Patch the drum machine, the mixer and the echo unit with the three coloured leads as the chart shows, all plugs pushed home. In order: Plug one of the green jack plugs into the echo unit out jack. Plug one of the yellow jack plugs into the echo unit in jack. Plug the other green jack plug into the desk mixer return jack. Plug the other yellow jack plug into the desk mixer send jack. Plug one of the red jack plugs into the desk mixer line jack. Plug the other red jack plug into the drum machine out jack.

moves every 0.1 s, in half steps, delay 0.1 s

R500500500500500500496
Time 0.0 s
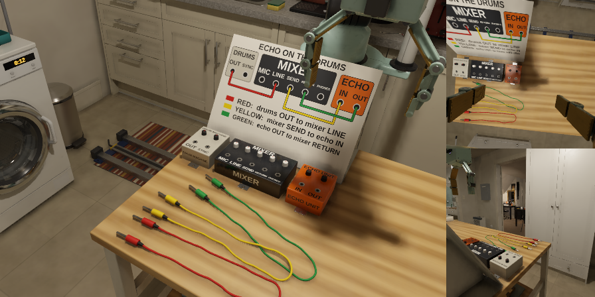C536 R565583408500600500584500446176e590432503

R495502503
R484508506502496501484
R468516511506494500500
R452522515508490500477
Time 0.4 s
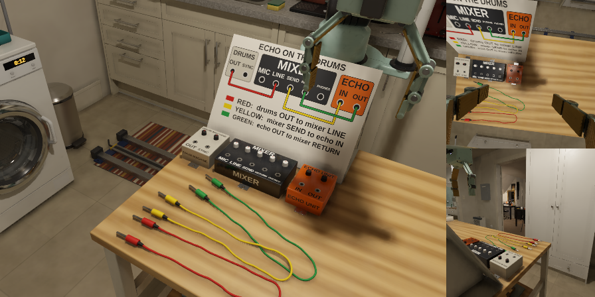C536 R563584409500600501585501448160e590433502

R433530522510486501500
R418538531514484502470
R405546533516482502500
R403546533515482504470
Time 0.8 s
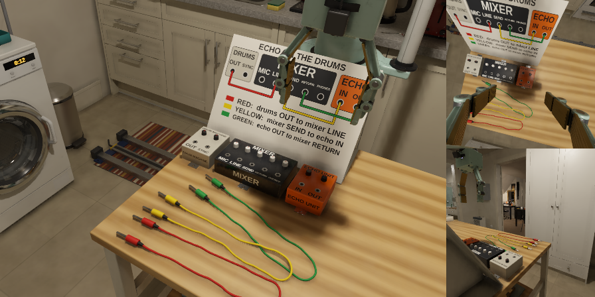C536 R548591414500600509590504457124e583436497

R405544535515480504500
R405546533517480507470
R403546533517480507500
R405546535517480507471
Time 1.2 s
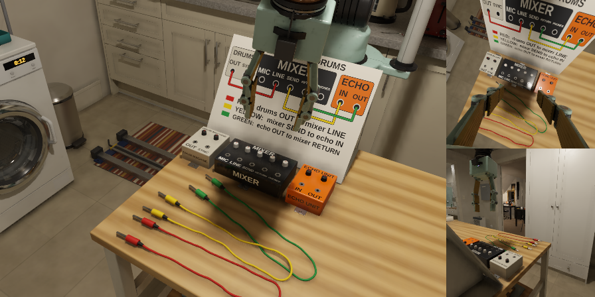C536 R527601421497598520596509472085e571443488

R405546535517480507500
R405546533517480507474
R408542532515480506500
R414540531515482506486
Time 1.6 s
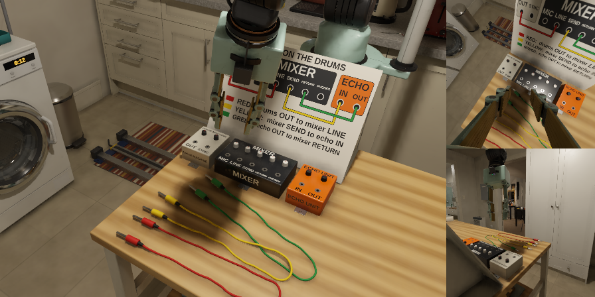C536 R507611429493595531598512487048e559451480

R430532526512486508500
R451524517509488507500
R474514511505492506500
hold
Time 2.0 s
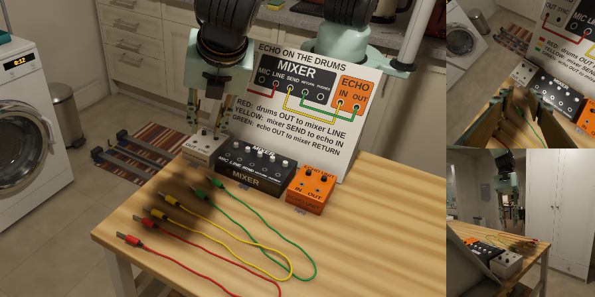C536 R493617434489592537599513497040e550458475

R498500499
hold
hold
R502502499502498501500
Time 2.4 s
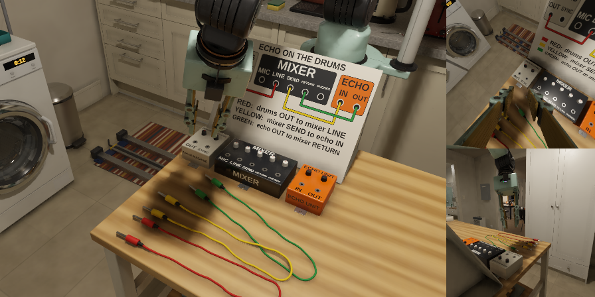C536 R493617434487592537599515498040e550458475

R503506497504494501497
R507514491508490502500
R511520491512486501500
R514528487516480502500
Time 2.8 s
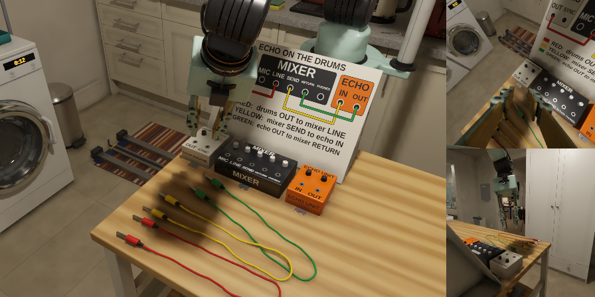C536 R494619433484590540599516504037e551460472

R515534484520474502500
R520538483524472503500
R518540480524470505496
R520538483522470504500
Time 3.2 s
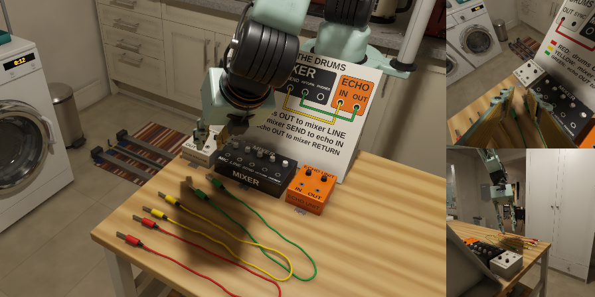C536 R497627430475583549596514525037e554468461

R520538483522470504494
R519540485524470503500
R521540485524472503500
R521538485522472504500
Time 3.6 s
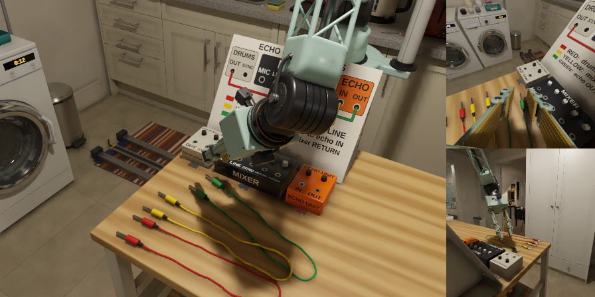C536 R501635426462574556588509547032e559478448

R519538485520472504497
R516532488518474503500
R513526491514480502500
R510518493510486501500
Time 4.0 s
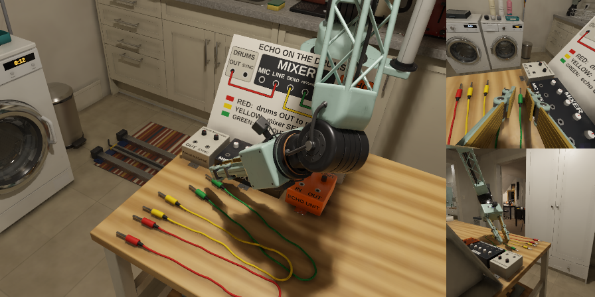C536 R505643423450564558577502564028e566488437

R506512495506492500500
R502506499504496501500
R502500501500498500500
hold
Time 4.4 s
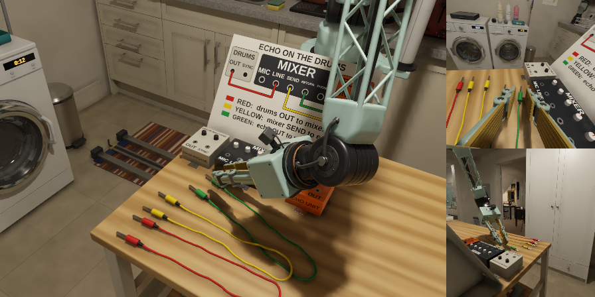C536 R506645422446561558573500568028e569493433

hold
R498504501
R494514507
R490526514
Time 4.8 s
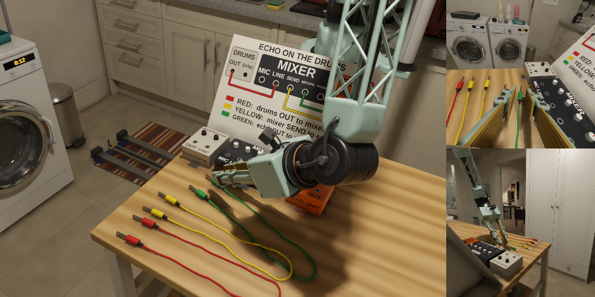C536 R506645423446562557573500569028e569492433

R490532514
R493530509
R496524505
R497518503
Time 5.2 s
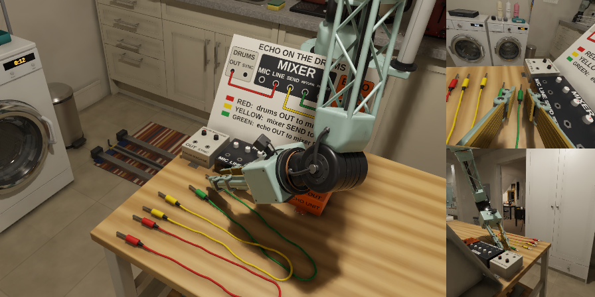C536 R504652425446562558573500568028e567496431

hold
hold
R502500501500500500472
hold
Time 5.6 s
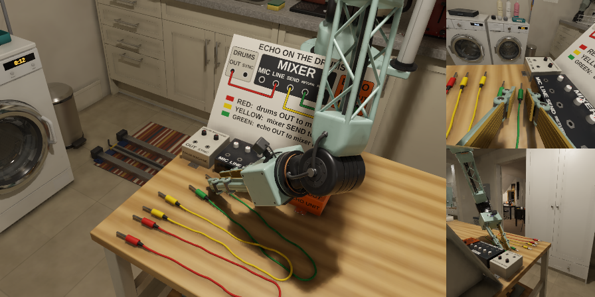C536 R504653425446562557573500568028e566498431

hold
hold
hold
hold
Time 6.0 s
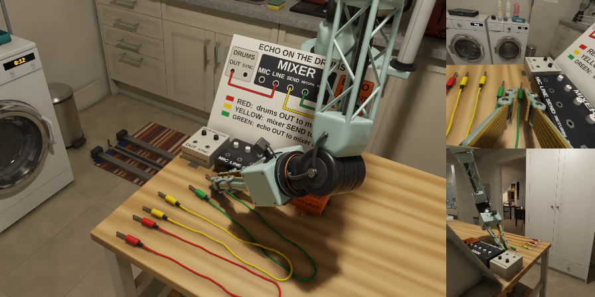C536 R504654425446561558573500568013e566498430

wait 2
R498482499495496494500
R498460501493494488500
R499436502488492476500
R502426499486490469500
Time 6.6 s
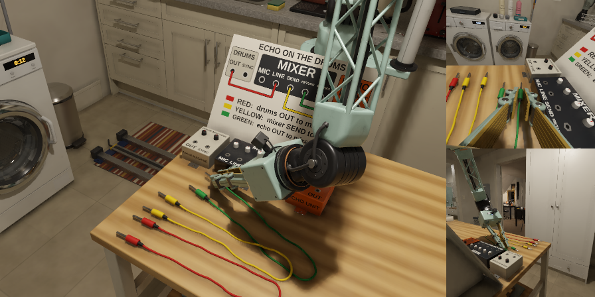C536 R504650426447564555571499570013e566492434

R516426494485488465500
R531436488485488465500
R544450484485488465500
R556458481485488465500
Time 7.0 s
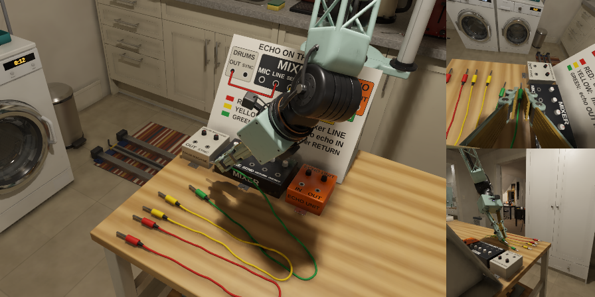C536 R507635424459581542562491578013e566471452

R560464480486488463500
R558466479486488463500
R556468479484488460500
R556470479484488460500
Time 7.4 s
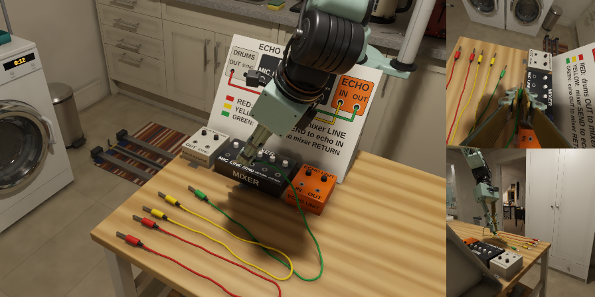C536 R520627420475592530551486585013e568458465

R554476480484486460500
R552480484484486460500
R549486487484488462500
R549490487484488462500
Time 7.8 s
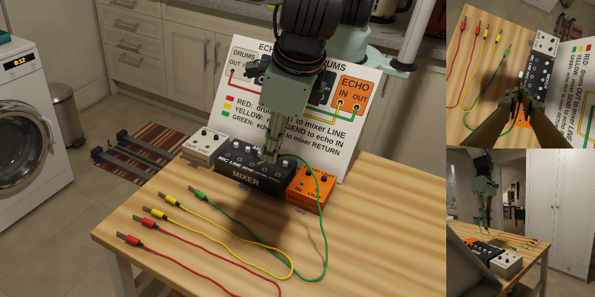C536 R531621416497598519537483591013e567452474

R547496489484488460500
R545500490484488460500
R542506491482488460500
R541510493482486460500
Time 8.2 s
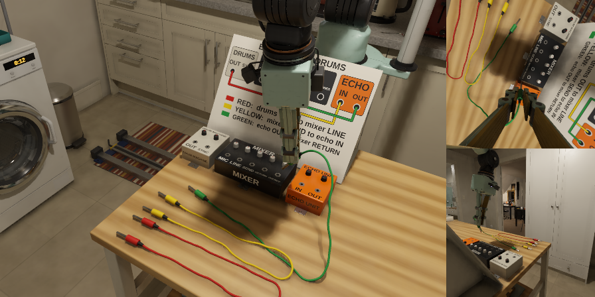C536 R542620414521597509524486596013e562452478

R541512495482486462500
R541516495484488462500
R536524498486488463500
R530532498487488465500
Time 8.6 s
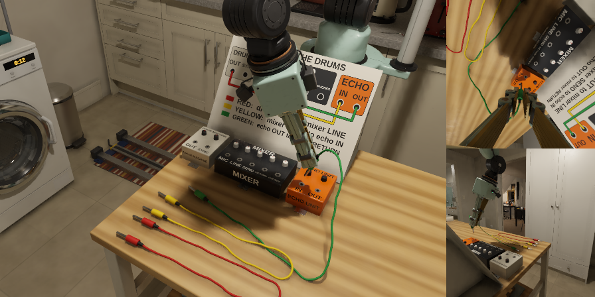C536 R550622413544590502511493599013e553456476

R516538502489492472500
R507538506493496481500
R501526504495498490500
hold
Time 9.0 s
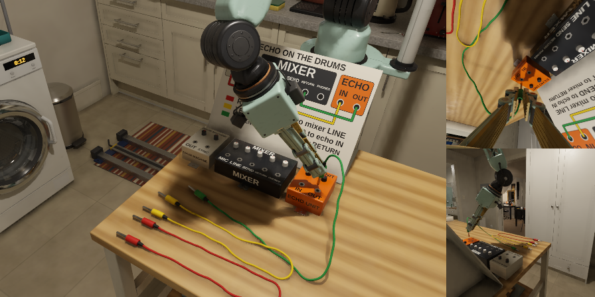C536 R554629413560580499503498600013e542466470

hold
hold
R502508501
R504514501499500502500
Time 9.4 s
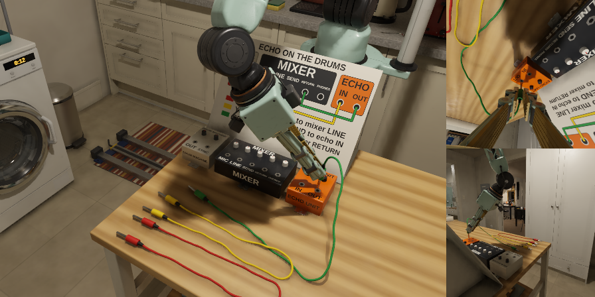C536 R555631413561579498503500600013e541467470

R502518501
R500516500
R500520500
R499524502
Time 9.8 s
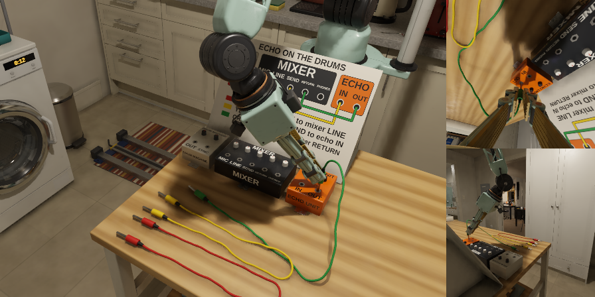C536 R555634413561579498503500600013e540468468

R500526500
R500530500
R500528500
R502530501
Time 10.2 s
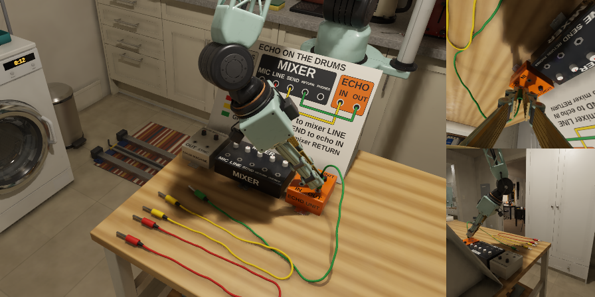C536 R555638413562579498503500600013e538472466

R502520501
hold
R502506501
R502500501
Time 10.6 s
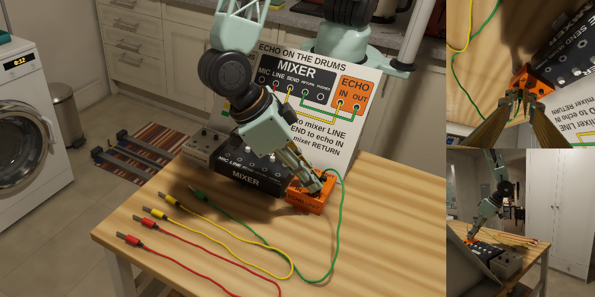C536 R555641413562578498503500600013e537473465

hold
hold
R500500500500500500514
hold
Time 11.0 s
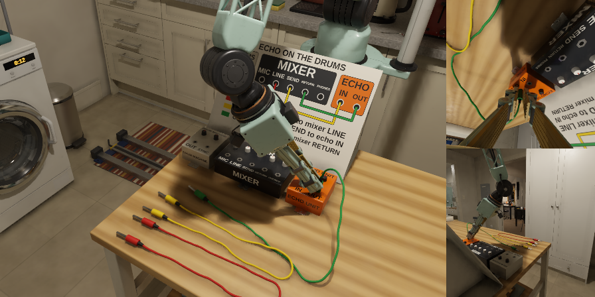C536 R555640413561579498503500600013e538472465

hold
hold
hold
hold
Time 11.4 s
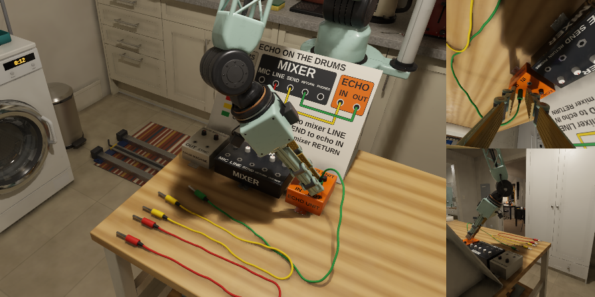C536 R555641413561579498503500600028e538472465

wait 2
R487482501
R470466502501500502500
R454460499503504511500
R447466495507506521500
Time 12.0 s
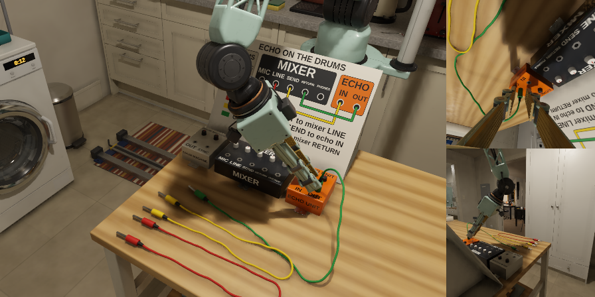C536 R552637414560580498503500600028e538470467

R443474494511508528500
R442480492513510533500
R440484491514512537500
R442484492514510537500
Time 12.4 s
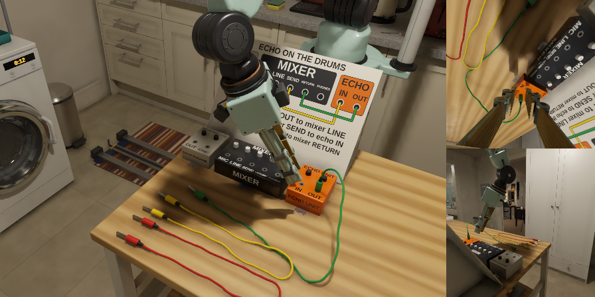C536 R540631412545589500510495599028e544463473

R443486490512510539500
R443488490514510539500
R444492492514510539500
R442498492514510539500
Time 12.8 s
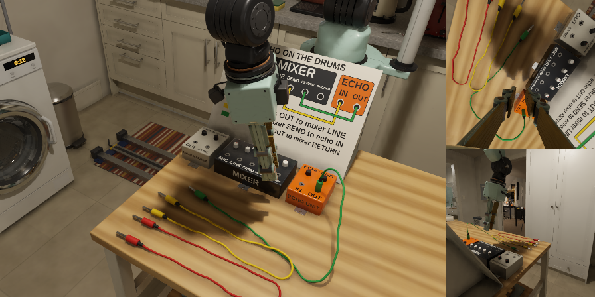C536 R527627411522597506520490597028e551459474

R444500492514510539500
R446502493513510541500
R445510495513510541500
R445514495513510541500
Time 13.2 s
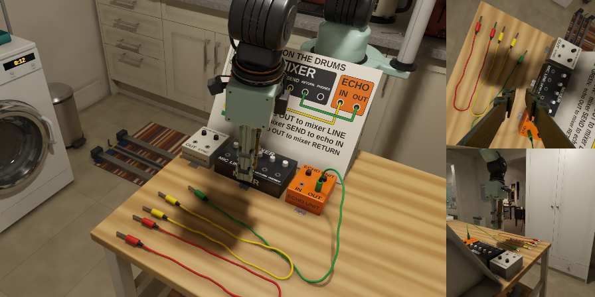C536 R515627409498599514531487594028e556459470

R445520495514510539500
R447522495514512539500
R447526497513510541500
R447530497513510541500
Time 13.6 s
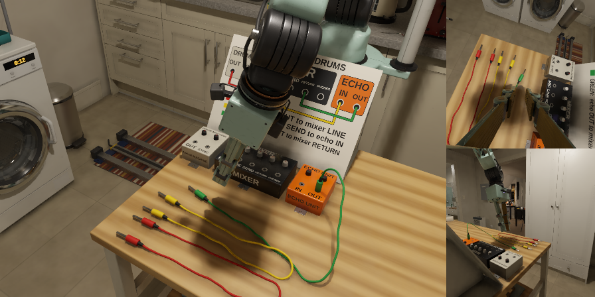C536 R503630409475594525542488590028e559465461

R446534499513510541500
R446536499515510542500
R446536499515508542500
R449536498514508539500
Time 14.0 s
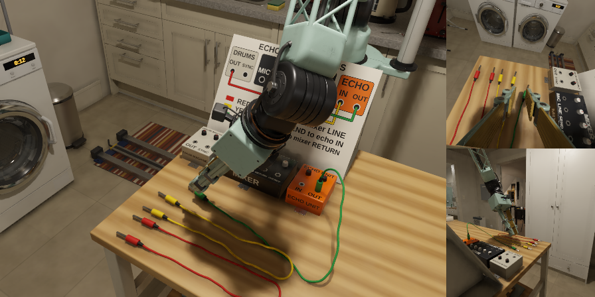C536 R492637408454581536553492585028e559478448

R456532500511506534500
R466526501509504527500
R477516502507502521500
R485512500504502514500
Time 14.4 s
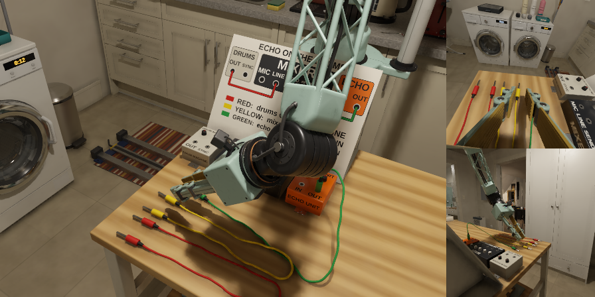C536 R482643408440566545559498581028e558493436

R494506500
hold
hold
R494516507
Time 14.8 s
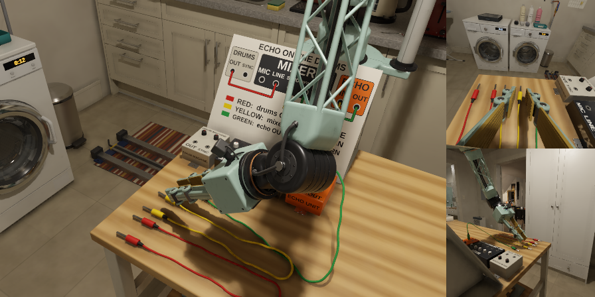C536 R480645408437562547560500580028e558497434

R487530511499500502500
R485534510
R491528508
R494522505
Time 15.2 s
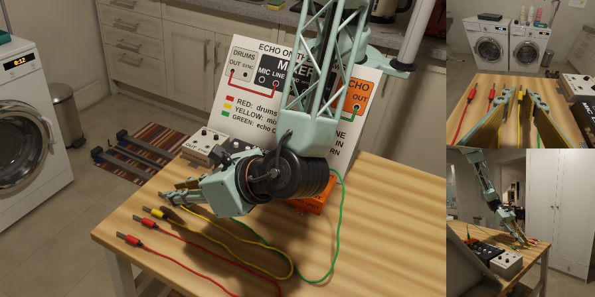C536 R478650410437561547560500580028e556501432

R495518503
R498512501
hold
hold
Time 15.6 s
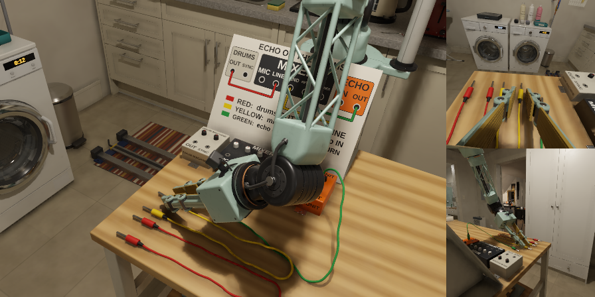C536 R477653411437561547560500580028e554503431

R500500500500500500472
R500500500
hold
hold
hold
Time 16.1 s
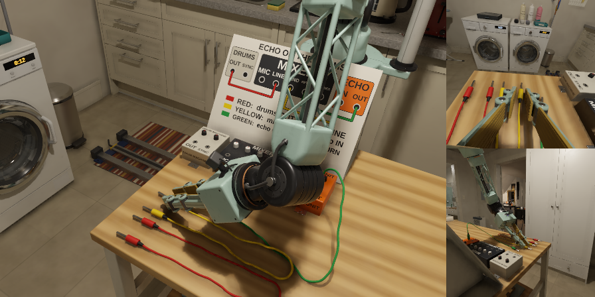C536 R477654411437561547560500580017e554503431

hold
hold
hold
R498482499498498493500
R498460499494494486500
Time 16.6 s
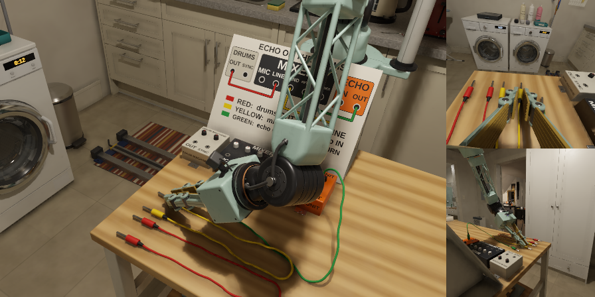C536 R477654411437561547560500580013e555503431

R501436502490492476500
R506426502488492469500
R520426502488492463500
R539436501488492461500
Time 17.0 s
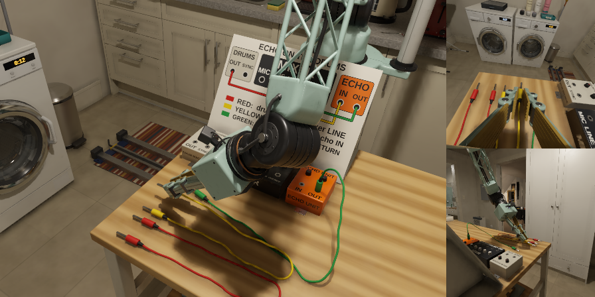C536 R477642411443572540555497584014e554487442

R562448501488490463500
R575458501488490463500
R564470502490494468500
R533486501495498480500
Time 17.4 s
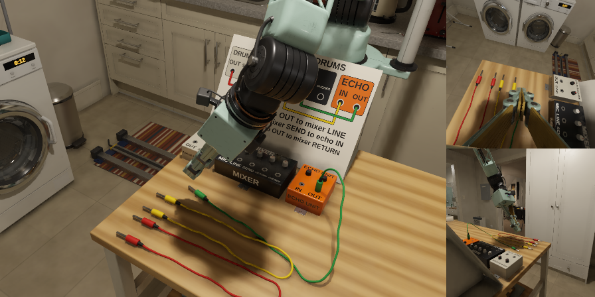C536 R489630411460587529546492589000e557469458

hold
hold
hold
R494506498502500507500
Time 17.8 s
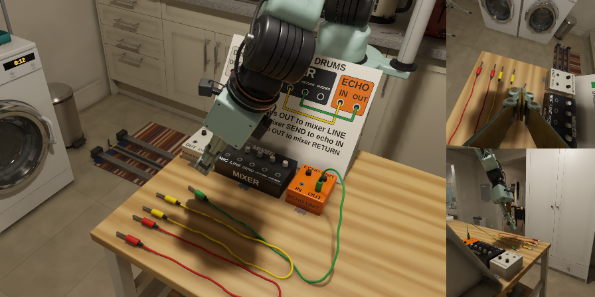C536 R494628411467591526544490589000e557466461

R488516499504500514510
R482528497506502523500
R474536497508502529519
R469542493510502536500
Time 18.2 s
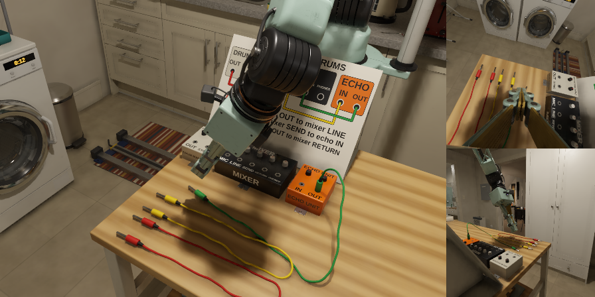C536 R491632411460587529545491589000e558469457

R464544494512502539516
R466542494512502539500
R470538496510500536500
R481528494506500529503
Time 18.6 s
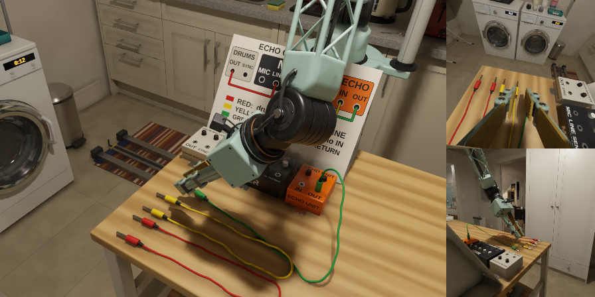C536 R484640410441572537549496587025e559484443

R488518497505498520500
R494506498
hold
hold
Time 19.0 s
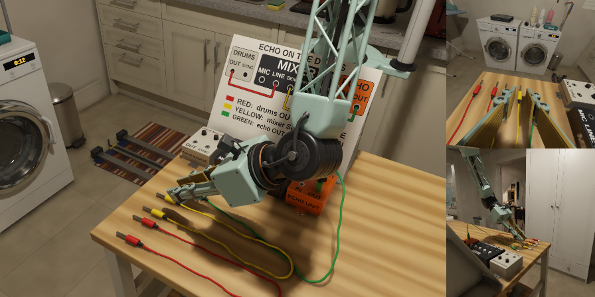C536 R481645409432562539549499587028e560493436

hold
R492516506
R486530513
R485536510
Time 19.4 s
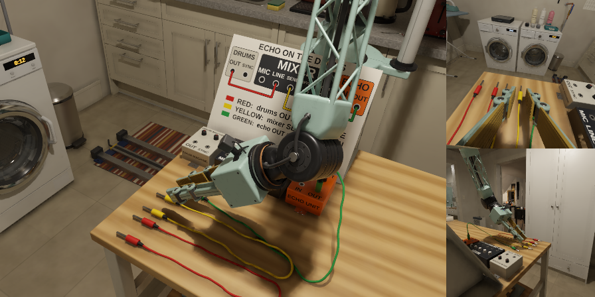C536 R480646409431562539549500587028e560494435

R490528505
R493522502
R495518503
R499510504
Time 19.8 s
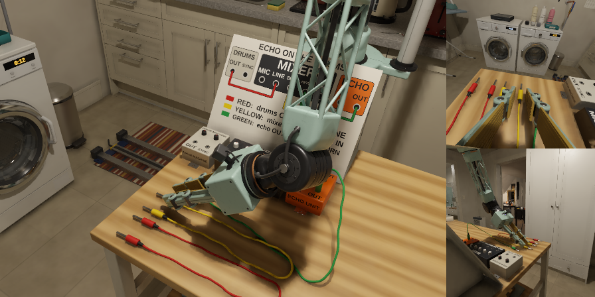C536 R478652411431561539549500587028e557498433

R499504502
hold
R500500500498500499472
hold
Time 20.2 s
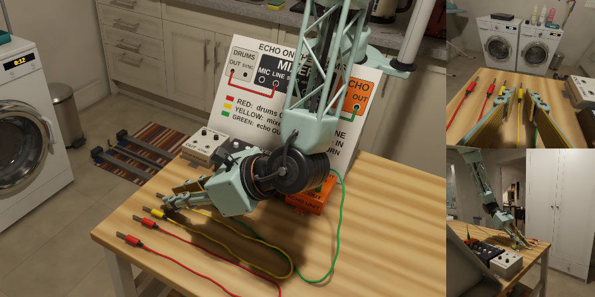C536 R477654411431561539549500587028e556499433

hold
hold
hold
hold
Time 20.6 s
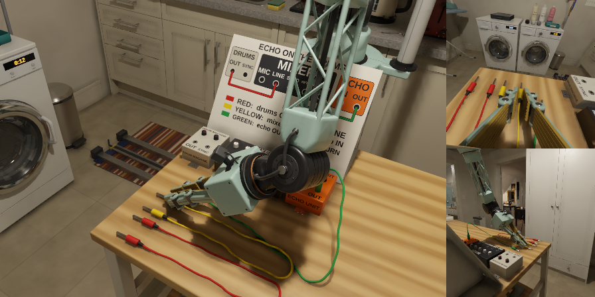C536 R477654411431562538549500587013e556498433

hold
hold
R498482499500498494500
R496462499498496487500
R498438499493494475500
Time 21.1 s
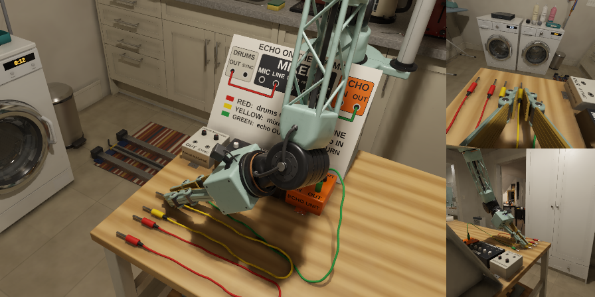C536 R477651411432563538548499588013e556497434

R504426499490494468500
R522424502490494464500
R539436501490494462500
R561448499490492462500
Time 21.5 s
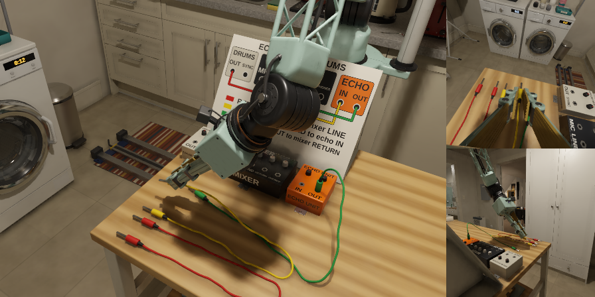C536 R480637411446579530542495590013e555478449

R573458498490492462500
R579462500491494460500
R581466500491494458500
R579468500489494457500
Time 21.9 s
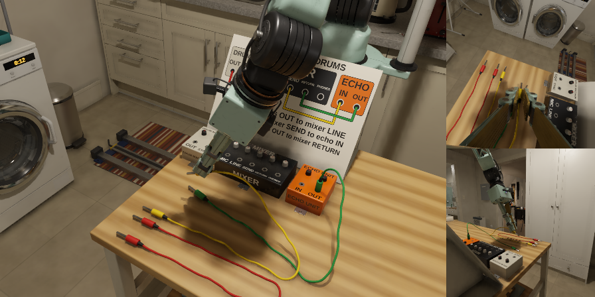C536 R496627412465591521535492593013e559463463

R577470501489492457500
R574474503489492457500
R572478504489492457500
R569484505491492458500
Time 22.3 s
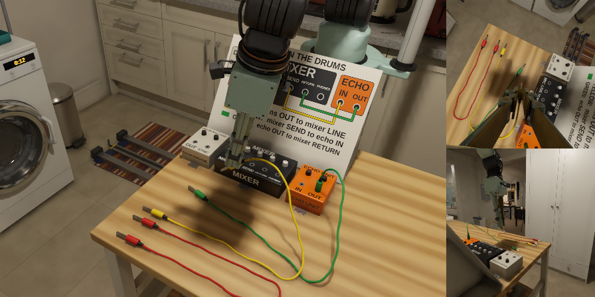C536 R512621412490599513526490596013e560455474

R567490505491492458500
R567498507489494457500
R564502508489494457500
R562506509489492457500
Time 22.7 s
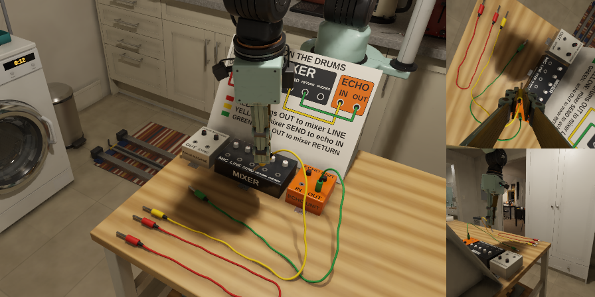C536 R526620414516599506517491598013e557452479

R560510509489492457500
R559514511489492459500
R557516510489492459500
R551522511490492462500
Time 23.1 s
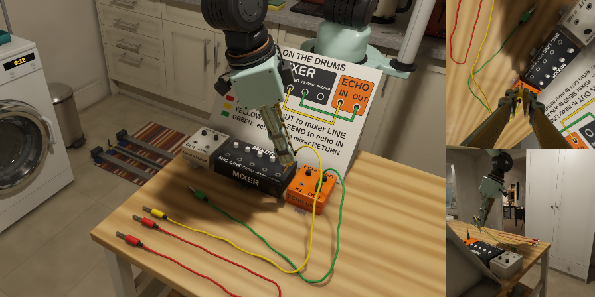C536 R539622416541591501509495599013e550455479

R540530512492494464500
R522536510494496471500
R508538509495496480500
R503526505
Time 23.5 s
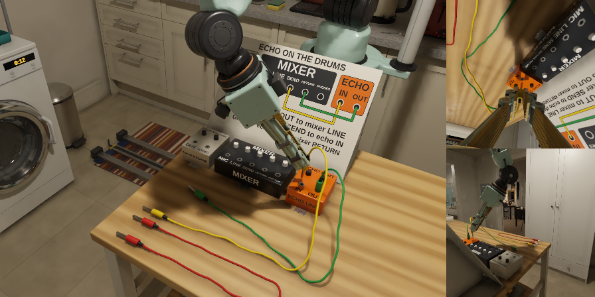C536 R546628418560580499503499600013e539464475

R502510501499500498500
hold
hold
R500506500499500504500
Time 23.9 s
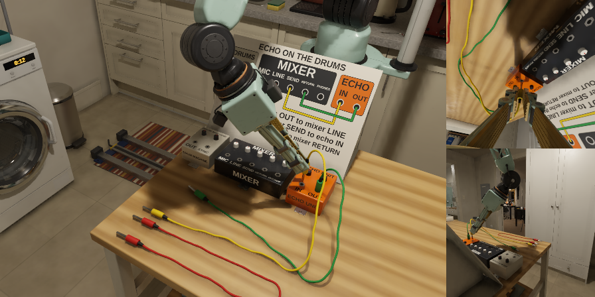C536 R546631418562579498503500600013e536467473

R500512500498500506500
R502514501498500506500
R500516500
R500520500
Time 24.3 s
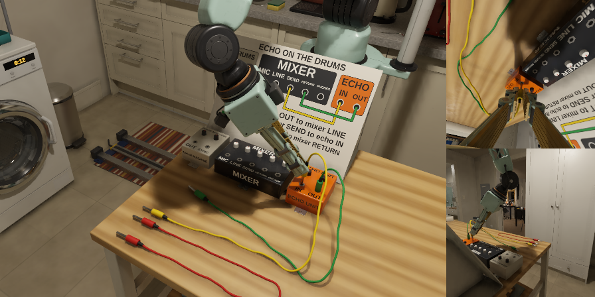C536 R546633418559580498503501600013e537467473

R499524502500500500500
R499526502
R500530500
R500528500
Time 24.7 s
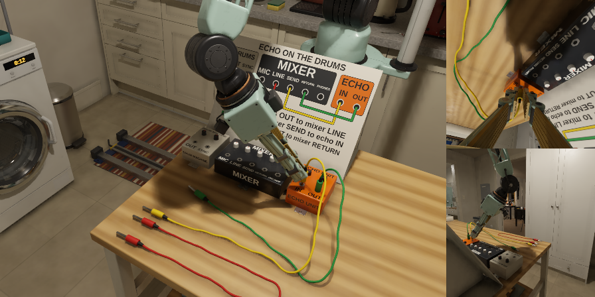C536 R546637419560580497503501600013e535470471

R500530500
R500520500
hold
R502506501
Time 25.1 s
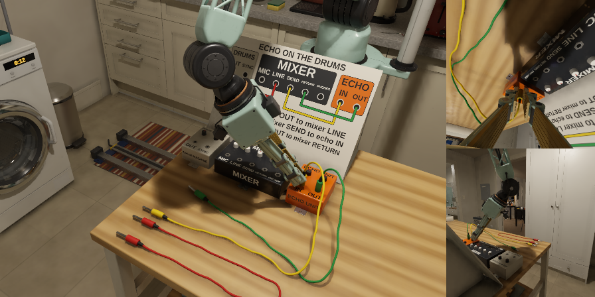C536 R546640419561579497503501600013e533472469

R502500501
hold
R500500500
R500500500
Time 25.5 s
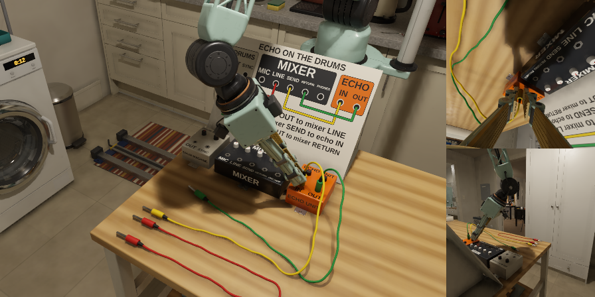C536 R546640419559580497503501600013e534471469

hold
R500500500500500500515
hold
hold
hold
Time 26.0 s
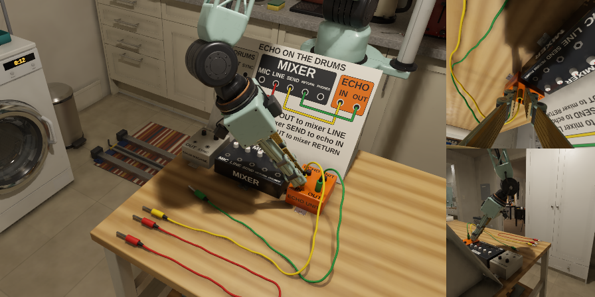C536 R546640419560580498503501600026e534471469

hold
hold
R487482501
R473466501501500502500
R461458499505504512500
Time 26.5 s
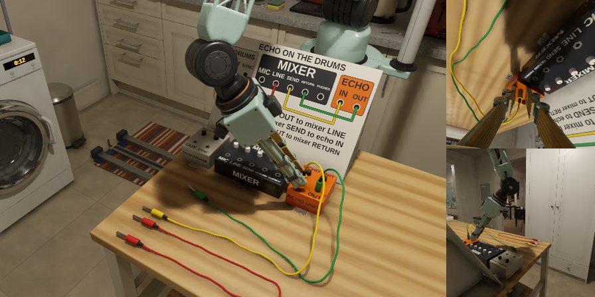C536 R545639418559580498503501600028e534471470

R458466494508508521500
R460474493513512529500
R461482491515512534500
R462484489515512535500
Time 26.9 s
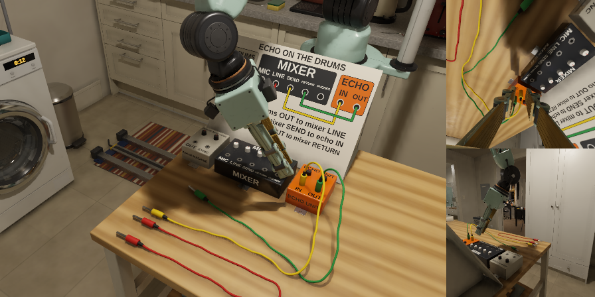C536 R537631418549587499509496600028e539463475

R461484491515514535500
R463486491517514536500
R463490490516512538500
R463494490516512538500
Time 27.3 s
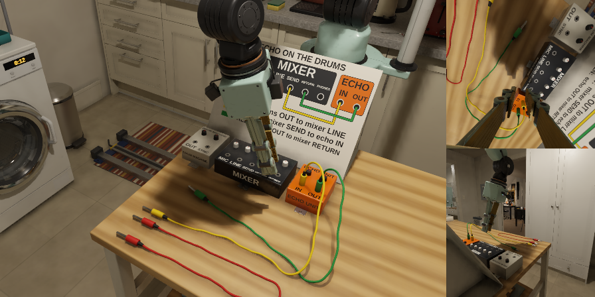C536 R528628416527596505521489597028e549458476

R463496491516512538500
R463502491516512538500
R465504492516514538500
R467510493516514538500
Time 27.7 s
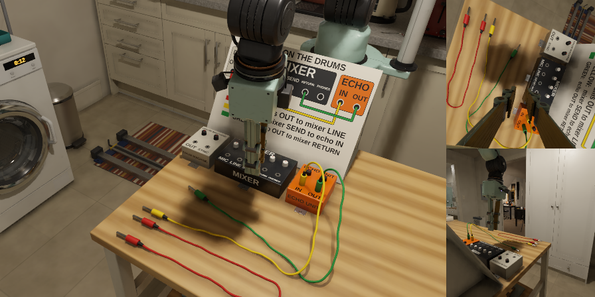C536 R520627414503599515534485593028e556457473

R467514493516512538500
R466518494516512540500
R464522494516512540500
R466528496516512538500
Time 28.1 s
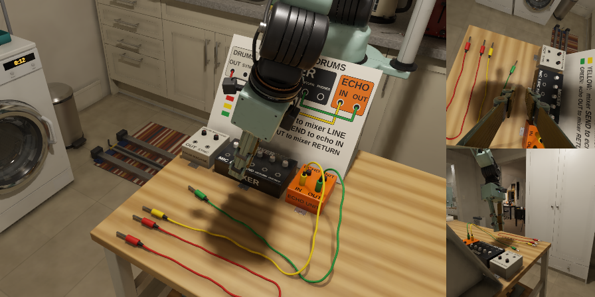C536 R513629413481595526547485587028e562462463

R468532497516512538500
R467534499516512538500
R467534499516512538500
R465536498516512538500
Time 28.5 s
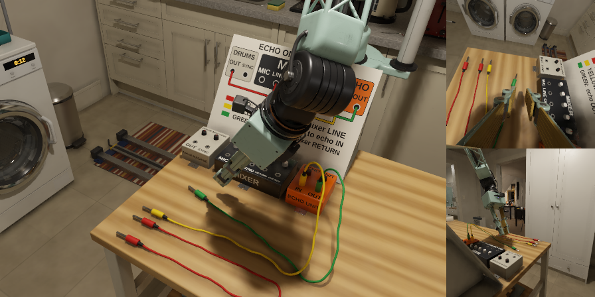C536 R506635412462584539559489580028e564474450

R468536497516510538500
R471532498513508533500
R477524500511506526500
R485516500507504519500
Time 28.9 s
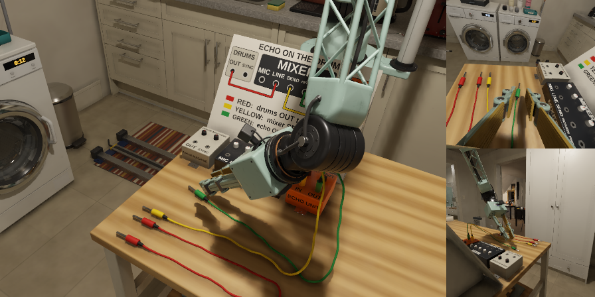C536 R498642412448569551568496573028e564490436

R492512500505502512500
R497506503502500507500
hold
hold
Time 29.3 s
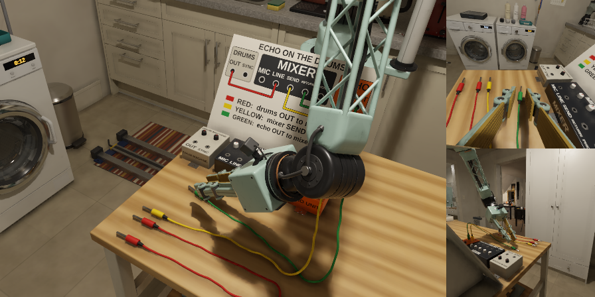C536 R496645412444562555570499571028e565497431

hold
R494516507
R490530512
R490534512500502500500
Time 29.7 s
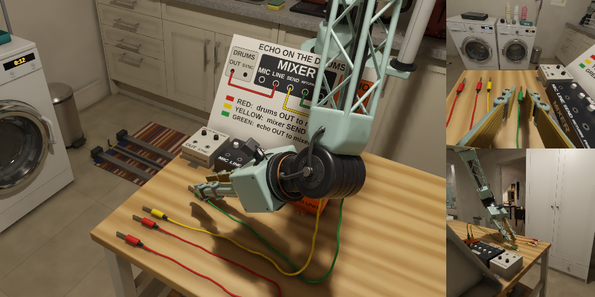C536 R496646413444562555570500572028e564497431

R495528509
R496522505
R497518503
R498510501
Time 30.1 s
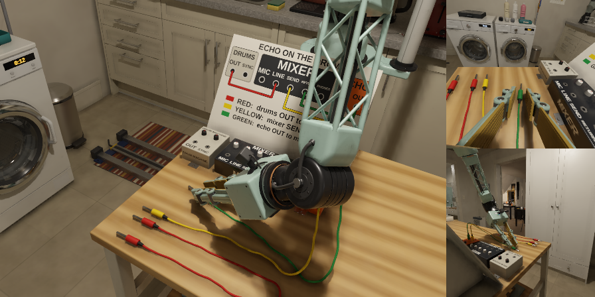C536 R494652415444561556570500571028e562502429

hold
hold
R502500501500500500472
hold
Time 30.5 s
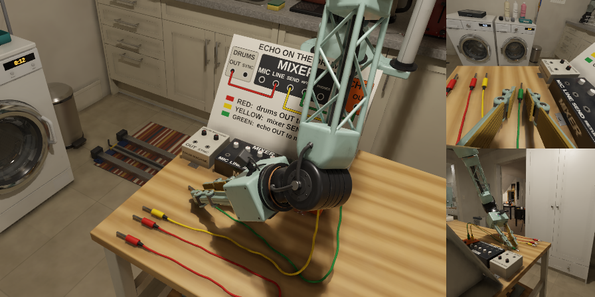C536 R494654415444562555570500571028e562502429

hold
hold
hold
hold
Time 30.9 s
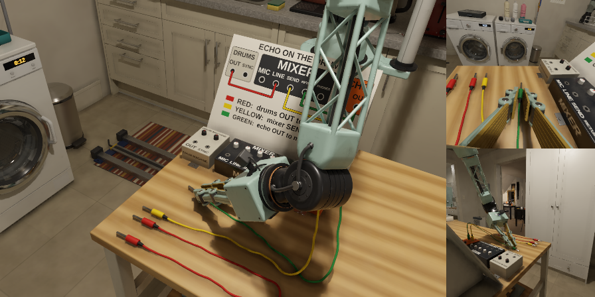C536 R494654415444561556570500571013e562503429

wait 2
R498482499498496493500
R498460499494494486500
R498436501488492476500
R499424502486490469500
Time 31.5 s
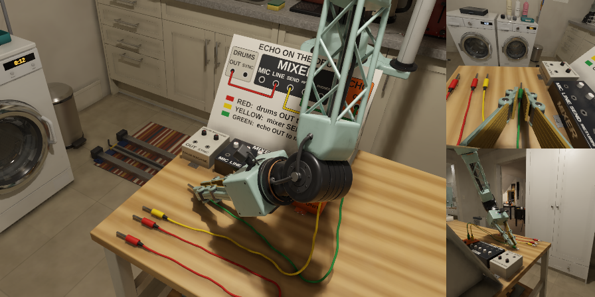C536 R494650415445564553568498573013e562497432

R509426507485490465500
R519436507485490465500
R529450508485488465500
R537460510486488463500
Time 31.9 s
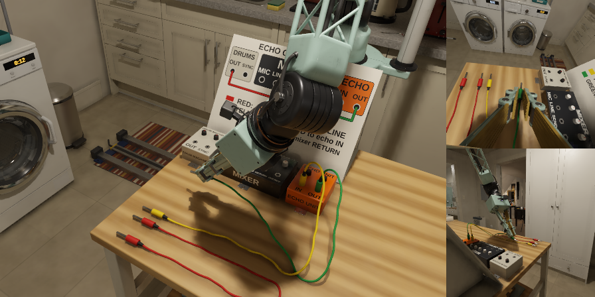C536 R496635416457580541560491580013e560475450

R538462511486488463500
R537466510486490463500
R537466510486490461500
R534470512486488461500
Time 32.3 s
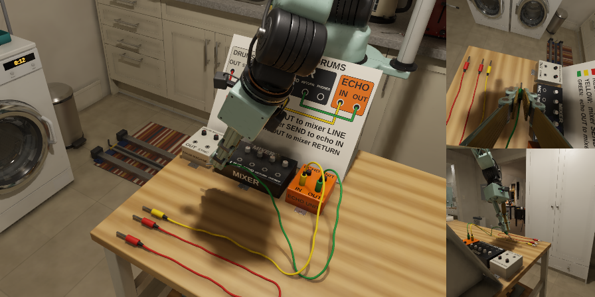C536 R504627418475592529549486586013e560461465

R532474513486488461500
R532480513484488460500
R531486515484490460500
R530490517484488460500
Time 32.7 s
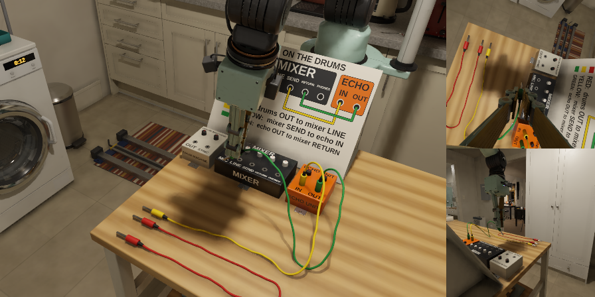C536 R511621421497598518536484592013e556454477

R529496517486488463500
R526500518486488463500
R526506518484488460500
R526510520484488460500
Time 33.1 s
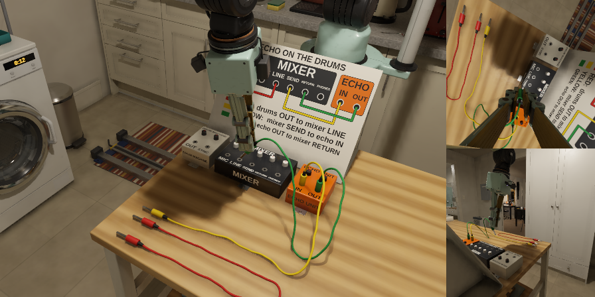C536 R517620424520598509523487596013e549453484

R524514519486488461500
R524516519486488463500
R522524519485488465500
R518532516487490467500
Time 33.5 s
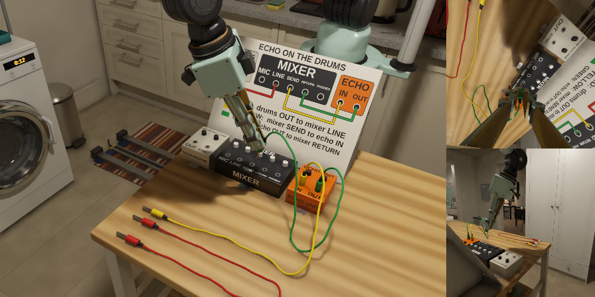C536 R523622428544590502511493599013e537458485

R509538513491492473500
R504538509493494481500
R500526506496498491500
hold
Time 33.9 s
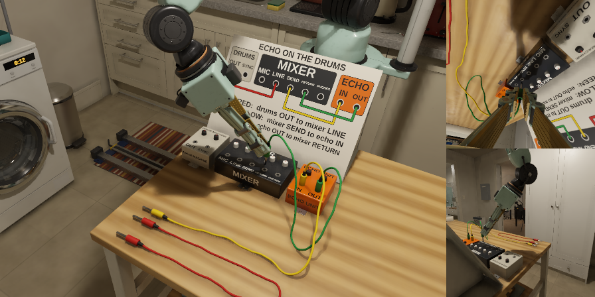C536 R525629431561580499503499600013e525468482

hold
hold
R500506500499498502500
R500510500498498501500
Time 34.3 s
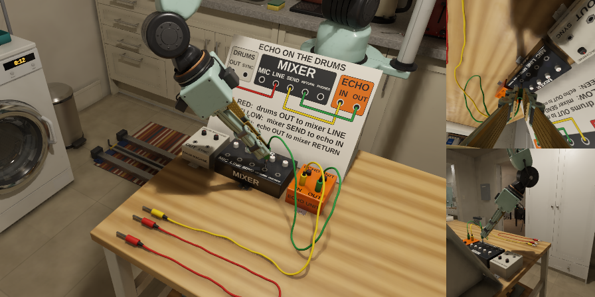C536 R525631431561579498503499600013e523469482

R500514500
R500516500
R500520500
R500524500
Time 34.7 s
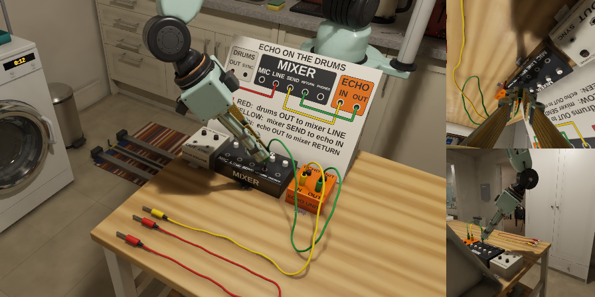C536 R525633431561579498503500600013e523470481

R500526500
R500530500
R500528500
R502528501
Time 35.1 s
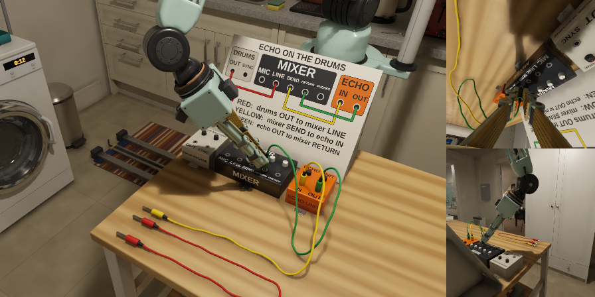C536 R525638431562579498502500600013e520473479

R502520501
R502510501
R502506501
R502500501
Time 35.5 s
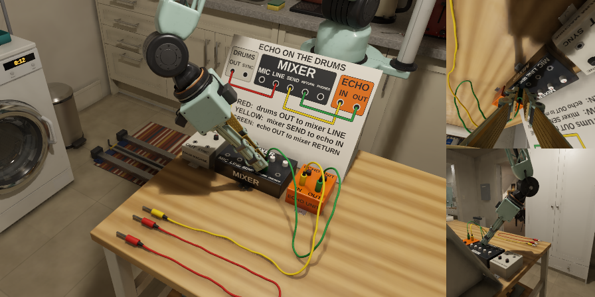C536 R525640431562578498503501600013e519475478

hold
hold
R500500500500500500515
hold
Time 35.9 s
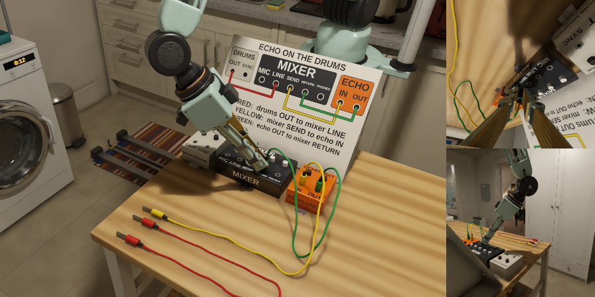C536 R525640431561579498503501600013e520474478

hold
hold
hold
hold
R487482501
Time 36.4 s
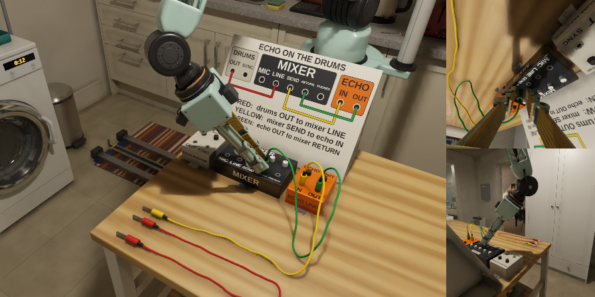C536 R525640431561579498503501600028e520474478

R473466499501500502500
R461460491503502511500
R457466482507504521500
R457472475509506527500
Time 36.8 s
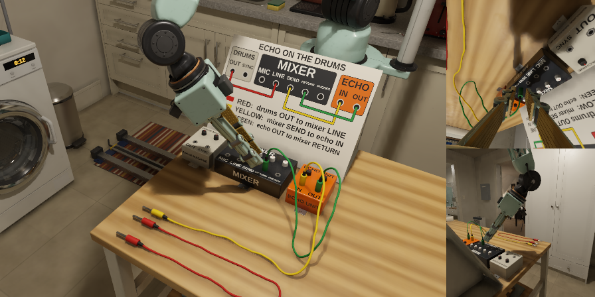C536 R520635431558581498503500600028e521471481

R459480469509508534497
R461484468510510538500
R461484468512510539500
R459486468512508539500
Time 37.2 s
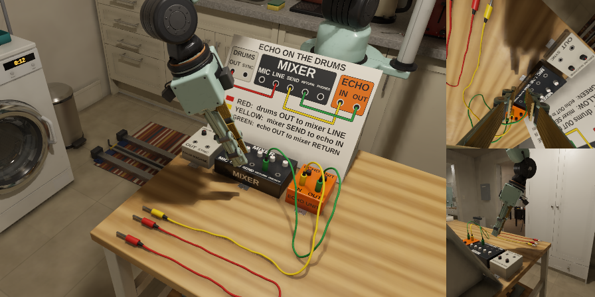C536 R511630425539592501510495599025e531464482

R461490468510508538500
R463490469509508540500
R461494468509508540500
R461500468511508541500
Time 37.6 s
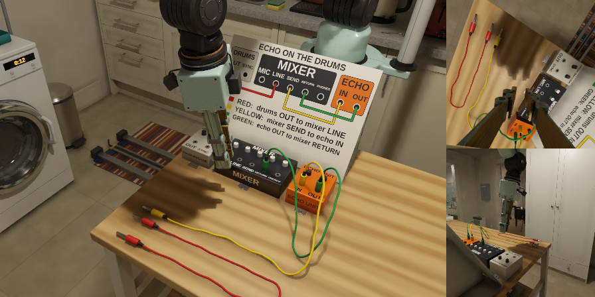C536 R503627419515599507519491598025e541460479

R463506471511508541500
R465510471511508541500
R465512471511508541500
R465516471509508540500
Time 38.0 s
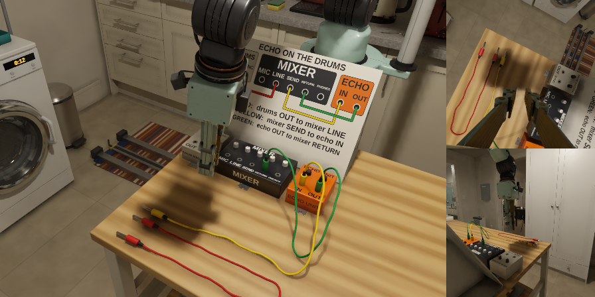C536 R495628412490598514528489595025e548462471

R466522474509508540500
R465528476511508541500
R466530474511508541500
R466532474511508543500
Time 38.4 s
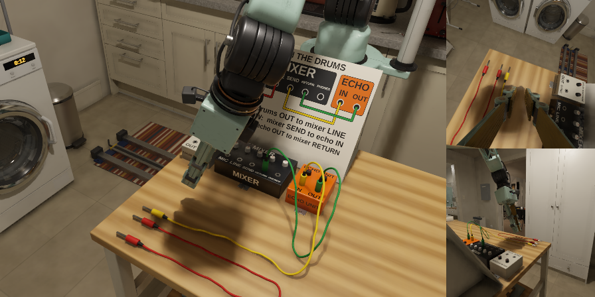C536 R487632407466591523537490592025e553469459

R465534476511508543500
R465538476511508541500
R467536478509506540500
R473530480508504536500
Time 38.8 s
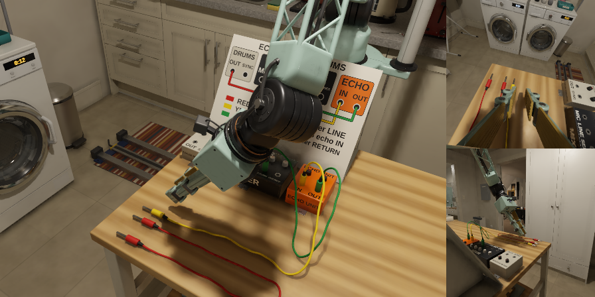C536 R480639402446577533546494589025e556484444

R479524486506504529500
R484516489505502520500
R489512495502500513500
hold
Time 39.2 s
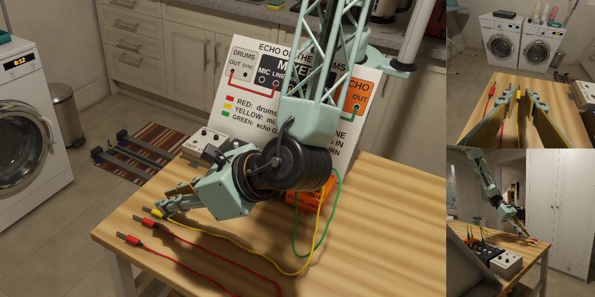C536 R475644399434564539550499587025e557497434

hold
hold
hold
R494516505502498501497
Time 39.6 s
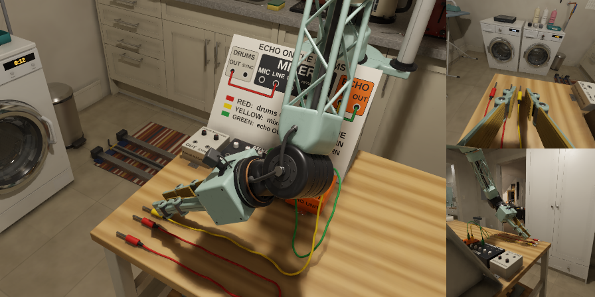C536 R474645398432562539550500587025e557499433

R487528511502496501500
R485534510
R490526507499496502500
R495524503
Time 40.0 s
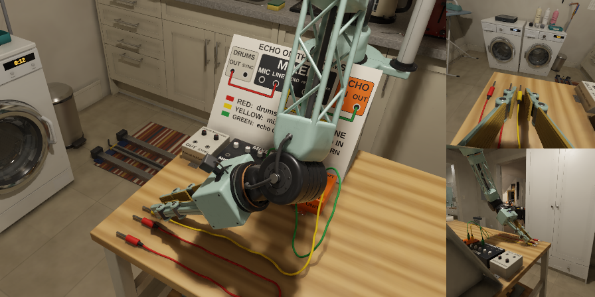C536 R472650400431561539548499588022e555502432

R497520503
hold
R499502502
hold
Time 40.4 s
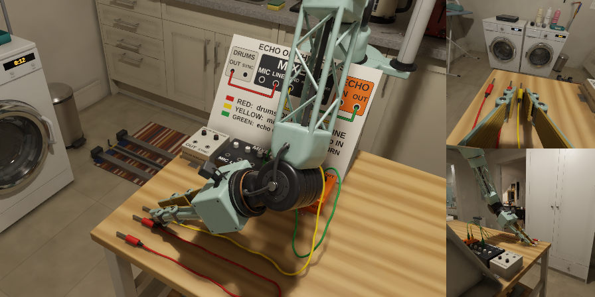C536 R471654400430561538547500588022e554504430

R500500500501500498478
hold
hold
hold
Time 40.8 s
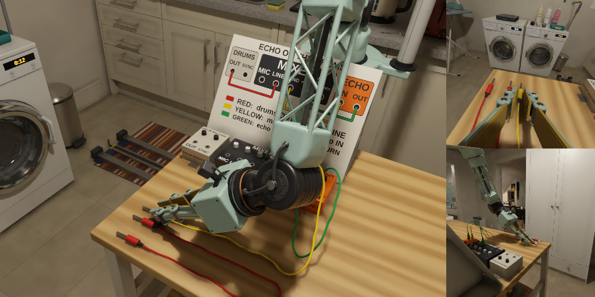C536 R471653400430561538547499588013e554504431

hold
hold
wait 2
R498482499497498495500
R496462499496496486500
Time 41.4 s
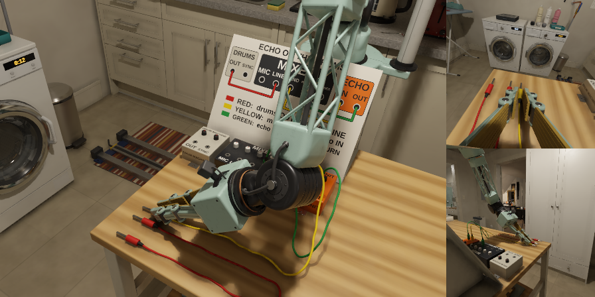C536 R471653400431561538547499588013e554504431

R498438501493496475500
R501426502490494468500
R513424512490494464500
R526434518490494462500
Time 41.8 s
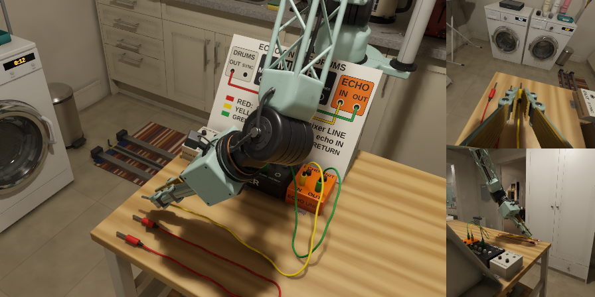C536 R471640401440574531542496591013e553489441

R541450524491494460500
R550458529491494460500
R555462532491494460500
R555464532491494458500
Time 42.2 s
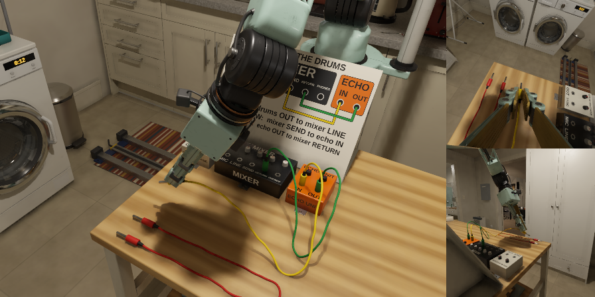C536 R480629406459589522535493593013e552471458

R553466532491494458500
R551470533491494458500
R551474533491494458500
R549480533491492458500
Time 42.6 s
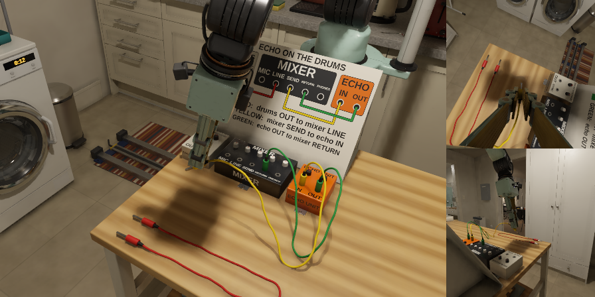C536 R492622414483597515527490596013e551460472

R546486534491492458500
R544490535491494460500
R544496535489494459500
R542500535489492457500
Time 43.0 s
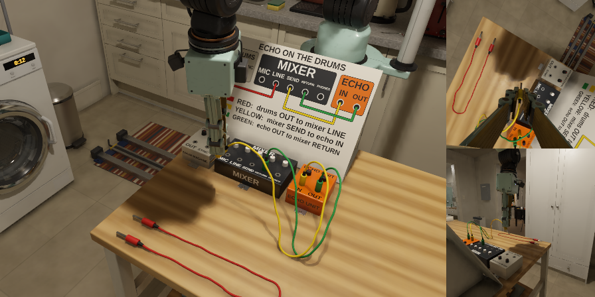C536 R502620421509599508519491598013e547455482

R540506534491492458500
R540510534491492458500
R540512534491492460500
R538516534491492460500
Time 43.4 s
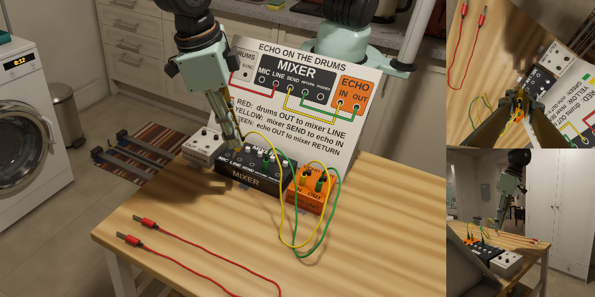C536 R511621429535594503510494599013e538456487

R532524532492494462500
R527532529493494465500
R515538521493496473500
R505538512495496482500
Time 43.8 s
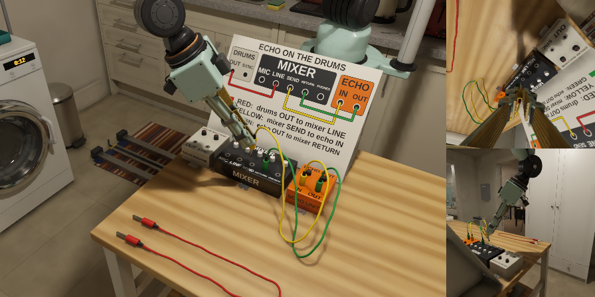C536 R517626435556583500504498600013e526464487

R500524506
R499508502501500498500
hold
hold
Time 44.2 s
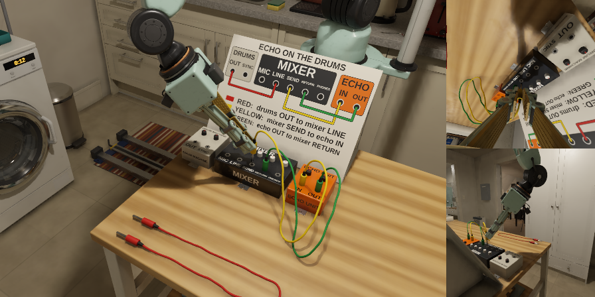C536 R517631436561579499503499600013e519470485

R502506499
R502514499498500499500
R501518498
R498516499
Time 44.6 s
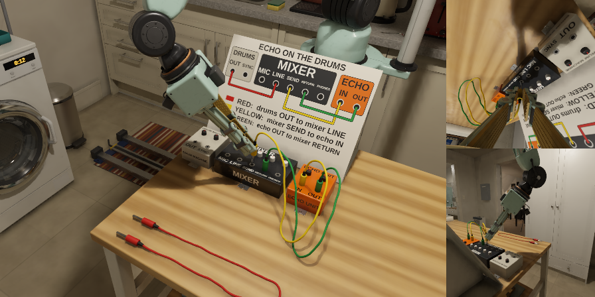C536 R518632436561579499503499600013e519471484

R498520499
R500524500
R500526500
R499528502
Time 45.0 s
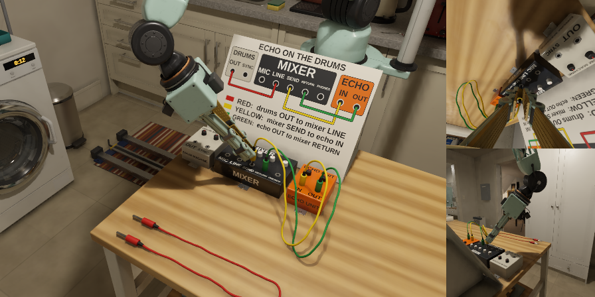C536 R517637436562579499503500600013e517473483

R500528500
R502530501
R502520501
hold
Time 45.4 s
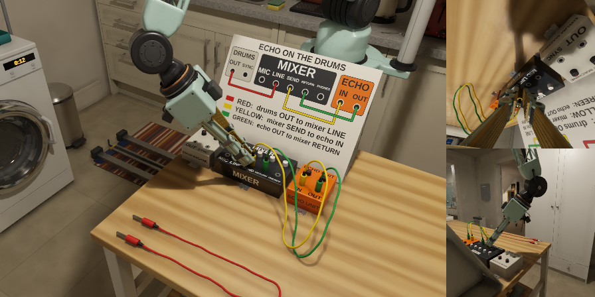C536 R517641436562578498503500600013e514477481

R502506501
R502500501
hold
hold
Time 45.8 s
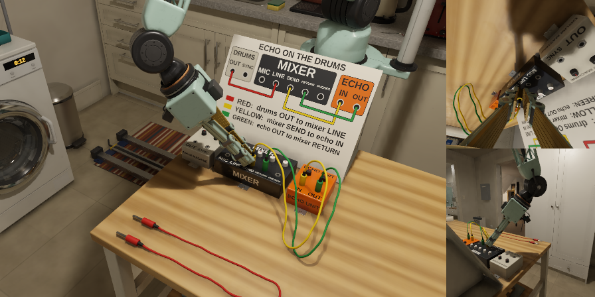C536 R517640436562579498503500600013e514476482

R502500501500500500515
hold
hold
hold
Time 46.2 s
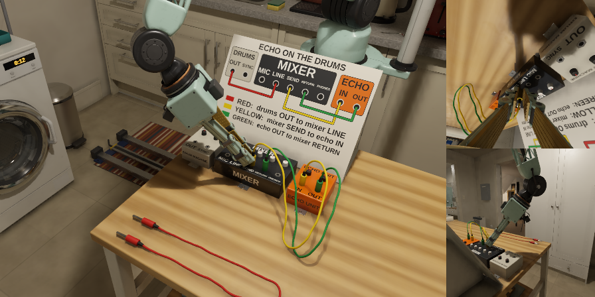C536 R517640436561579498503500600018e515476482

hold
hold
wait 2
R485482500
R472466496501500502500
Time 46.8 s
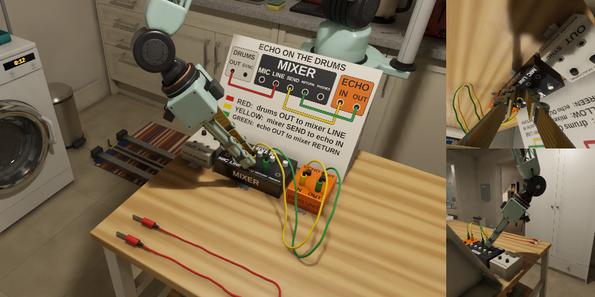C536 R518640436561579498503500600028e515476482

R460460486503502511500
R456468471507504521500
R456474458509506527500
R456480450509508534500
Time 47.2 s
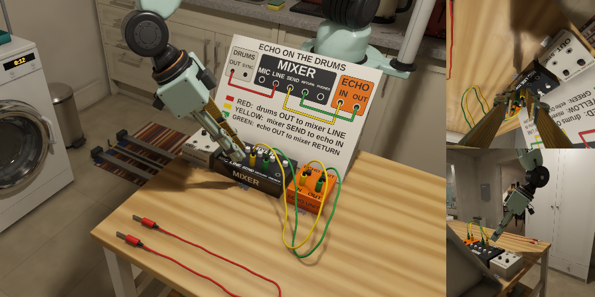C536 R510633433555583499505498600028e519471484

R459484449510508538500
R459484449510508538500
R459486449509508540500
R459488447509508540500
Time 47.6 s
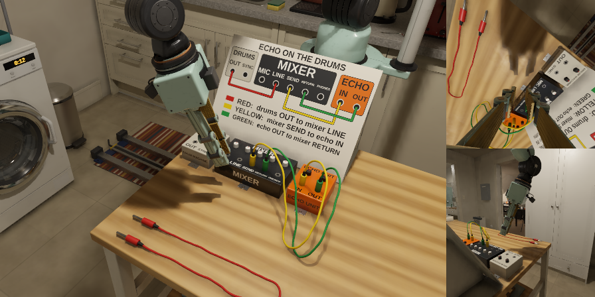C536 R501629423534594503512493599028e529466481

R459490447509508540500
R459496449509508540500
R459502449509508540500
R461504449509508540500
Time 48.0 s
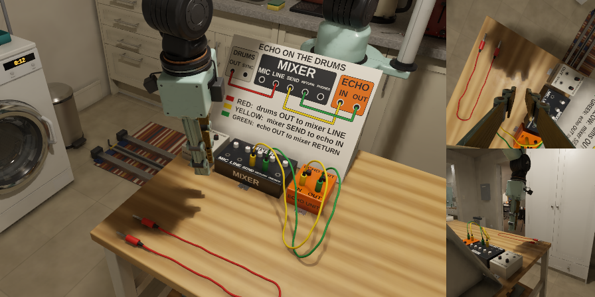C536 R491627412509599509520490597028e538465475

R461508449509506542500
R462512452509506542500
R464518452509508542500
R463524454509508540500
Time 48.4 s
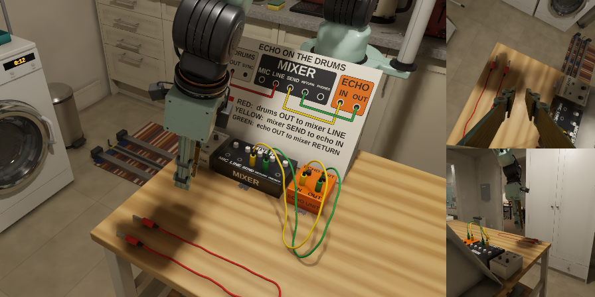C536 R483628402483597516529489595028e545469464

R463528454509506540500
R461530454509506542500
R463534454509506542500
R465536455509506542500
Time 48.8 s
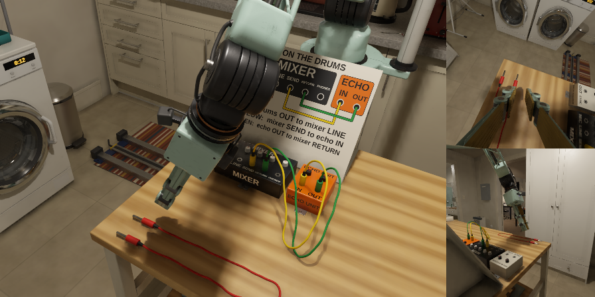C536 R475633392460588525538491592028e549481450

R463536456509506542500
R464536458509506542500
R469532464508504536500
R477526471506502529500
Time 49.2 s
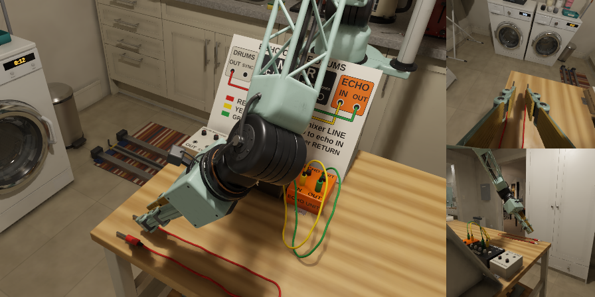C536 R467641383441573533545496589028e551499435

R483516480504500522500
R489512488502500515500
hold
R501502498501498504500
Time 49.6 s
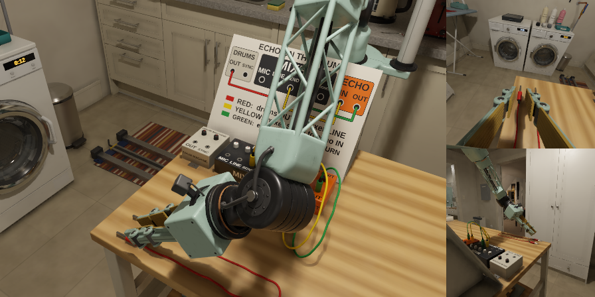C536 R463645379432563538548499588028e552511427

hold
hold
R492516506500502500500
R485530508
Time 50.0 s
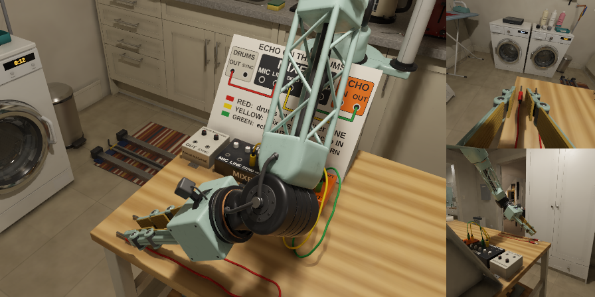C536 R463645379430561537547500588028e553512427

R483536508500502500500
R490526505
R495522503
R497520503
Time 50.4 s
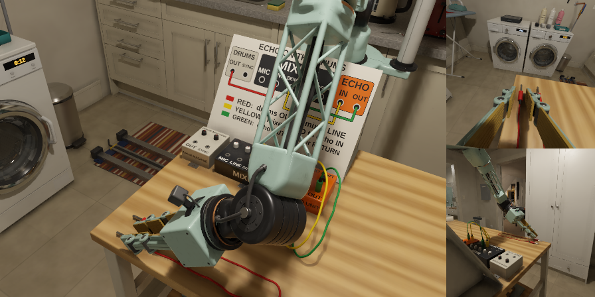C536 R460651380431561539549500587028e550516426

hold
R500502500498500499500
hold
R500500500500500500472
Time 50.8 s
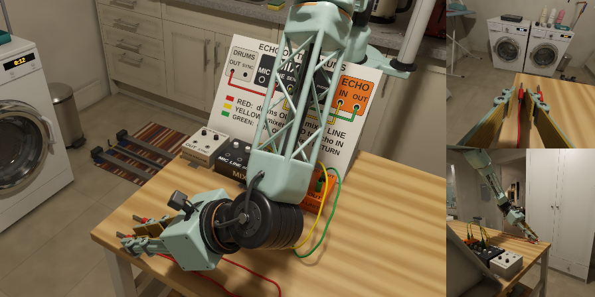C536 R460653380431561538549500587028e550518425

hold
hold
hold
hold
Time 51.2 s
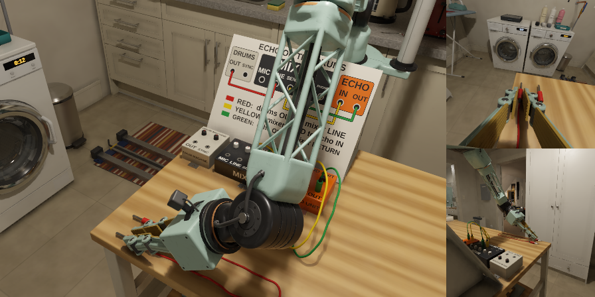C536 R460653381431561538549500587014e550518425

hold
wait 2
R498482499498498493500
R498462499496498486500
R499438504493496475500
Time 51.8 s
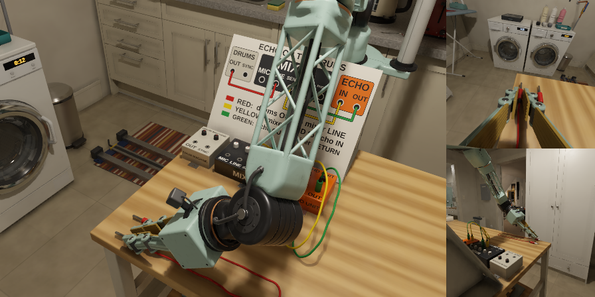C536 R459651380432563537548499588013e550516426

R500426508490494468500
R512424522490494464500
R528434533488492461500
R543448546491492460500
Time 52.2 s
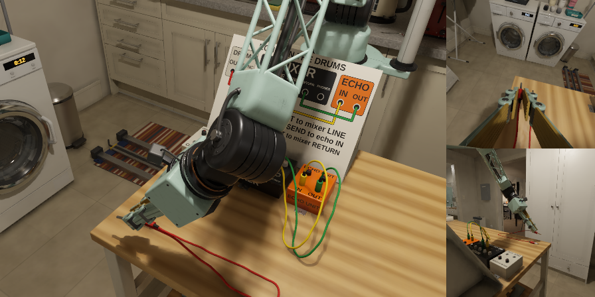C536 R461637383445578529542496591013e547498438

R555456555491494460500
R560462559491494458500
R560464561491494458500
R555466562491494458500
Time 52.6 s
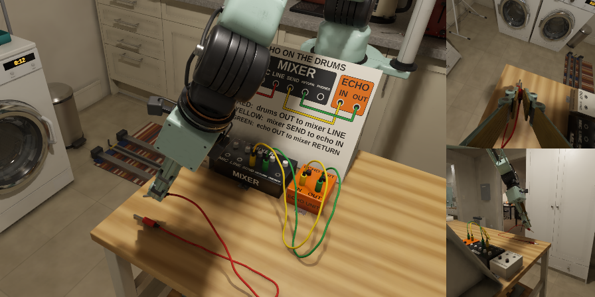C536 R473628395465592520534493594013e547477455

R555470562492494456500
R555474562492492456500
R552480559493492459500
R550484558493494459500
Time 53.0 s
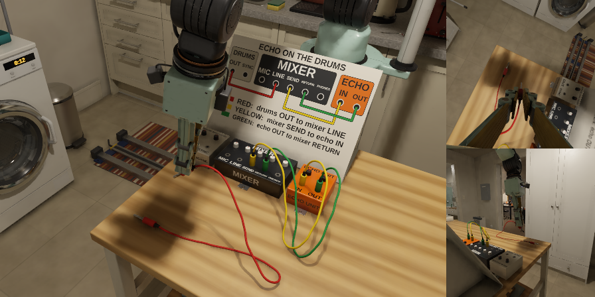C536 R485622408490599512525491596013e545463471

R550490558491494458500
R547496559491492458500
R546500559491492458500
R544506558491492458500
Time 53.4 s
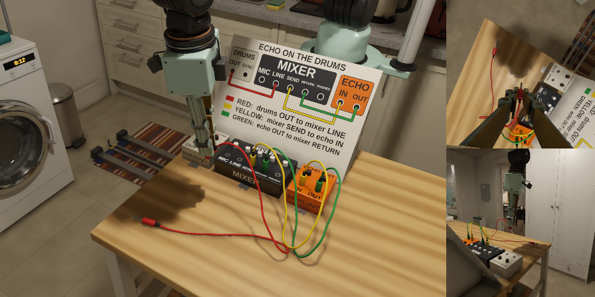C536 R495620420515599505517492598013e540458482

R544510558491492458500
R542512558491490458500
R542516556493490460500
R538524550492492462500
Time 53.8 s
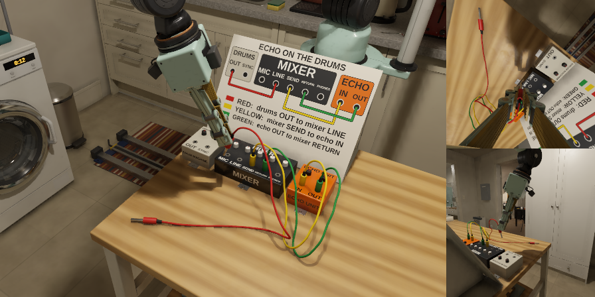C536 R505622432541591501509495600013e531460488

R529532544493494465500
R516538532496494472500
R506538516497496480500
R502524507
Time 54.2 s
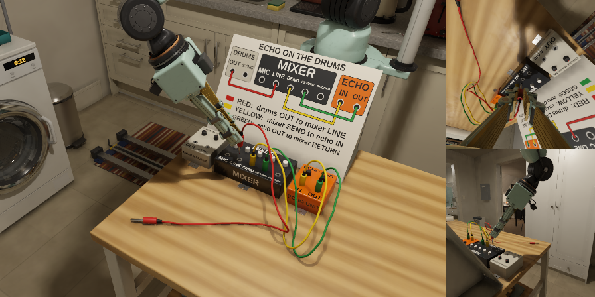C536 R510629440560580499503499600013e518468489

hold
hold
R500500500
hold
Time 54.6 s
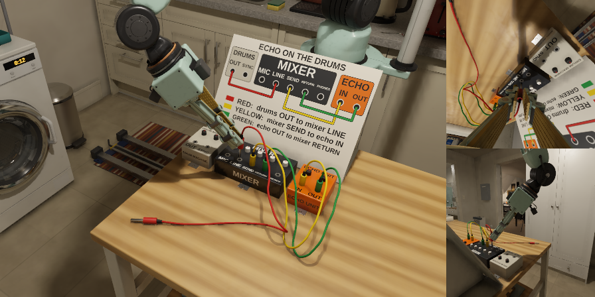C536 R510630441561579499503499600013e515471488

R500506500498498499500
R500512500
R498516499
R500516500
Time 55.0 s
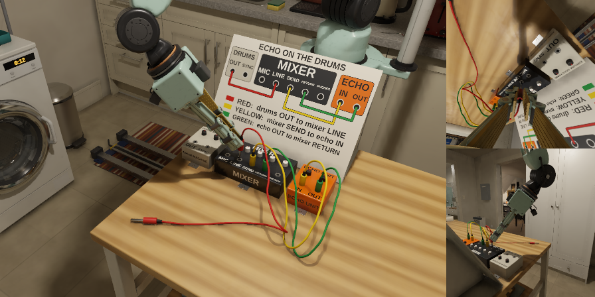C536 R510632441561579499502500600013e514472488

R500520500
R500524500
R500528500
R500528500
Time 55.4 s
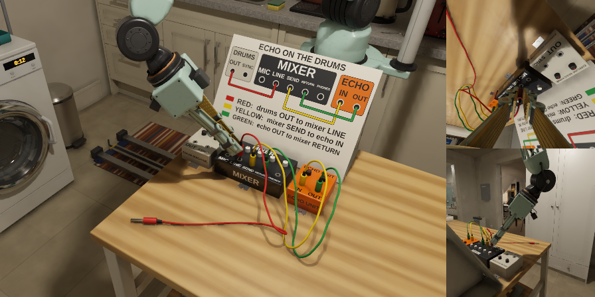C536 R510637441562579499502500600013e512475486

R500528500
R500530500
R500520500
hold
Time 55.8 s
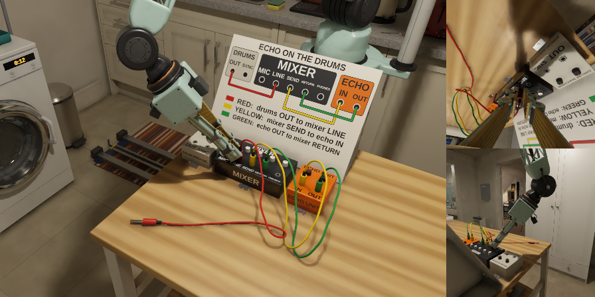C536 R510640441563578499502500600013e510478485

R500506500
R500500500
R500498500
hold
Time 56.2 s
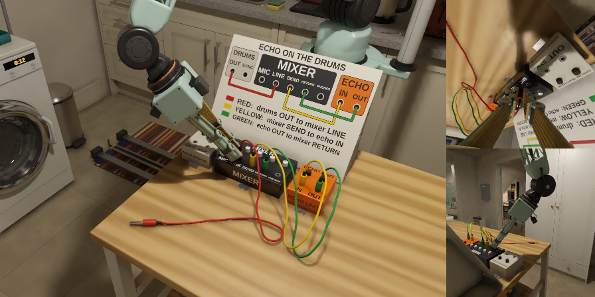C536 R510640441562579499502500600013e510478485

hold
hold
hold
hold
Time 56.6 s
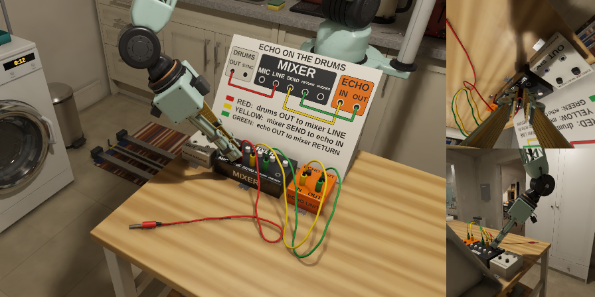C536 R510640441561579499502500600013e511477485

hold
R500500500500500500514
hold
hold
hold
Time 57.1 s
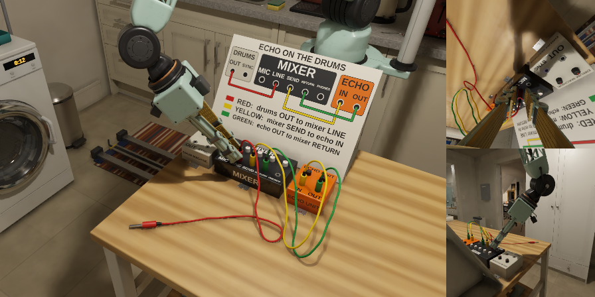C536 R510640441561579499502500600028e511477485

hold
hold
R485482500
R471464498499500504500
R462458487498500514500
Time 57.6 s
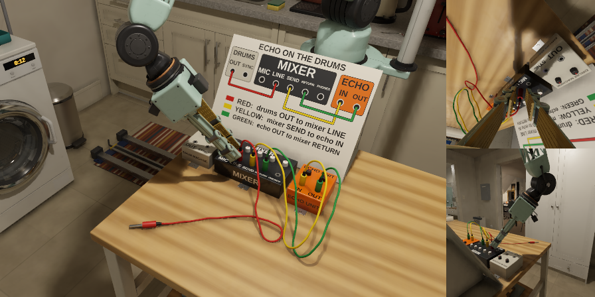C536 R508638441561579499502500600028e511477485

R461464470499500525500
R464474458501498534500
R467480457502498538500
R469482456500498542500
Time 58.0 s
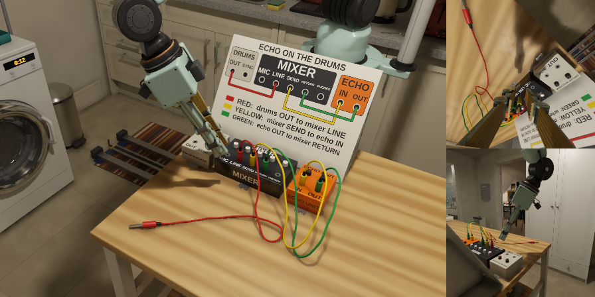C536 R500631434546589499502501600028e518469488

R468482453500498544500
R470484454498498543500
R468490453498498543500
R469494456498498543500
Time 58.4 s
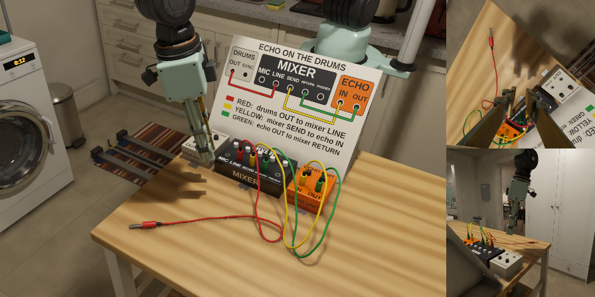C536 R493628425519598499500501600028e532460486

R471498456500498544500
R472502459500498544500
R472506459498498543500
R477510464497498539500
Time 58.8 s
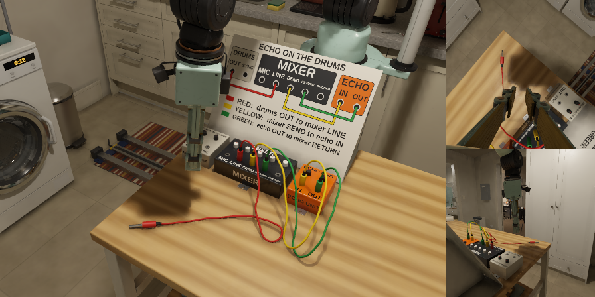C536 R486628416490600499498501600028e543457482

R480512469498498535500
R483514472499498533500
R485516473499498531500
R484518475498500529500
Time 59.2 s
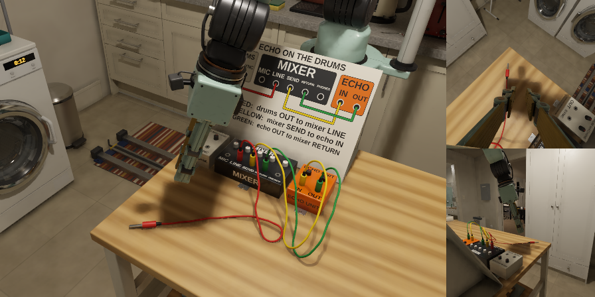C536 R482630410468595498497501600028e549458475

R484520477498500529500
R482522476499498531500
R482524474499498531500
R482528474499498531500
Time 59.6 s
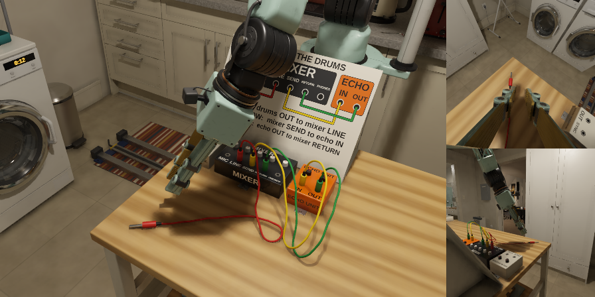C536 R478635405450587497496501600028e552463467

R479532471500498535500
R478534467499498539500
R478534467497498539500
R482526474497498532500
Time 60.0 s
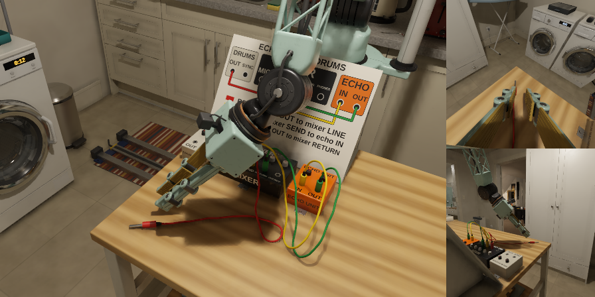C536 R473641399431573497495500600028e554474454

R488518482497498524500
R495512488499498516500
R499506496
hold
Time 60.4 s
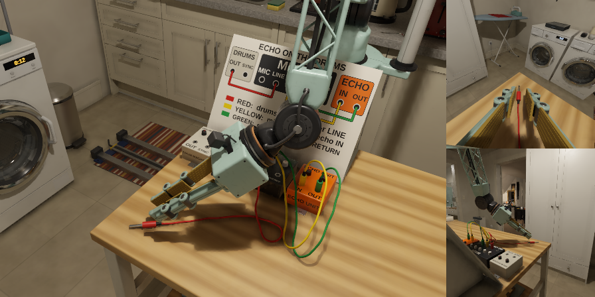C536 R471645395422562496494500600028e556484444

hold
R500502500
hold
hold
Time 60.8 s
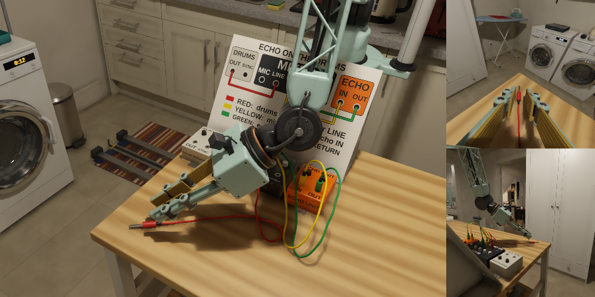C536 R471645395421562495494500600028e556485443

R492514498500494500500
R486526498500488500500
R484532499500488500500
R490530499
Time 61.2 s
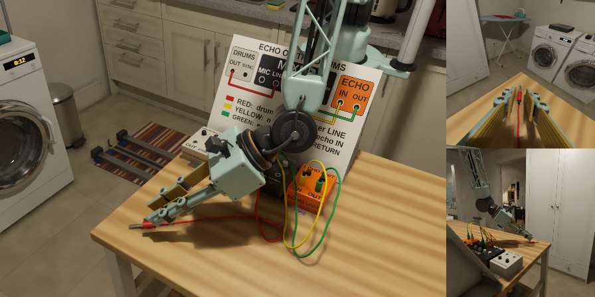C536 R469649395422562492489499599028e554486443

R494526498498496499500
R496520499
R498510501
hold
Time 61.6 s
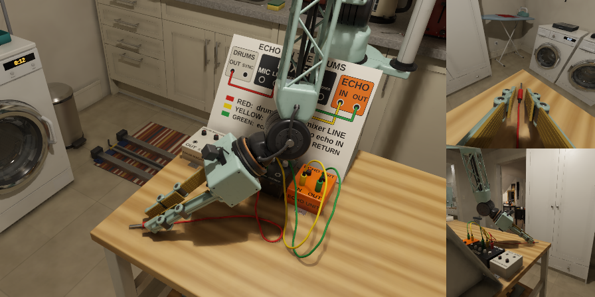C536 R468653395422561489487500599028e551490441

hold
R500500500500500500472
R500500500
hold
hold
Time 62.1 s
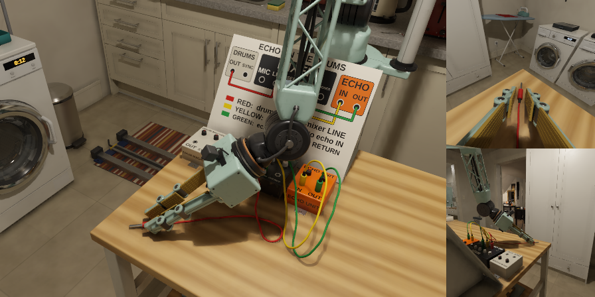C536 R468654395422561489487500599022e551491441

hold
hold
hold
hold
R496482499500500494500
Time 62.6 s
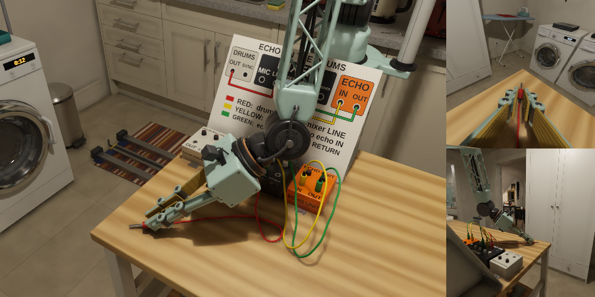C536 R468653395422562489487500599013e551491441

R494462498502502486500
R494440500503502474500
R493428502501502467500
R499432512499502466500
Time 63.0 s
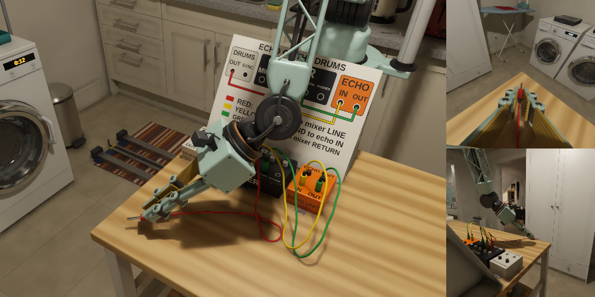C536 R466645395429570491488500599013e550482448

R503444520501502469500
R505456524502502471500
R510466532501502473500
R510472538499502473500
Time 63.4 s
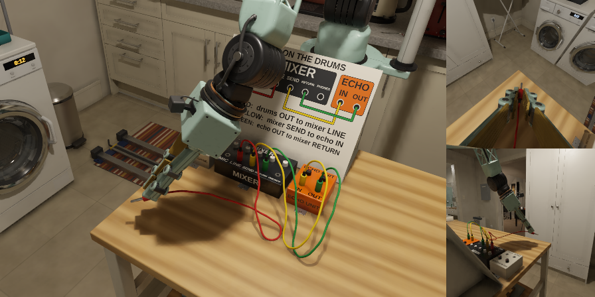C536 R467633400445583493490502599013e549468463

R511476543501502473500
R511476543501502473500
R513478541501502473500
R511478543501502473500
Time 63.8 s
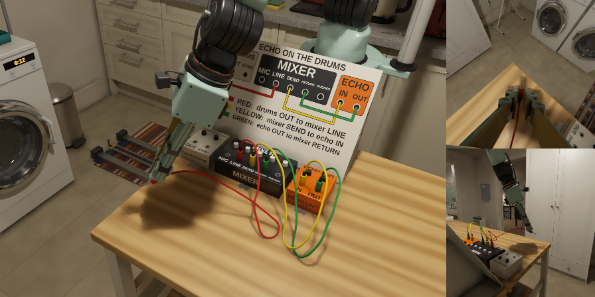C536 R470628408460591493491503600013e546460475

R512478545502502471500
R511478549503502470500
R514478554504502466500
R514482558502504463500
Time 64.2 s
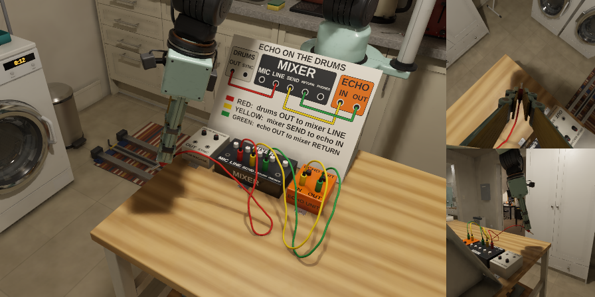C536 R472623419478597495493504600013e543455484

R514484560501504461500
R513488562501502459500
R513492564504502457500
R513498564504502457500
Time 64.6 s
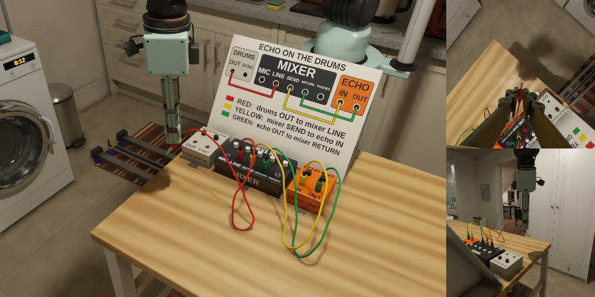C536 R475620432504600496496504600013e535454493

R513504562503502459500
R511508562503504459500
R513514564503504459500
R511516563503502459500
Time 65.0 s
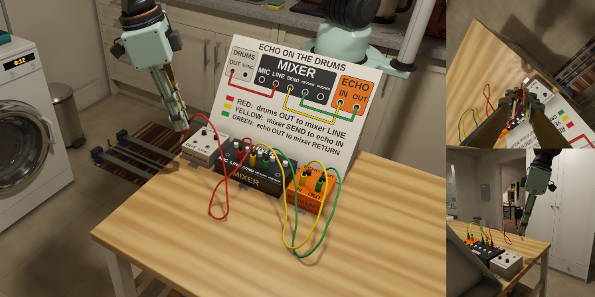C536 R478620445531595497500503600013e523459499

R512522560503502461500
R508528552502502463500
R507536541503502468500
R502540523503502476500
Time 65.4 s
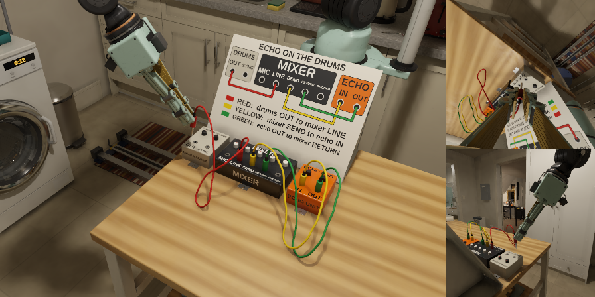C536 R480625457554584497502502600013e508469502

R501532511502500486500
R501516504
hold
hold
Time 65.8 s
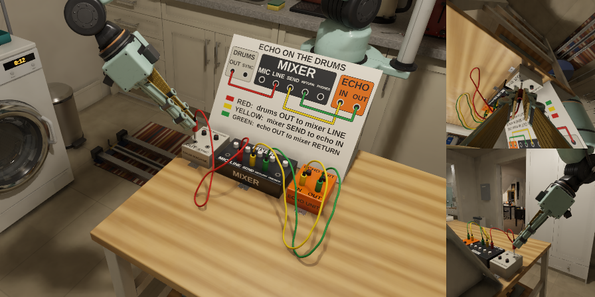C536 R480631459562579498502501600013e498478501

hold
R500508500
R500514500498500499500
R500516500
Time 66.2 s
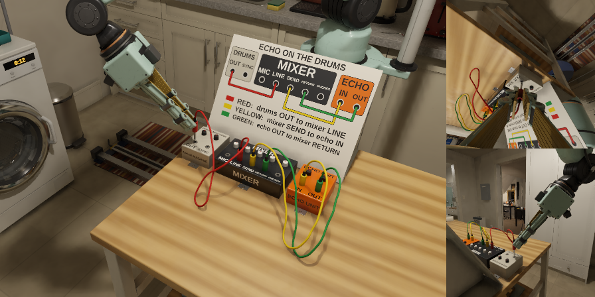C536 R480632459561579498502501600013e498478501

R499516502
R500520500
R500524500
R500526500499500502500
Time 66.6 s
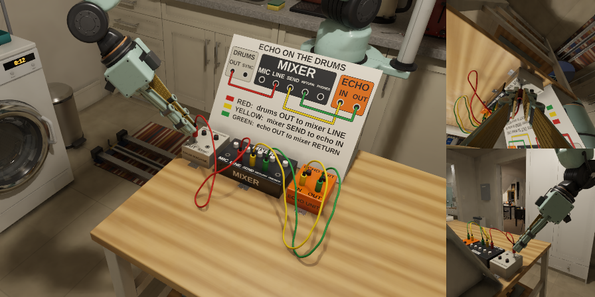C536 R480635459562579497503502600013e497480501

R499530502
R500528500
R500530500
R500520500
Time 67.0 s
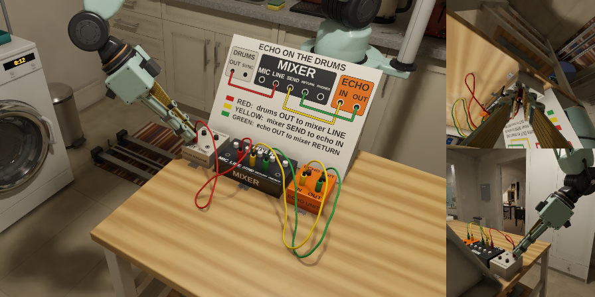C536 R480640459562578497503502600013e494484500

R500512500
R500506500
R502502501
R502500501
hold
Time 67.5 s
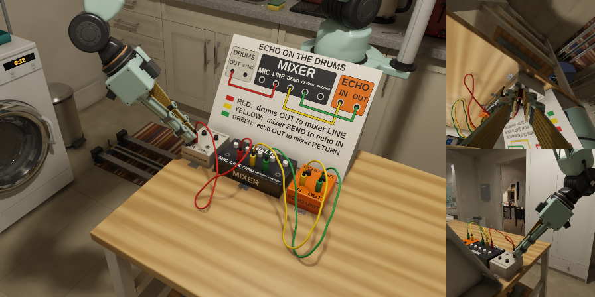C536 R480640459562579497503502600013e494484499

hold
R500500500502500501515
hold
R500500500500500500500
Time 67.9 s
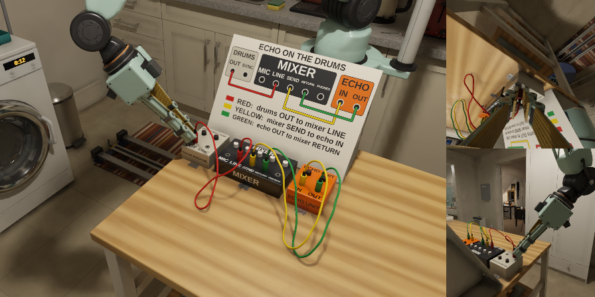C536 R480640459561579497503502600013e495483499

hold
hold
hold
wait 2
R487486501
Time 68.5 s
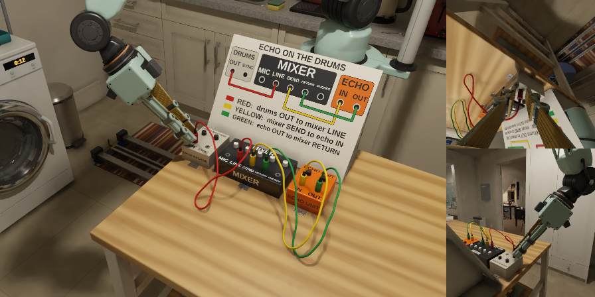C536 R480640459561579497503502600028e495483499

R477468502500500500506
R468452503
R466442503500500500520
R464428502
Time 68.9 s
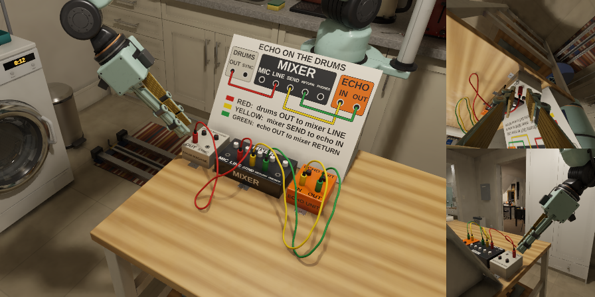C536 R475633460561579497503502600037e495481501

R466418501501500498514
R468422501
R473438501501500498503
R483460501
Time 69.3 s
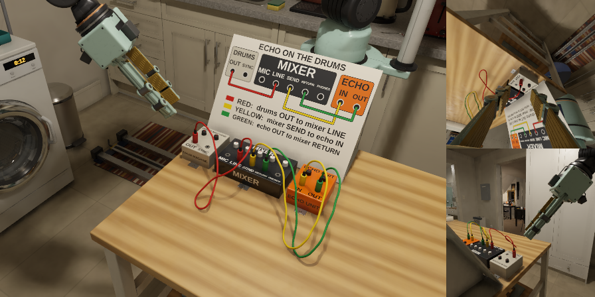C536 R468616460560580497503502600059e498476506

R492476500
hold
R498498499
hold
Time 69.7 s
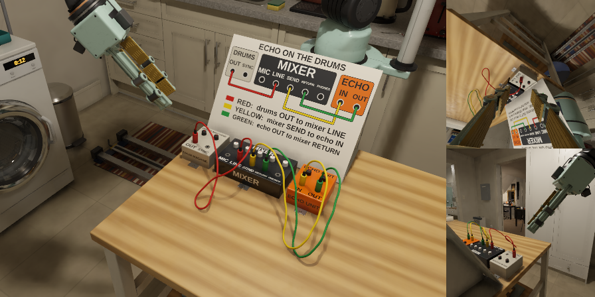C536 R466612460561579497503501600060e499474507

hold
hold
hold
hold
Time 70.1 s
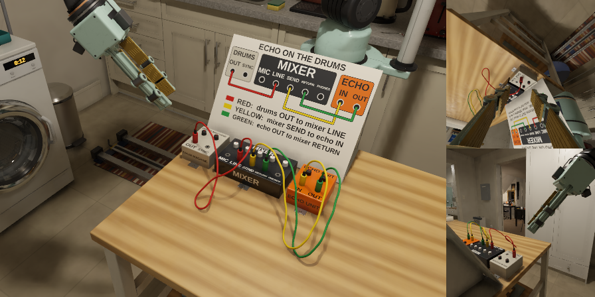C536 R466612460561579497503501600060e499475507

hold
hold
hold
hold
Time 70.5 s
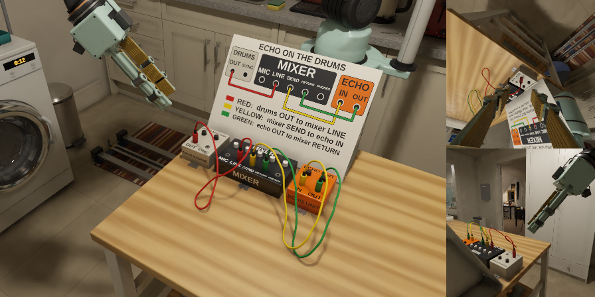C536 R466612460561579497503501600060e498475507

done
